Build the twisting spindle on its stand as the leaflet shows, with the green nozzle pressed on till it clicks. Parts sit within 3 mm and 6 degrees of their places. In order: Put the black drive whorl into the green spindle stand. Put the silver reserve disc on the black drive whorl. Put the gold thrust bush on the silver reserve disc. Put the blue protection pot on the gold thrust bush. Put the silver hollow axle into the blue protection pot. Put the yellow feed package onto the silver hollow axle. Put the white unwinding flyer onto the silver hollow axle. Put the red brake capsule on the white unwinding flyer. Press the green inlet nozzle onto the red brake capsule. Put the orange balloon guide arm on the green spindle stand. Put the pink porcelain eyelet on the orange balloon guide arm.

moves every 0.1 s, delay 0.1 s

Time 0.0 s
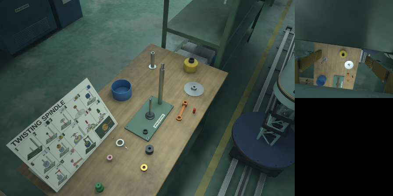C549 R582639548500600500585500447176e659476504

hold
B504500500
B513500500
B525500500
B538500500
B548500500
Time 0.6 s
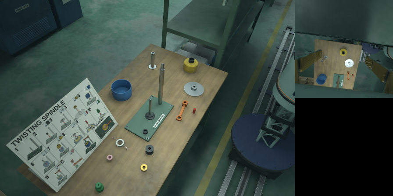C549 R577639540500600500585500447176e654476496

B555500500
B559500500
B561499500
B559499500
B555500500
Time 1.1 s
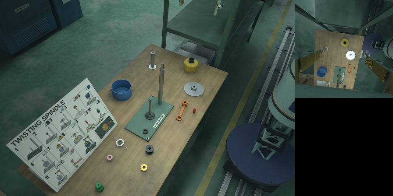C549 R562639516500600500585500447176e641476476

B547500500
B538500500
B526500500
B513500500
hold
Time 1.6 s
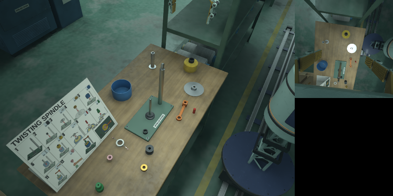C549 R551639498500600501585500447176e628476455

hold
hold
hold
R500499499
R498492496
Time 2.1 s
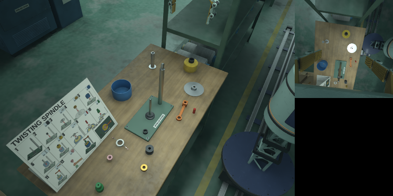C549 R552639499500600500585500447176e628476455

R495488490500499500495
R487499477500496500500
R479516465500493500487
R475528459500491500500
R477529458500491500492
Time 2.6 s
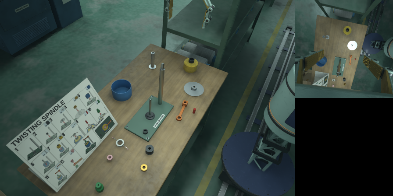C549 R545641488500600500588500453163e626476451

R478530459499490501500
R477532459499490501492
R478532460499490501500
R478531460499489501491
R478531459498489501500
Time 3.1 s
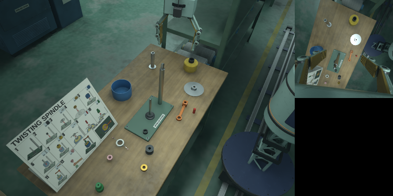C549 R534657466501600501595499470143e609484444

R478531458498489502490
R479531458499488502500
R481531458499488502490
R482532457498488501500
R483532457498489501490
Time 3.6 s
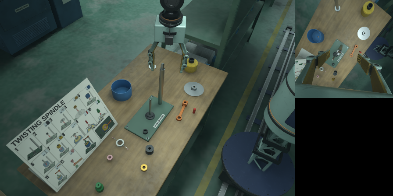C549 R523674444501600502600499491119e593493434

R484532457498489502500
R485531456499488502490
R486531456499488502500
R487531455498488501491
R488531455498489501500
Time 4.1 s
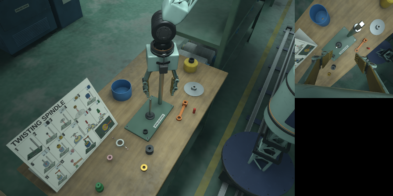C549 R515692418501600501599498515091e576508417

R488531455498489502492
R489532455499489502500
R489531456499489501492
R488531455498490501500
R489532455498490501494
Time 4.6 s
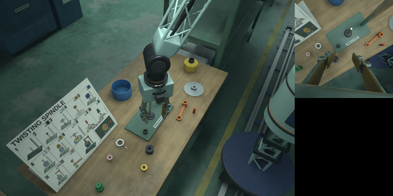C549 R509709394501600501594498534075e566522401

R489533457498491502500
R490533460498492502500
R492529470498493501500
R495522481499495501500
R498512492
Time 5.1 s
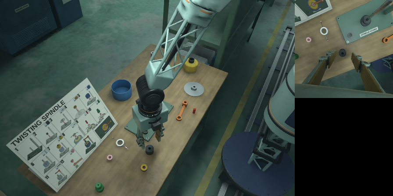C549 R504723377502600501589498546069e559534389

hold
R500500500
hold
hold
hold
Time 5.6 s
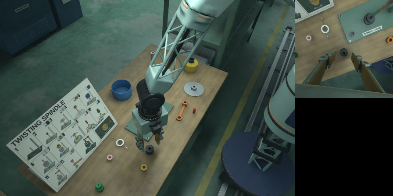C549 R504725376500600501588500547069e558536387

hold
R500500501
hold
hold
hold
R500510500
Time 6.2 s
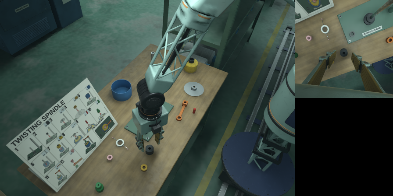C549 R504725376500600500588500547069e558536388

R500520500
R500526500
R500524500499500501482
R500521500
R499516500
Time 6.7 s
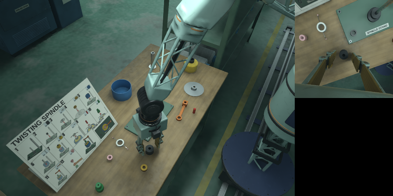C549 R504737376500600500588500547061e553545387

R500508500
hold
R500500500
R500500500500500500460
R500500500500500500460
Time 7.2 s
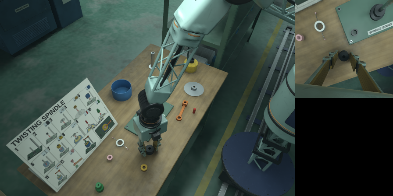C549 R504739376500600500588500547042e552547387

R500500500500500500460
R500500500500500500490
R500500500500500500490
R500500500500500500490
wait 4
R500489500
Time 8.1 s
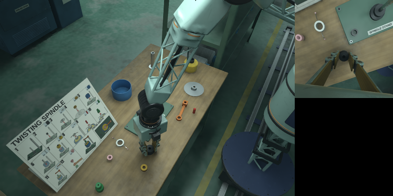C549 R504739376500600500588500547038e552547387

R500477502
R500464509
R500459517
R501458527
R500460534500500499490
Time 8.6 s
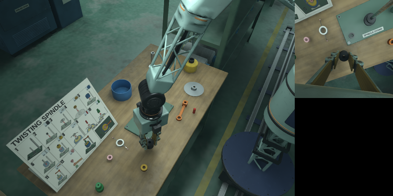C549 R504726380499600500588501547036e557536390

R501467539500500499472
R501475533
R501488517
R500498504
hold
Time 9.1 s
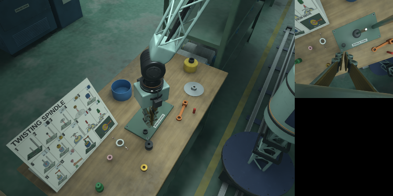C549 R504710395499600498588502547000e564524403

hold
R499507491500502500500
R498516482500505500540
R498525476501508500540
R498527475501510500540
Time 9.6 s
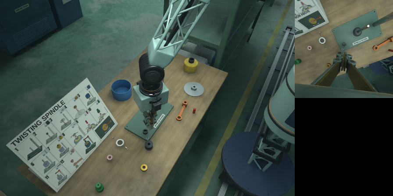C549 R504714392500600499590501544000e562527400

R499523479500509500540
R499516486500506500540
R500509492500503501530
R500505496
R500503498499501501500
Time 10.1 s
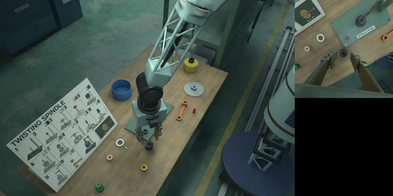C549 R503724382500600501595499532067e557536392

hold
hold
hold
hold
hold
hold
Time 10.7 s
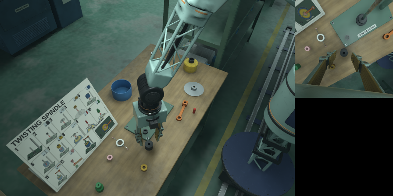C549 R503725382499600500595501531068e557536392

R500500499
hold
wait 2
R500510500500500499500
R500520501
R500526501
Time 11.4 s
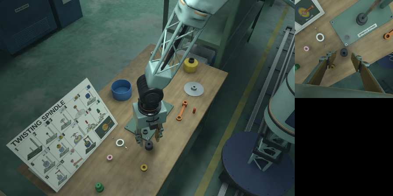C549 R503728382500600500595500531068e556537392

R500524500500499500483
R500520500
R499517500500500501500
R500508500
R500503500
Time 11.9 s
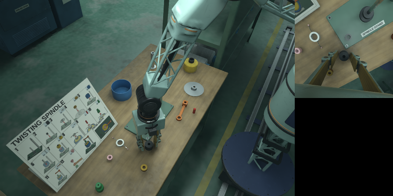C549 R503739382501600500595499531051e551547391

hold
R500499500500500500460
R500500500500500500460
R500500500500500500460
R500500500500500500490
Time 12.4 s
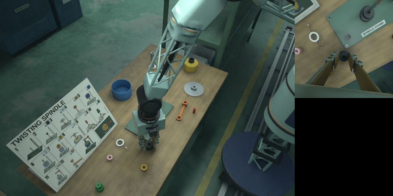C549 R503739382501600500595499531036e551547391

R500500500500500500490
R500500500500500500490
hold
hold
hold
hold
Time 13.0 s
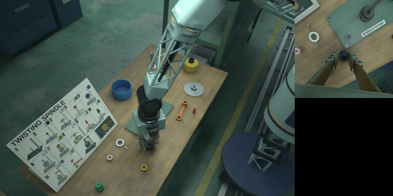C549 R503739382501600500595499531036e551547391

R500488500
R500475502
R500461510500499500500
R501456520500497500500
R501454530500496499500
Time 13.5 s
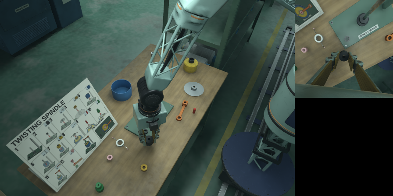C549 R503728385499600500595501533036e555539393

R501457536500496499500
R502462540501495498500
R502464543501495499500
R501465544501495499500
R501467545501496499500
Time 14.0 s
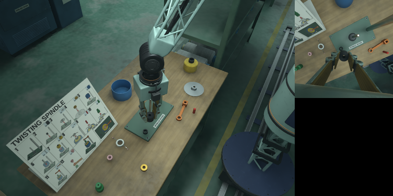C549 R504704407499600499591501542036e566519411

R501471545501496499500
R502478543501496499500
R501492533501497499500
R501503521
R500508510502499500500
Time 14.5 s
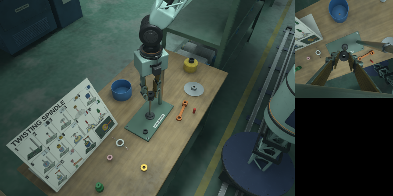C549 R505696425500600499589500547036e571513423

R500507504
hold
hold
hold
hold
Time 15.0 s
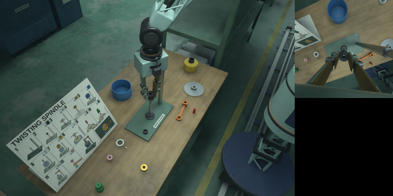C549 R505698427500600500588500547036e570515424

R500505500
R500510500
R499512500
R500512500
R500518500
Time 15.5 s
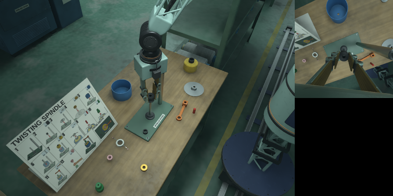C549 R504702427500600500588500547036e568518424

R500527500
R500533500
R500533500
R500533500
R500533500
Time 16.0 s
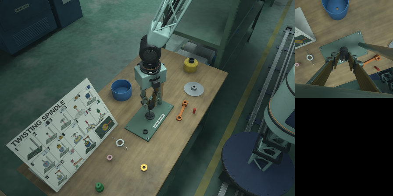C549 R505720427501600500588499547036e558531424

R500529500
R500524500
R500516500
R500510500
hold
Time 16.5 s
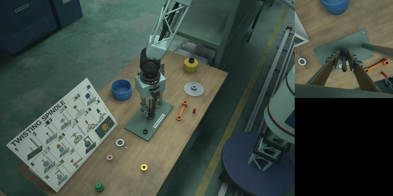C549 R504731427500600500588500547036e553539424

hold
R500500500
hold
R500501500500500500522
hold
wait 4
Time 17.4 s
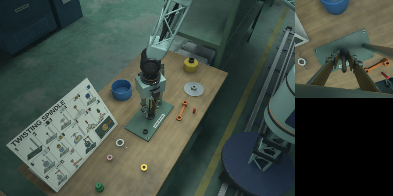C549 R505732427500600500588500547036e553539424

hold
R500500500
hold
hold
R500498500
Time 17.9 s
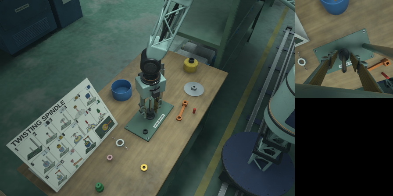C549 R505732427500600500588500547058e553539424

R500488500
R500475500
R500460500
R500450500
R501445500
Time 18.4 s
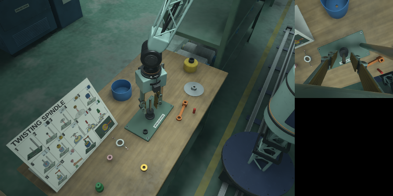C549 R504719427499600500588501547058e558532424

R504445501
R515451504
R528460508
R541479512
R549498514
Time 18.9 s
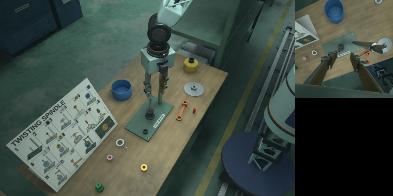C549 R513694429498600500588501547058e574510425

R552513515
R551519517
R548521520
R546522523
R544522528
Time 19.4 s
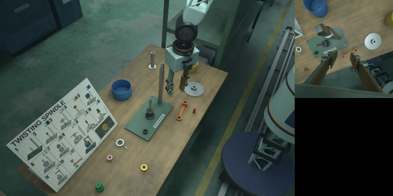C549 R539701439498600500588501547058e580505432

R541522532
R536522537
R532522540
R529522543
R527521544
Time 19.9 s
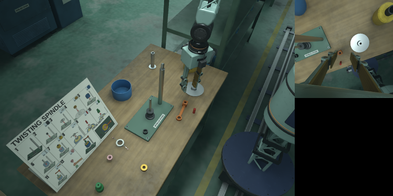C549 R558713458499600500588501547058e577511450

R525522543
R522522541
R515520532
R508516522
R501508511
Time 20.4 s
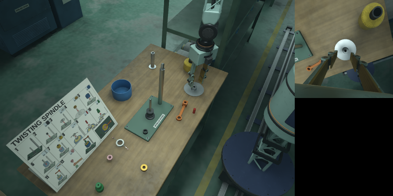C549 R571726478500600499588501547058e577524476

R498502505
hold
hold
R500508499
R500515499
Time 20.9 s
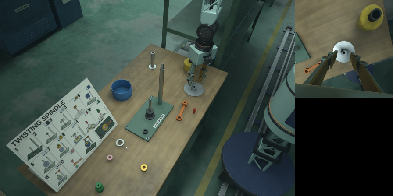C549 R571727480500600500588500547058e576524477

R500520500
R500519500500500500485
R500516500
R500511500
R501505500
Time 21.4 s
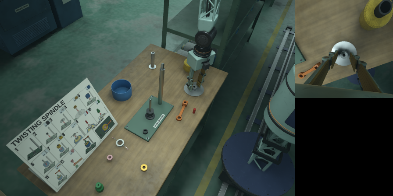C549 R571736479501600500588499547047e571533479

hold
R500500500
R500500500500500500460
R500500500500500500460
R500500500500500500465
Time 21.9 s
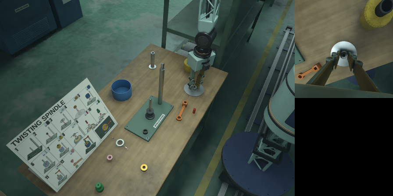C549 R571737480500600500588500547030e570534480

hold
hold
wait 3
R499489498
R497477495
R491469483
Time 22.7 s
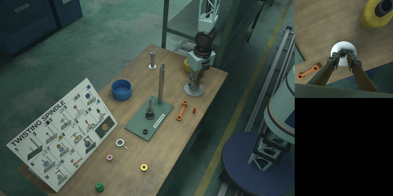C549 R571736479500600500588500547029e571533479

R483468469
R478471460
R477473457
R475475458500500500500
R474475456
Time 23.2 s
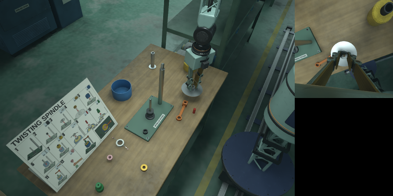C549 R563721463500600500588500547029e574519459

R473476455
R474478455
R474477456
R473477457
R469476460
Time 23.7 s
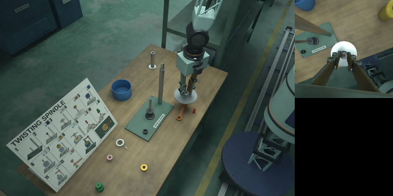C549 R549708440501600502588499547029e577509435

R465476464
R459476472
R454477480
R450480493
R448484504
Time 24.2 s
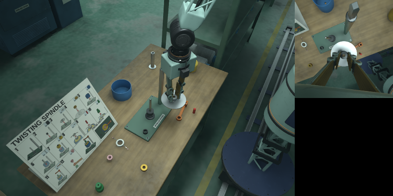C549 R530695423501600501588498547029e580504421

R449492511
R453500512
R468509509
R483514505
R494512503
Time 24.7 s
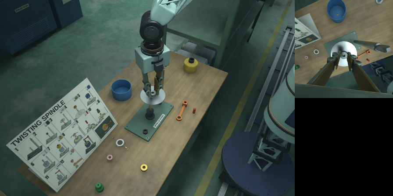C549 R506693426503600500588498547029e571513424

R498507502
R500502501
hold
hold
R501505500
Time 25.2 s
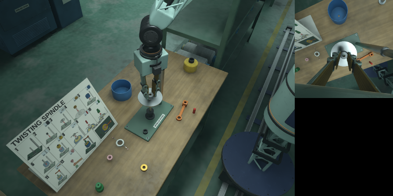C549 R504696427500600500588500547029e571514424

R500510500
R500512500
R500512500
R500519500
R500527500
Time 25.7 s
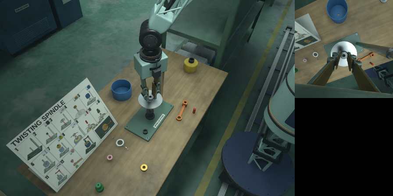C549 R505701427500600500588500547029e568517424

R500532500
R500532500
R500529500
R500524500
R500516500
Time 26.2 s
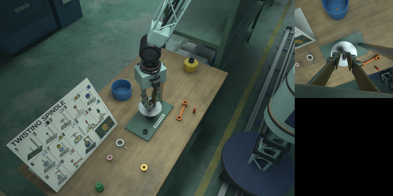C549 R504717427501600500588499547029e560529424

R500509500
hold
hold
hold
R500501500500500500521
hold
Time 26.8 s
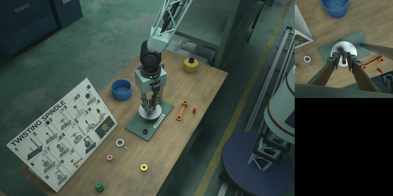C549 R504722427500600500588500547029e557532424

hold
hold
hold
hold
R500493500
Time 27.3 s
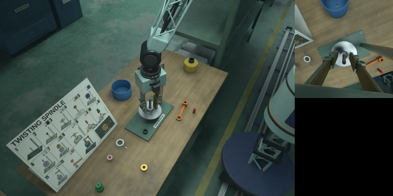C549 R504722427500600500588500547050e557532424

R500481500
R501465500
R500452500
R500446496
R499447490
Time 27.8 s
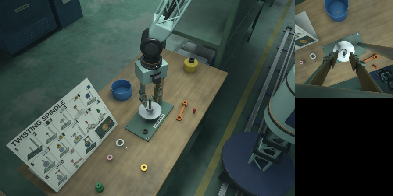C549 R504706427499600500588501547050e564522424

R498465477
R496494461500499499500
R494518449500499499503
R494527446500498499500
R495526447500498499504
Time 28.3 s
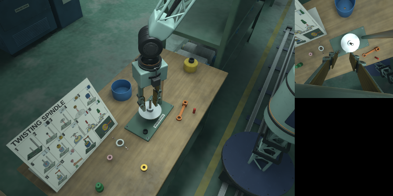C549 R503699409500600501588500548053e570515414

R495526447499498500500
R495526447499498501500
R495526448499497501500
R495527448498497501503
R494527448498498501500
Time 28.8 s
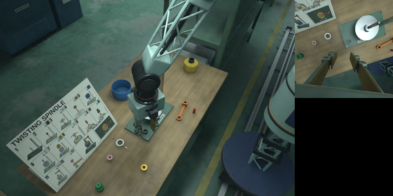C549 R500713381501600502586498552058e563527394

R495526448
R495527449498498501500
R496527458
R498524472
R499517486
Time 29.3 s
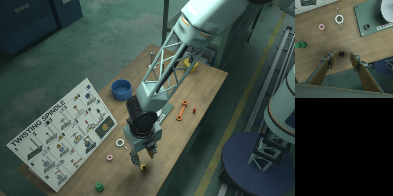C549 R498726357501600502584498554058e558541376

R499508495
hold
R500500500
hold
R501506500
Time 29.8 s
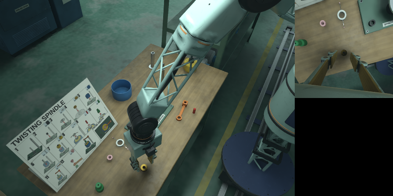C549 R498730354500600500584500554058e557545373

R500516500
R500524500500500500485
R500522500
R500514500
hold
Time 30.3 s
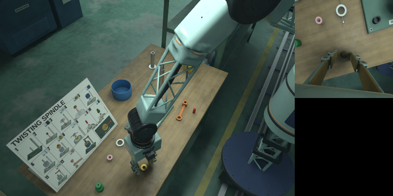C549 R498739354501600500584499554049e553552372

hold
hold
R500500500500500501460
R500500500500500500460
R500500500500500500466
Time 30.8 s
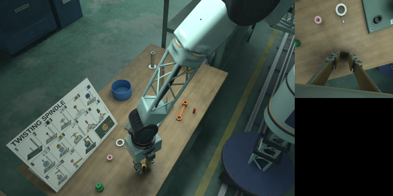C549 R498739355500600500584500554031e553552372

hold
hold
hold
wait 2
R500489501
R500477504
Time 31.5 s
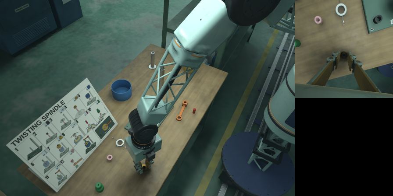C549 R498738355500600500584500554030e554551373

R502467518
R504467532
R504467543
R504469546
R504472547
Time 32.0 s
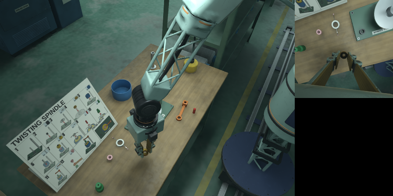C549 R499722369499600499584502554030e558538382

R505473547
R505473548
R505473548
R505474548
R505473548
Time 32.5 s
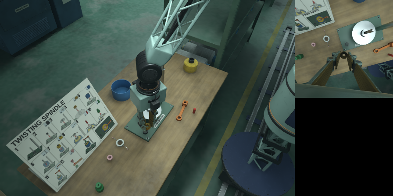C549 R502708394499600499584502554030e564524401

R505474548
R505475548
R504480548
R504488545
R503499533
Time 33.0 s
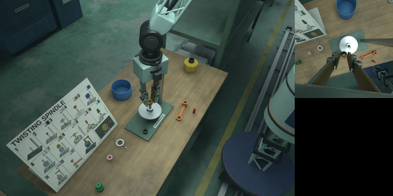C549 R504695419499600499584501554030e571514418

R502507520
R501510509
R500508503
hold
hold
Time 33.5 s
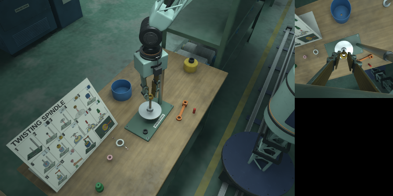C549 R504698427500600500584500554030e570515424

hold
R501505500
R501511500
R500514500
R500514500
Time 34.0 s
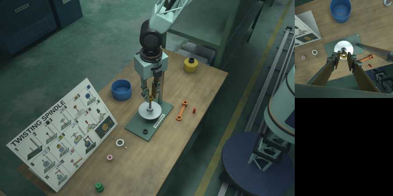C549 R505702427500600500584500554030e568517424

R500520500
R500528500
R500531500
R500527500
R500519500
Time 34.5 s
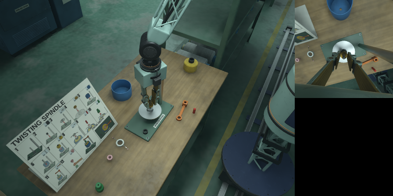C549 R505714427501600500584499554030e562525424

R500511500
hold
hold
R500501500500500500519
hold
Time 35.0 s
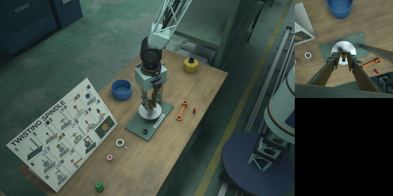C549 R505718427500600500584500554030e559529424

hold
hold
R500497500
R499487500
R500474500
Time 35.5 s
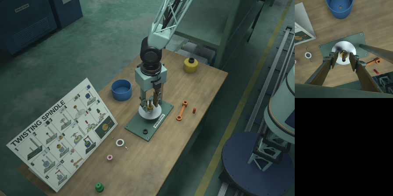C549 R505718427500600500584500554050e559529424

R500459500
R498451502500500500513
R488458513
R476475525500500499533
R466498535
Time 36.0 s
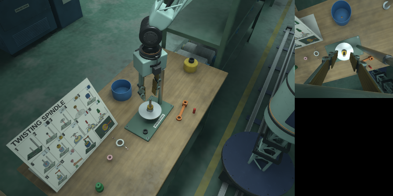C549 R501697430498600500584501554060e569516425

R462513538500500499537
R460520540
R461521540500500500529
R462521540
R461522541501500502529
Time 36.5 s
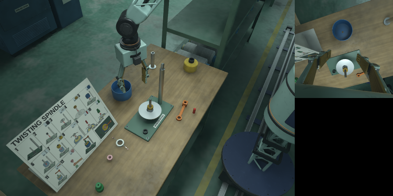C549 R482703450502600499584499554120e560530437

R462522540
R464522537501500503510
R473523527
R484521517
R493513507
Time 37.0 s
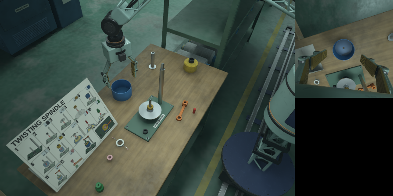C549 R464715467502600498584499554144e550551449

R497505503
hold
hold
R500511500
R500522499
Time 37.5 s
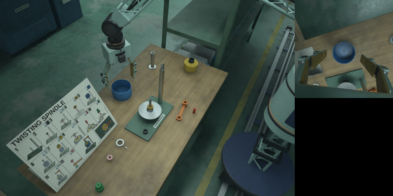C549 R463718469500600499584500554144e549554450

R500529500
R500527500501500500483
R500522500
R500519499
R500509500
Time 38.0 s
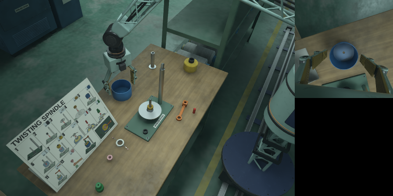C549 R463730468501600500584499554135e545562450

hold
R500500500
R500500500500500501460
R500500500500500501460
R500500500500500500460
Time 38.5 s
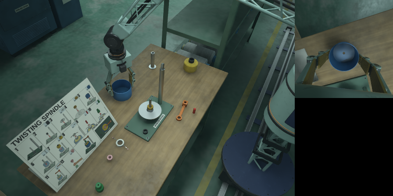C549 R463732469500600500584500554114e545564450

R500500500500500500490
R500500500500500500490
R500500500500500500490
hold
hold
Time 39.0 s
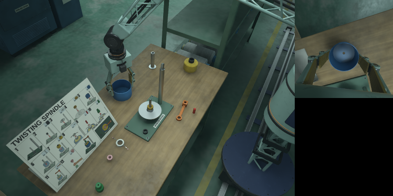C549 R463732469500600500584500554114e545564450

hold
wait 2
R500488498
R501476495
R504465481500501500500
R508464466
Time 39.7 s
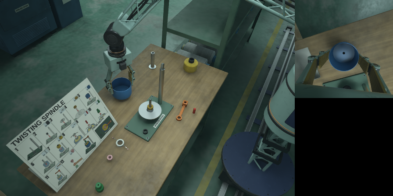C549 R463725467499600500584501554114e546560450

R510465457500501499500
R510466454500502498500
R510469453
R511470452499501498500
R514470453499502499500
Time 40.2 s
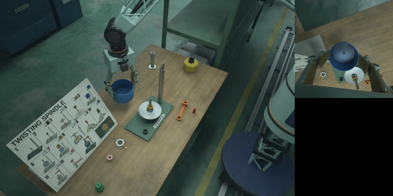C549 R469708444499600501586500552114e553541435

R517469455
R524468460499502498500
R531467467
R540470482499502498500
R547475496
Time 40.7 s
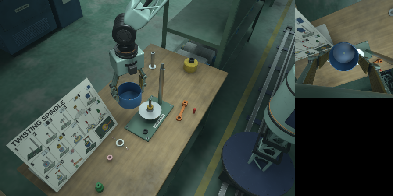C549 R482691423498600501587501549114e563523421

R550485507498501498500
R547495512498501497500
R534506510499502497500
R518513506
R507514503
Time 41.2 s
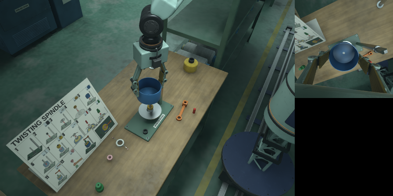C549 R504687426498600499589502546114e576508423

R502510502
hold
hold
R500500500
hold
R500501500
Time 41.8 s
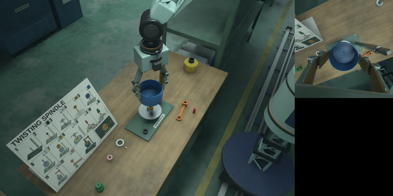C549 R504691427500600500589500546114e574511424

R500504500
R500508500
R500511500501500500500
R500512500
R500517500
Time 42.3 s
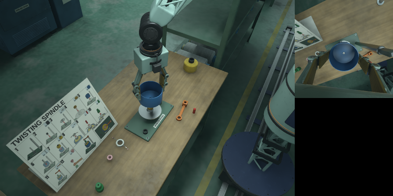C549 R505694427500600500589500546114e572513424

R500523500
R500526500
R500522500
R500514500
R500508500
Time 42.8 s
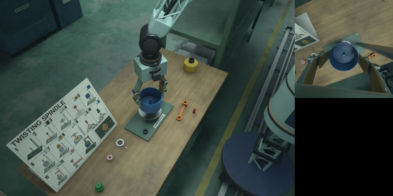C549 R504705427500600501589499546114e566520423

R500503500
hold
hold
R500501500500500500520
hold
hold
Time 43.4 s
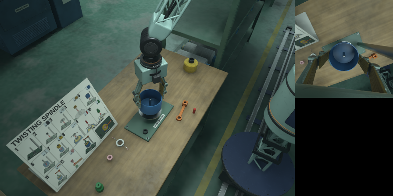C549 R504708427500600501589500546114e565522424

hold
hold
hold
R500493500
R500482500
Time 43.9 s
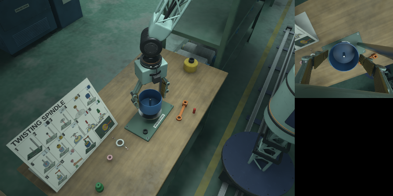C549 R504708427500600501589500546134e564522424

R501468500
R500456500
R500447500
R500444500
R500445501
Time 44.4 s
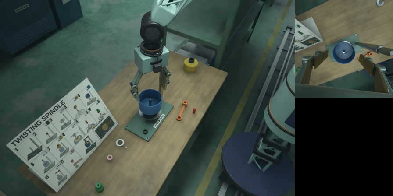C549 R505690427499600501589501546134e575509423

R499446501
R500448507
R500452518
R501466533499500499492
R502486546
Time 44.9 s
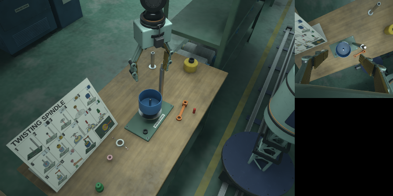C549 R505661430499600501589501546134e591495424

R502505553500500498482
R502516553
R502521552501500499491
R502522552
R502522552501500501489
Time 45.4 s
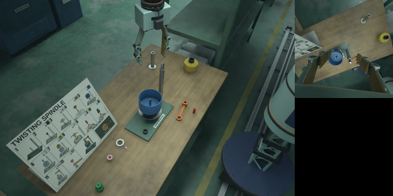C549 R506663456500600499588500547107e590497439

R502522552
R503522552501500500488
R502522552
R502522552502500501488
R503522552
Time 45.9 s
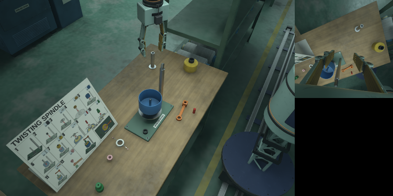C549 R507674484501600498588500547086e585506457

R502522551502501501489
R502522551
R502523551502500500491
R503525551
R502529547502500501496
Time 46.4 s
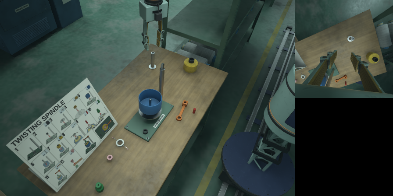C549 R508687513501600499589500546058e581520478

R502533542
R501533532
R500529519
R500520507
R500509502
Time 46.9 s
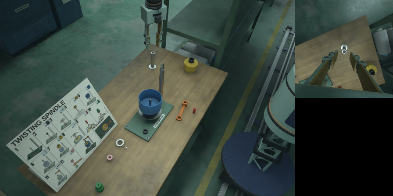C549 R508701530501600498589500546053e578531489

hold
hold
hold
R500510500
R500520500
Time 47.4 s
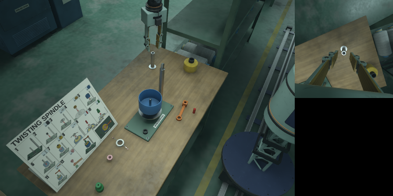C549 R508703530500600500589500546053e577532489

R500528500
R500526500500500500483
R500522500
R499517500
R500508500
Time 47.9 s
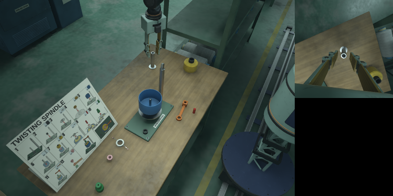C549 R508716530501600500589500546047e572541492

R500503500
hold
R500500500500500501463
hold
R500499500500500500500
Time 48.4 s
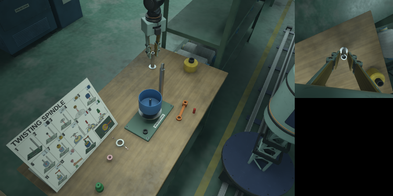C549 R508718530500600500589500546027e572542492

hold
hold
hold
R500488500
R500475498
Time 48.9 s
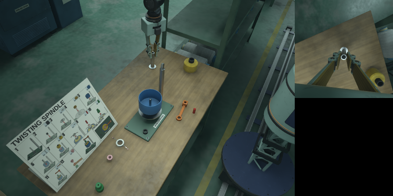C549 R508718530500600500589500546023e572542492

R499460492
R497454483
R496456471
R494462461
R492471454
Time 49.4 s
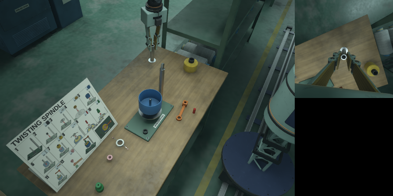C549 R507698523499600501589501546023e578527484

R491476450
R492481447
R492483447
R491483446
R491483447
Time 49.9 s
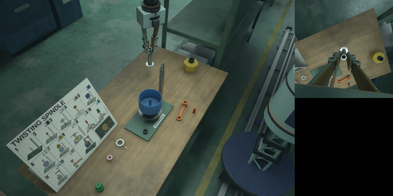C549 R503686497499600501589500546023e579515465

R492484447
R493483446
R493484446
R494483446
R497483446
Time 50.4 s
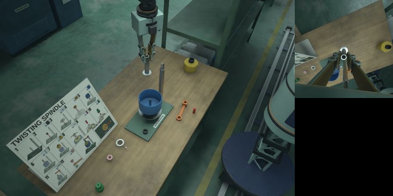C549 R500677469499600501589500546023e580508447

R500484447
R504484447
R508485447
R511491450
R512500455
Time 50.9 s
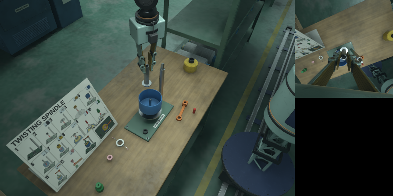C549 R501669441499600501589500546023e584501430

R508510470
R504514485
R502513495
R501508499
R500503500
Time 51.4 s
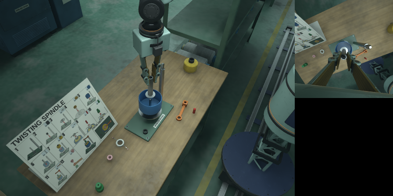C549 R504673427500600501589500546023e584501423

R500501501
hold
hold
R500505500
R500511500
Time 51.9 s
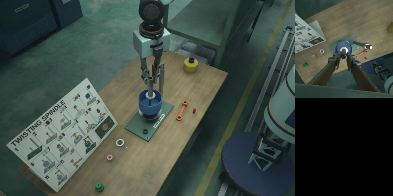C549 R505674427500600500589500546023e583501423

R500514500
R500512500
R500510500500500501500
R500511500
R500516500
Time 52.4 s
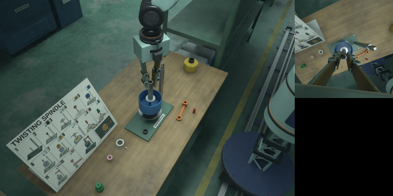C549 R505680427500600500589500546023e579505423

R499521500
R499523500
R500521500
R500516500
R500509500
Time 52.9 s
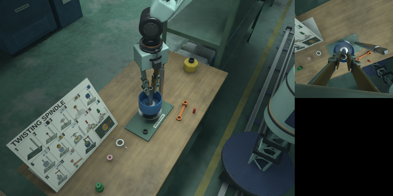C549 R504690427500600500589500546023e574510424

R501503500
hold
hold
hold
R500500500500500500519
hold
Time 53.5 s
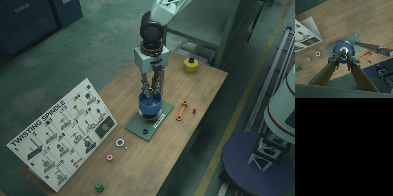C549 R505693427499600500589501546023e573512424

hold
hold
hold
hold
R500494500
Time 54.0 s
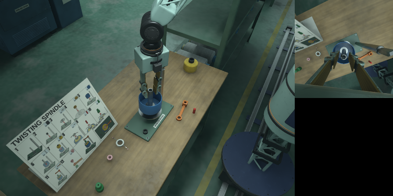C549 R505693427499600500589501546043e573512424

R500483500
R502468500
R507456501
R519456504500500499500
R534466508
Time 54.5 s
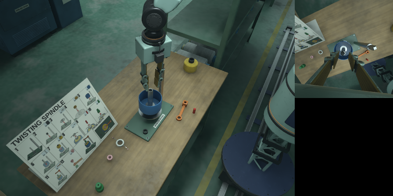C549 R507678427498600500589501546043e581504423

R545482511500500499503
R551498513
R551509517500500498505
R548515522
R544517529
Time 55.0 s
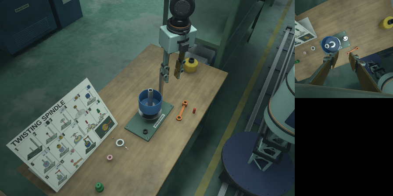C549 R533675436498600500589502546048e597490429

R538518536
R532518541500500498504
R528518545
R523519548
R519519549
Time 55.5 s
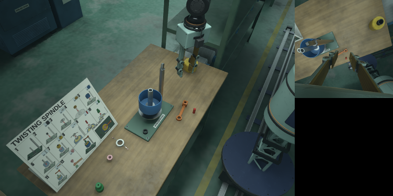C549 R550684458499600498589502547052e598492446

R516518550502501499505
R515517551
R515518552502500499500
R515518552
R516518551502500499504
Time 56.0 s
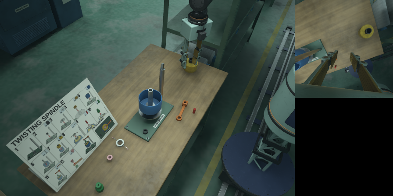C549 R557693482499600498589501546057e597498463

R515518551
R515518552
R515518552
R516519550502500500503
R515521549
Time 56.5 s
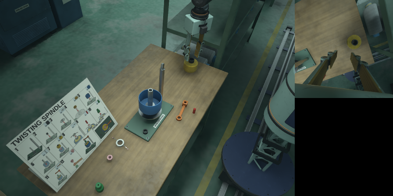C549 R565702509500600498589501546063e599506484

R513521542
R508519530
R505514517
R501507508
R500502502
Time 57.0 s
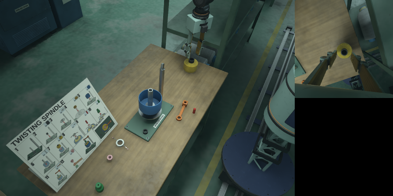C549 R570711525500600498589501546064e601515500

hold
hold
R500508500
R500516500
R499522500
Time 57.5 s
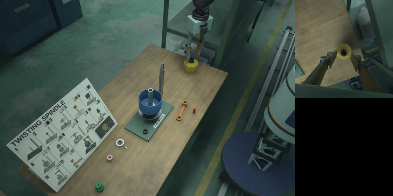C549 R570714525500600500589500546064e600516500

R499520500501500500483
R500517500
R500513500
R501507500
hold
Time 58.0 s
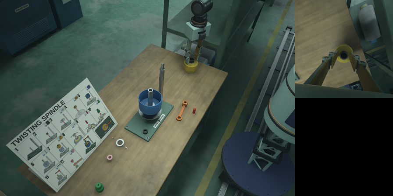C549 R570723526500600500589500546047e595524504

hold
R500499500500500500460
R500500500500500500460
R500500500500500500462
hold
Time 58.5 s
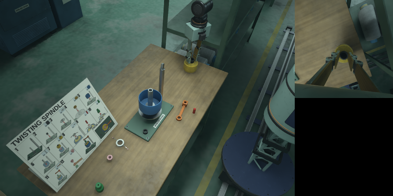C549 R570723526500600500589500546035e594525504

hold
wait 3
R498488499
R494476497
R482467489
R467468482499500499500
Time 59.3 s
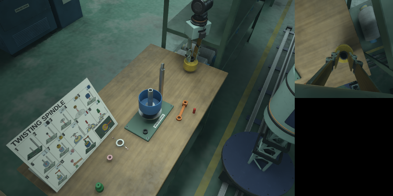C549 R569718525500600500589500546035e596521502

R458470477498500498500
R455473475498500499500
R454476475497500500500
R454476474
R454476474497500501500
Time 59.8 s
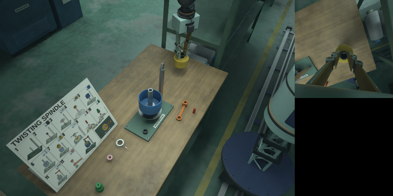C549 R548703513503600499589498546035e591513485

R454476474497500501500
R453477475
R453477474497500501500
R454477474497500501500
R454477475497500500500
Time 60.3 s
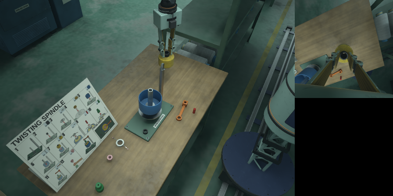C549 R524690499504600495589499546035e585512472

R455477474497500500500
R456477472497500501500
R460476467497500501500
R465475463
R473475457498500501500
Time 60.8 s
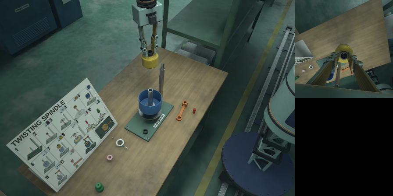C549 R501677484506599491589499546035e578514461

R481475452497500500500
R493477449
R502480448497500500500
R511482447497500500500
R515485447496500499500
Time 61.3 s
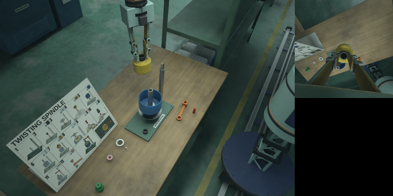C549 R494665458506599489589499546035e579509446

R517491448
R516497453497500498500
R512505465
R508511479
R504513491
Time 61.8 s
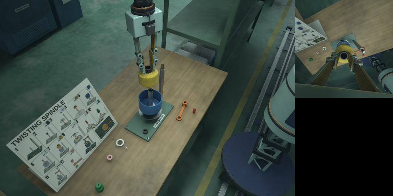C549 R501661433507599487589500546035e584501433

R501509498498500499500
R500504501
hold
hold
hold
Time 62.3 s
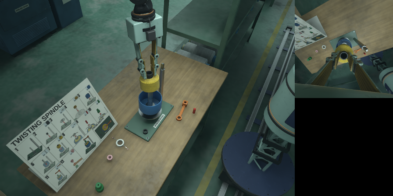C549 R502666431508598484589500546035e582503433

R500504500
R500508500
R501508498
R502504496
R503502495503500502500
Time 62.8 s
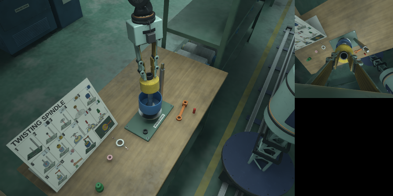C549 R502668431508598484589500546035e581504433

R503504495507500503500
R504508493510500504500
R503513493510500505500
R502521495508500504500
R501529497505500502500
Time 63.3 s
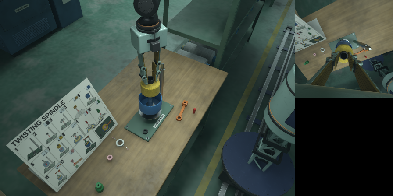C549 R504673428501600497589500546035e582502424

R500535498
R501537499
R501534500500500501500
R501529500
R501519500
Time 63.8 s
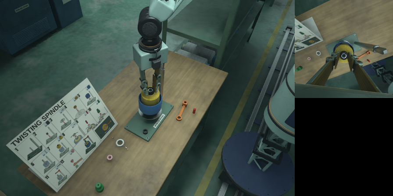C549 R504692427501600500589499546035e572512424

R500510500
R500503500
hold
hold
hold
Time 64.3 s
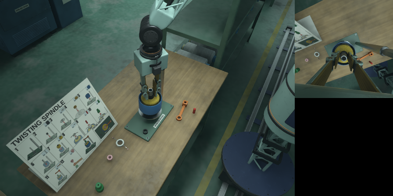C549 R505696427500600500589500546035e571514424

R500500500500500500519
hold
hold
hold
hold
hold
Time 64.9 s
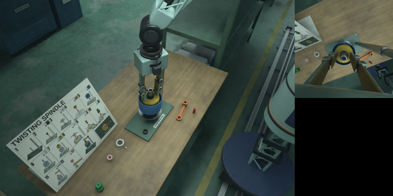C549 R505696427500600500589500546054e571514424

R500494500
R500484500
R500470498
R499459494
R497463483500501499500
R494480467
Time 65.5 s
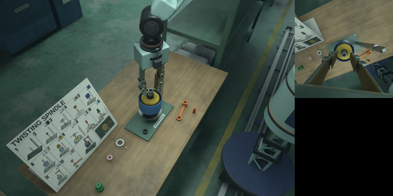C549 R504685426499600500589500546054e577507423

R491503457500501499503
R491521455500501499500
R488531458500501500506
R483536462499501501500
R479536466499501501500
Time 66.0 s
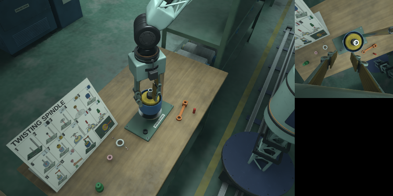C549 R499688404501600501590499544060e571514407

R474536471499501501500
R469536476499501501505
R464535482
R462535486498501502500
R462537488499502502500
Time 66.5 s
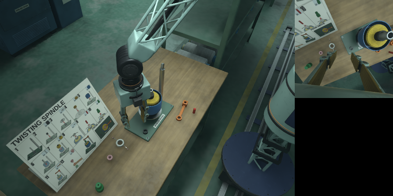C549 R486705392502600502591498542065e560530400

R464539490499501503503
R469541492499501503500
R478538495
R487531497
R495519499
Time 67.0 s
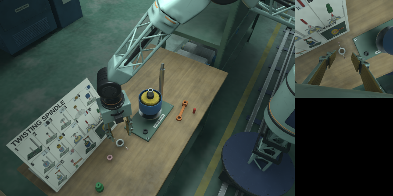C549 R469725386503600501592497540068e547554397

hold
hold
hold
hold
R499511500
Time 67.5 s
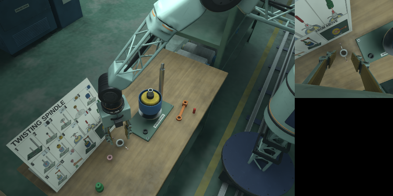C549 R468730386500600500592500540068e545557397

R500521500500500500483
R500526500
R500519500
R500509500
R500504500
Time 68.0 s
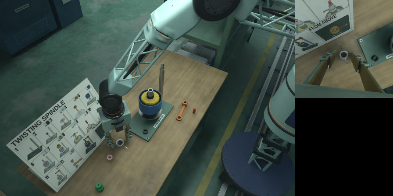C549 R468739386500600500592500540052e543564396

hold
R500500500500500500460
R501500500500500500460
R500500500500500500460
R500500500500500500490
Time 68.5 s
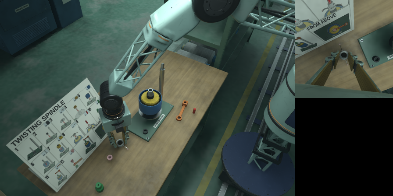C549 R468739386500600500592500540037e543564396

R500500500500500500490
R500500500500500500490
hold
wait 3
R500488500
R500475500500502501500
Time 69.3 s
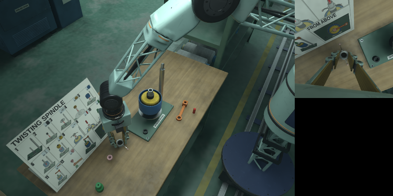C549 R468739386500600500592500540037e543563397

R500459500499508501500
R500452500499514501500
R501449501499518500500
R503451502499519500500
R505456506498519500500
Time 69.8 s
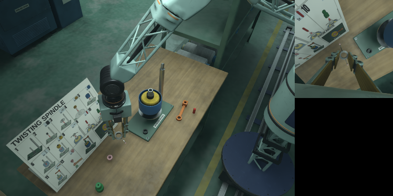C549 R468719386496600499597504523037e550547398

R509459510498519500500
R513462514498519500500
R516466517498519500500
R518470520498519500500
R520473522497519500500
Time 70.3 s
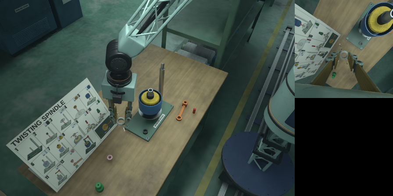C549 R473697392493600497599507487037e561528403

R522475523497519500500
R523477525497518499500
R524479526498518499500
R524480526498519499500
R525480526497519499500
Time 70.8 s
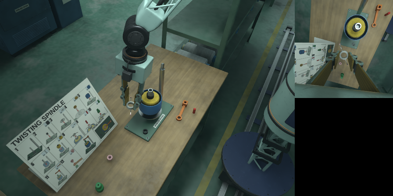C549 R485684405489599494588507454037e572512413

R525479527497518499500
R527481528497518499500
R528484529497518499500
R528496530497518499500
R525509528497517499500
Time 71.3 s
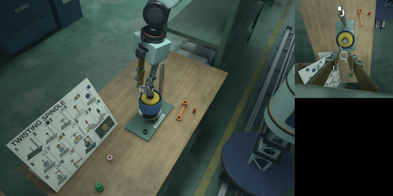C549 R500674421485599492564504424037e587498425

R516517518498512499500
R508518508499508499500
R502514502500505499500
R500508500
R500503500500501500500
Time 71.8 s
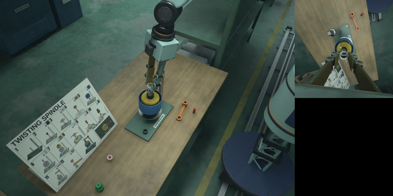C549 R506681428485598491550500413037e585500429

hold
hold
hold
R500505500
R500510500
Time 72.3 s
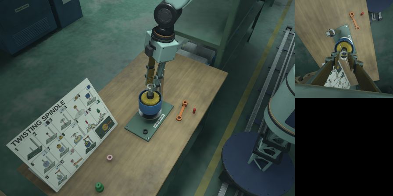C549 R506682428484598491549500413037e584500429

R498509499
R497504498
R498502497501500497500
R499505498503500493500
R498510499505500491500
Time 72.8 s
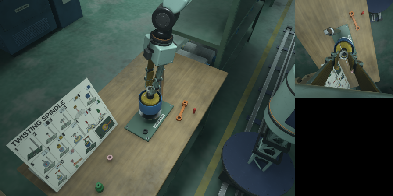C549 R505685427487599492549499413037e582503428

R498513500506500491500
R498512500505500493500
R499509500503500496500
R500506500502500499500
R501504500
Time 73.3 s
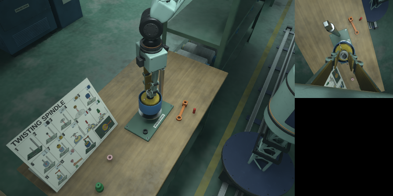C549 R505691427500600499549499413037e574510424

R501502500
R500501500
R500500500500500499500
hold
hold
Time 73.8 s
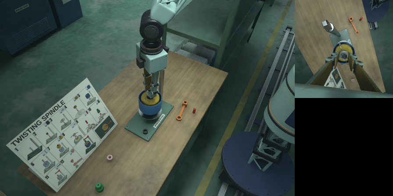C549 R505691427500600500549500413036e574511424

R500501500500500500521
hold
hold
hold
hold
hold
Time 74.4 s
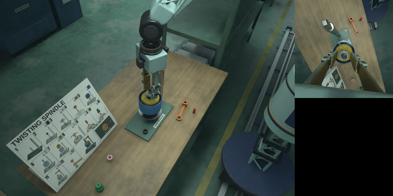C549 R505692427500600500549500413058e573511424

R500498500
R500488500
R503477499
R513468498
R525470496500500500497
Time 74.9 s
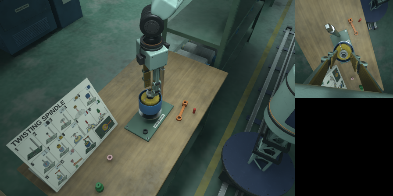C549 R506685427500600500549500413058e576508423

R537488494
R545511493500500499495
R547527495
R546529497500500498496
R546529501
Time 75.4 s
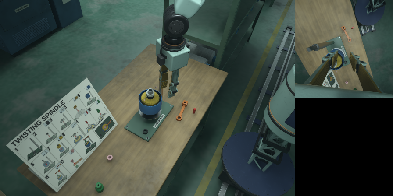C549 R529688424499600500549501413048e585499422

R545531505
R544530509
R543530512500500499495
R542531515
R540533516
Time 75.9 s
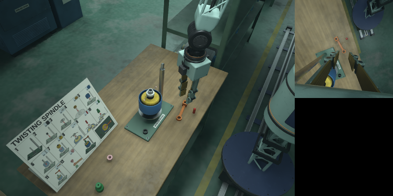C549 R550703429499600500549501413043e581503425

R535537515
R528538512
R517532507
R508523503
R503512501
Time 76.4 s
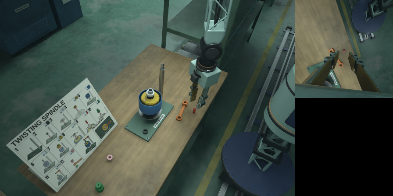C549 R565721435500600500549500413043e569517434

hold
R500500500
hold
R500502500
R500507500
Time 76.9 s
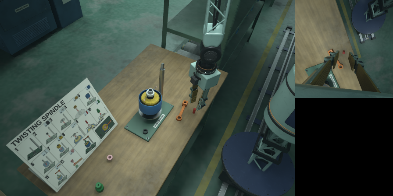C549 R565723435500600500549500413043e566521435

R500514500
R500519500
R500520500500500500481
R499516500
R500511500
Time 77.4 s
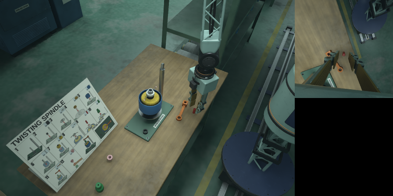C549 R565731435501600500549500413043e561528435

R501505500
hold
R500500500
R500500500500500500475
hold
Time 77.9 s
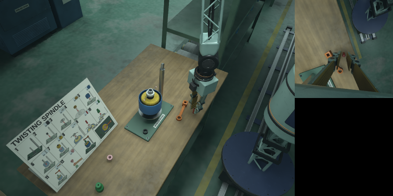C549 R565733435500600500549500413015e559531436

hold
hold
hold
hold
R499489500
R496476499
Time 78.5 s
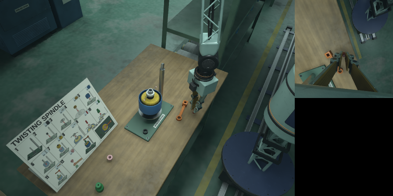C549 R565732435500600500549500413012e560530435

R486465498
R474461497
R467460495
R463460495
R460462495
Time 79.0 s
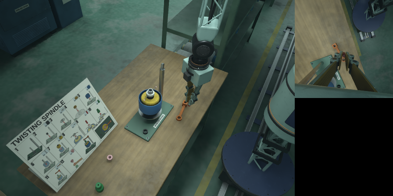C549 R554714433501600500549500413012e571514432

R460463496
R460463495
R460463495
R460463495
R460463495
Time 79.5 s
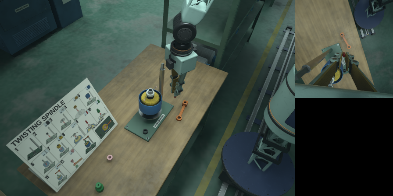C549 R531692430501600501549500413012e583502426

R459463495
R459464495
R459469495
R460475495
R468489496
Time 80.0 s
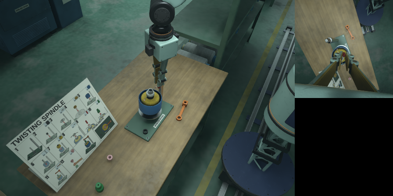C549 R512675428501600500549500413012e586499424

R479502498
R490509499
R497508500
R500504500
hold
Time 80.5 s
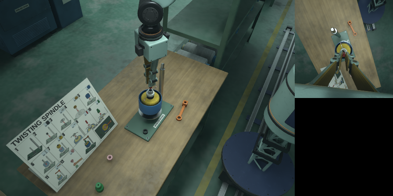C549 R505676427501600500549500413012e582502423

hold
hold
R500504500
R500509500
R500511500
R500510500
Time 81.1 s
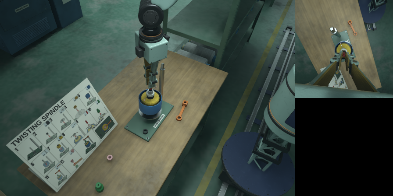C549 R505678427501600500549500413012e581503423

R500511500
R500514500
R500512500
R500507500
R500503500
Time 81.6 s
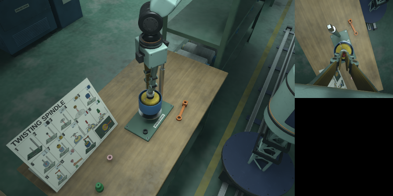C549 R505684427501600500549500413012e577507423

hold
hold
R500500500500500500520
hold
hold
hold
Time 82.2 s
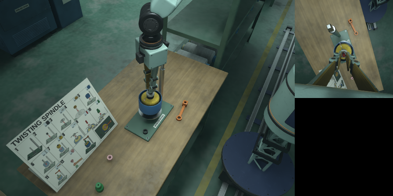C549 R505685427500600500549500413025e577507423

R500498500
R499489499
R497480496
R490479482
R482487467500500500504
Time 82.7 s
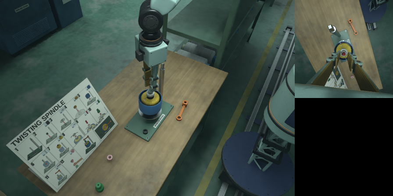C549 R504679426500600500549500413032e580504421

R476502457
R474513455500500500507
R473519455
R474521455499500500503
R475522456499500501500
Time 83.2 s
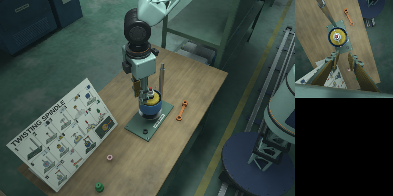C549 R492681405501600501549500413039e573511410

R475523456499500502504
R475522456499500502500
R475522456499500502503
R475523456
R475522455499500502504
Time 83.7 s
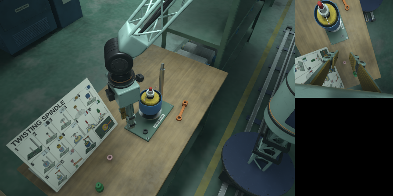C549 R479693382502600501549500413049e563527395

R475522456
R474523456498500502503
R475523456
R474522456498500502503
R475523456
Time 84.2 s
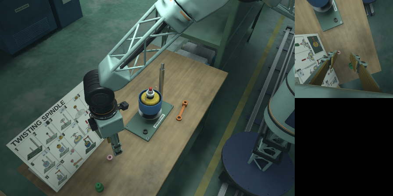C549 R466704359502600501549500413056e554546381

R475523456
R475525457
R477525460
R482524471
R489520481499500503503
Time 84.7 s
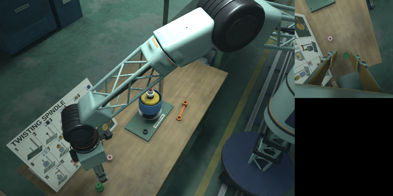C549 R454716336502600501549500413059e547570368

R494512491499500503503
R498505497499500502503
hold
hold
hold
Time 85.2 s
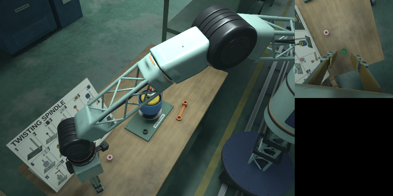C549 R451721331501600501549501413062e546577365

hold
hold
R500509500
R500518500
R500524500
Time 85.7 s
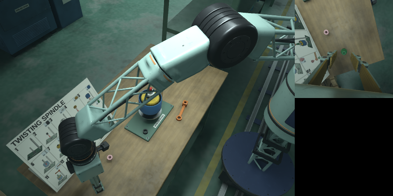C549 R451723331500600501549500413062e546579365

R500524500
R500523500
R500523500499500501483
R500520500
R500514500
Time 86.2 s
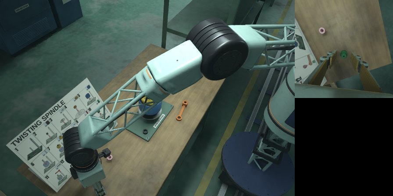C549 R451736331500600500549500413062e544588364

R500507500
R500502500500500500500
R500500500
R500501500500500500460
R500500500500500500460
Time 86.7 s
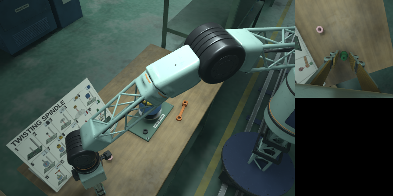C549 R451739331500600500549500413045e543589364

R500500500500500500463
hold
hold
hold
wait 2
R501488501
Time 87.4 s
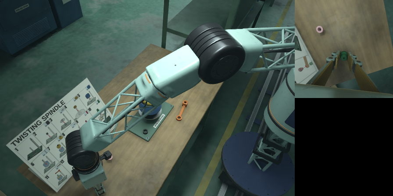C549 R451739331500600500549500413032e543589364

R503475505
R510465518
R517464531
R522466539
R524467542
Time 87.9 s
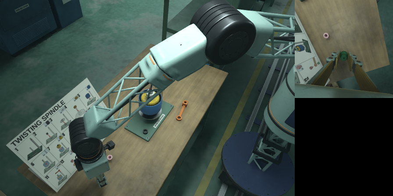C549 R455727338498600500549500413032e546572369

R525471543
R525471544
R525471544
R525471544
R525472544
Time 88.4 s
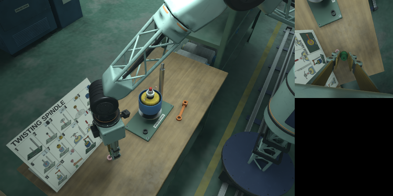C549 R468711361498600499549500413032e553546383

R525472544
R524472544
R524471544
R525472544
R525472544
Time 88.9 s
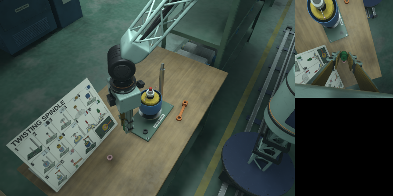C549 R481696384498600499549500413032e563526398

R525472544
R524472544
R524472544
R524473544
R525477545
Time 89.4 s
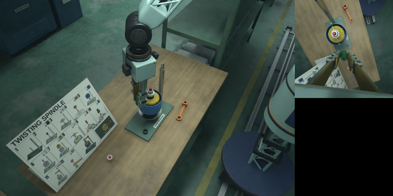C549 R495679410498600499549500413032e578506415

R524484542
R518496532
R511506521
R505511510
R501509504
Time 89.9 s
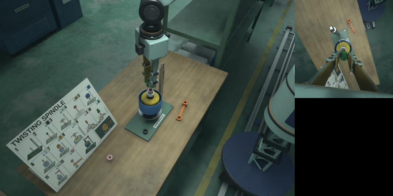C549 R504675426499600499549499413032e583502423

R499504500
hold
hold
hold
R500505500
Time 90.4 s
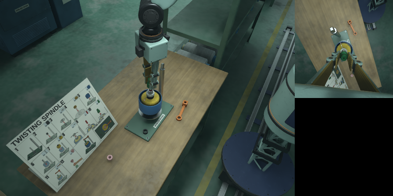C549 R505677427500600500549500413032e581503423

R500510500
R500513500
R500512500
R500512500
R500513500
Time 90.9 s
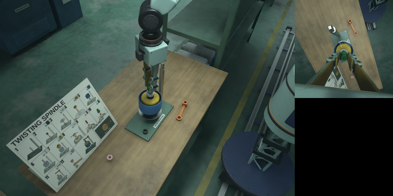C549 R505682427500600500549500413032e578506423

R500512500
R500510500
R500510500
R500511500
R500508500
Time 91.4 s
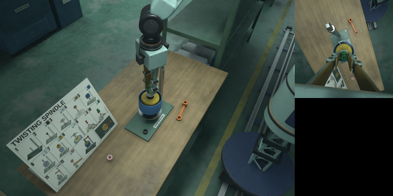C549 R504687427500600500549500413032e576508423

hold
R500504500
R500501500
R500498500
R500497500
R500496500
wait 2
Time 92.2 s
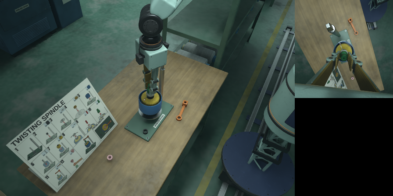C549 R504686427500600500549500413032e576508423

hold
hold
R500501500
R500502500500500500519
hold
hold
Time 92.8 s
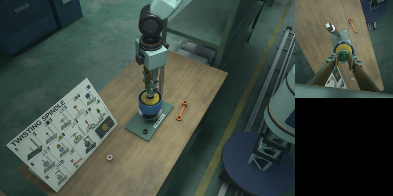C549 R504687427500600500549500413032e576508423

R500500500
hold
hold
R500498500
R500489500
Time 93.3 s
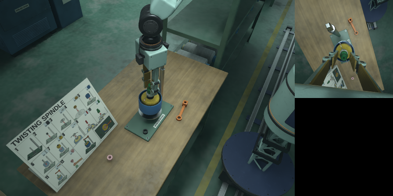C549 R504686427500600500549500413051e576508423

R501477500
R504463500
R508457499
R523471498500499499500
R537492498500498499497
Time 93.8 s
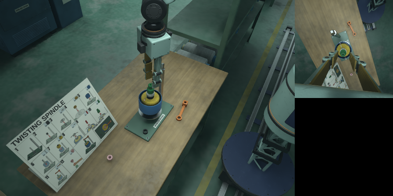C549 R507671427499600500549500413051e585500423

R543515499500494499500
R542528500500490499495
R540536504500487499500
R538536509500486499500
R538534514500486499500
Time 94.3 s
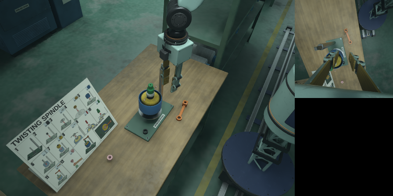C549 R529682428499600500562501422046e590495424

R535535517500485499496
R533537520500485499500
R529539520500485499500
R524543517501486499500
R518547513501486499500
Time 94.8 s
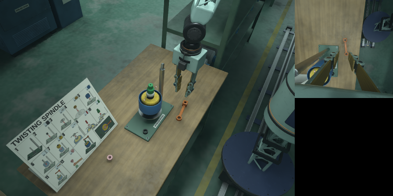C549 R546702437499600499581500442042e582503432

R512549508501487499500
R507547505500489500500
R503536502500492500500
R501524501500495501500
R500511500500497501500
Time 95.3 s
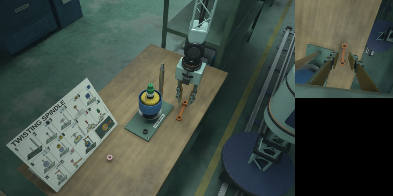C549 R551726441501600500592499460042e564524439

hold
hold
hold
R500509500
R500519500
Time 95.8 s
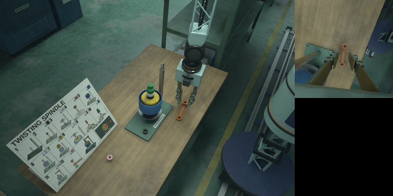C549 R551728441500600500592500461042e563526439

R499525500
R500523500500500500482
R501519500
R500515500
R500508500
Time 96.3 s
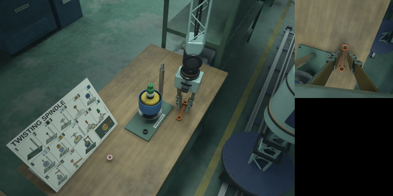C549 R551738441501600500592499461026e557535440

hold
hold
R500499500500500501475
hold
R500500500500500500500
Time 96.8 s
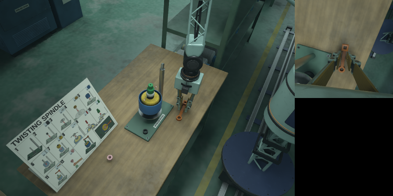C549 R551739441500600500592500461024e556537440

hold
hold
hold
hold
hold
R500489500
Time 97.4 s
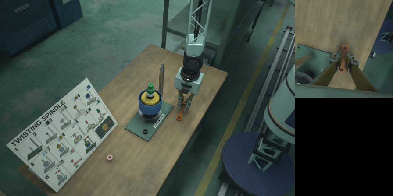C549 R551739441500600500592500461013e556537440

R500475500
R500459500500501500500
R500450500500502499500
R500445500500502499500
R500444500500502499500
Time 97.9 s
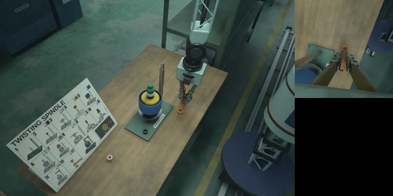C549 R551721441499600500591501459013e565522438

R500444500500503499500
R499444500500503499500
R498444500500503499500
R495445500499503498500
R488446500499503498500
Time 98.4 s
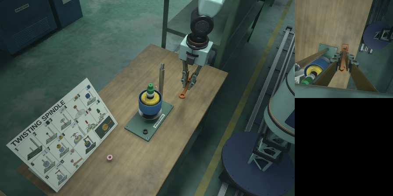C549 R550688441499600500589501454013e593494434

R480448500500503499500
R471453501500503499500
R464458501
R457464502500502500500
R454468501500503500500
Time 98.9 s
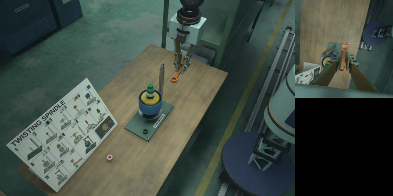C549 R535664441501600500587500450013e604485431

R451476502500503501500
R453484502500502501500
R464496501
R478506501500501502500
R490511500
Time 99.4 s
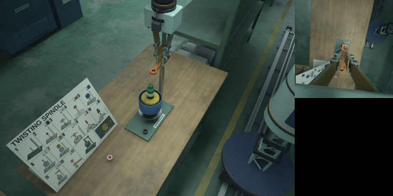C549 R515657441502600500585499448013e598489430

R497508500500501502500
hold
hold
R500500500
hold
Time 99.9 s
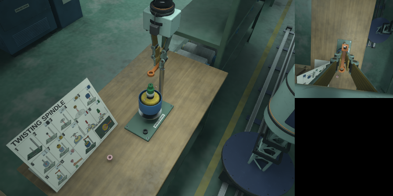C549 R514660441500600500585500447013e596491431

hold
hold
R500504500
R500509500
R499512500
R500512500
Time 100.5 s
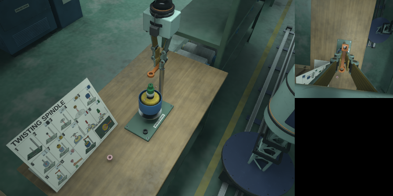C549 R514663441500600500585500447013e594493431

R500514500
R500517500
R500515500
R500509500
hold
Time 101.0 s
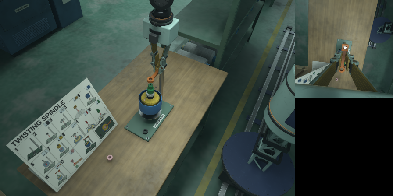C549 R514670442500600500585500447013e590496431

R500500500
hold
hold
R500500500500500500519
hold
hold
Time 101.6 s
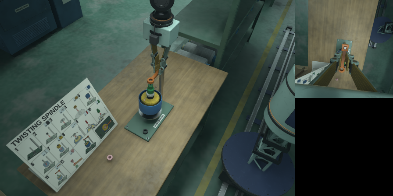C549 R514671441500600500585500447013e590496431

hold
hold
hold
R500498500
R500488500
R499476499
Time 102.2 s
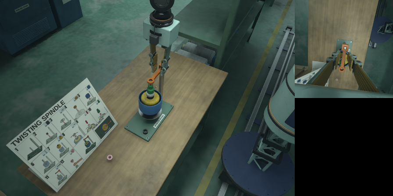C549 R514670441500600500585500447032e590496431

R496462495
R492458488
R482473475
R473496464500500499504
R469519460
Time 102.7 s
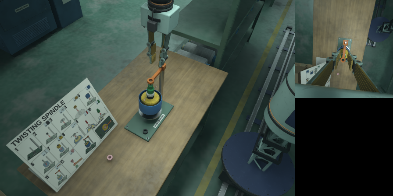C549 R510653436499600500585501447032e597490427

R471528461499500499506
R472532462
R472534463499500501503
R473534463
R473534462499500502503
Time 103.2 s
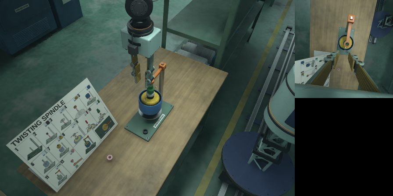C549 R493668414502600501584499446041e578506414

R472535463
R472534463499500502503
R472534463
R473534462499500502503
R473535462
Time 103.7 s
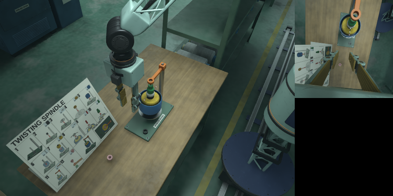C549 R480684396502600501584499446047e566520405

R473535463
R473535463
R473536464499500503504
R475540467
R478544470
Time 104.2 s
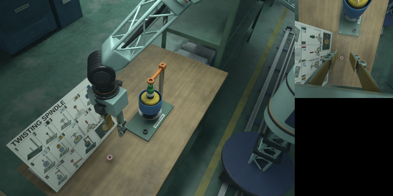C549 R466701377502600501584499446054e554541392

R482547476
R487548482
R493541490
R497529495
R499514498
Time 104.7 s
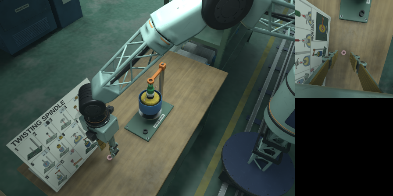C549 R458724366502600501584499446054e545563385

R500506500
hold
hold
R500510500
R500520500500500500483
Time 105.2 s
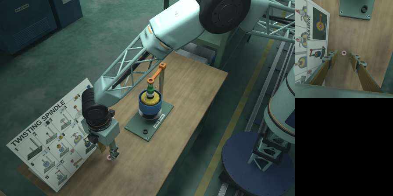C549 R458727365500600500584500446054e544565385

R500524500
R500518500
R500510500
hold
hold
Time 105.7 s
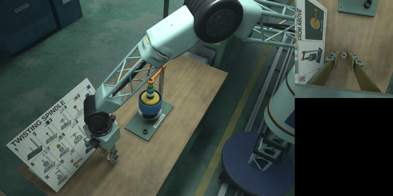C549 R458737365500600500584500446037e542572384

R500499500500500500463
hold
hold
hold
hold
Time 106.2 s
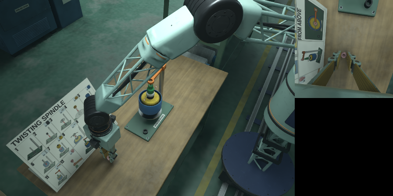C549 R458737365500600500584500446024e542572384

hold
R500488500
R501474500
R502458502
R504451505
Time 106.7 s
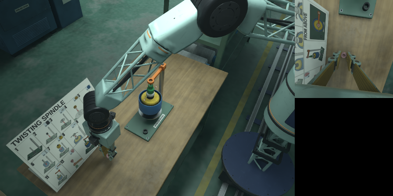C549 R458729365499600500584501446024e544567384

R508447511
R513448517
R518453524
R523457529
R526461533
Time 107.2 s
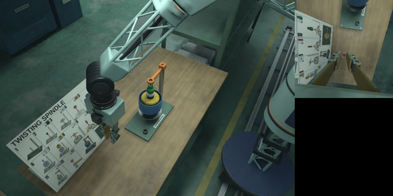C549 R464703374498600500584502446024e553544390

R527464536
R528466537
R529467537
R529468537
R528468537
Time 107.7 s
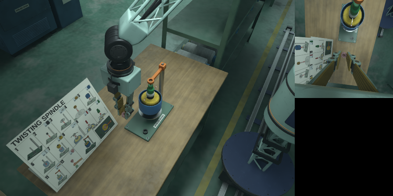C549 R479684393498600499584501446024e565522402

R528467537
R529467537
R529467538
R529469538
R529473538
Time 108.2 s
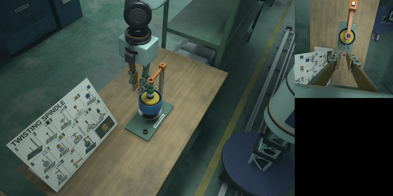C549 R495665414498600499584501446024e584501416

R528479536
R521492528
R513504518
R506511509
R502509503
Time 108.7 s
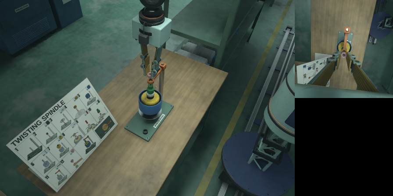C549 R504661426499600499584500446024e591495423

hold
R500501500
hold
hold
R500504500
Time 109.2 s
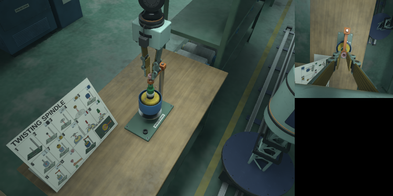C549 R505663427500600500584500446024e589496423

R500508500
R500511500
R500510500
R500508500
R500506500
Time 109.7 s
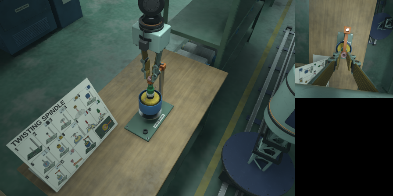C549 R505667427500600500584500446024e587498423

R500503500
hold
hold
R500501500500499500520
hold
R500500500500500500500
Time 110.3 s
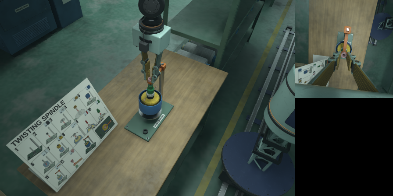C549 R505668427500600500585500447028e586499423

R500500500
hold
hold
R500493500
R500481500
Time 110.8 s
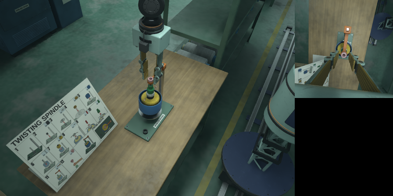C549 R505668427500600500585500447044e586499423

R500466500500500500523
R500454500
R500451500500500500535
R501459500
R500475500
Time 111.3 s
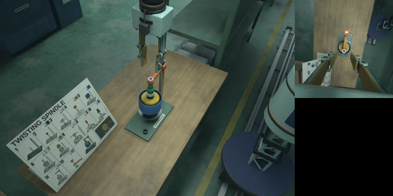C549 R505648427499600500585501447066e596490422

R499490500
hold
hold
hold
hold
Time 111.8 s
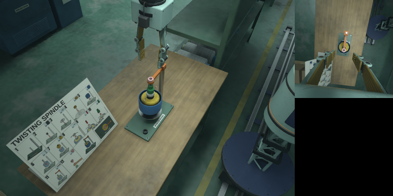C549 R505643427500600500585500447079e599488422

hold
hold
hold
hold
hold
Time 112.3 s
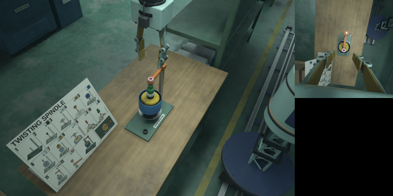C549 R505643427500600500585500447079e599488422

hold
hold
hold
hold
hold
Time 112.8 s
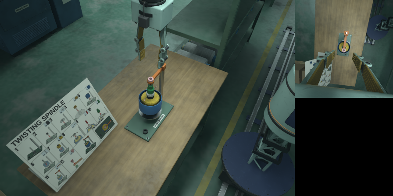C549 R505643427500600500585500447079e599488422

done
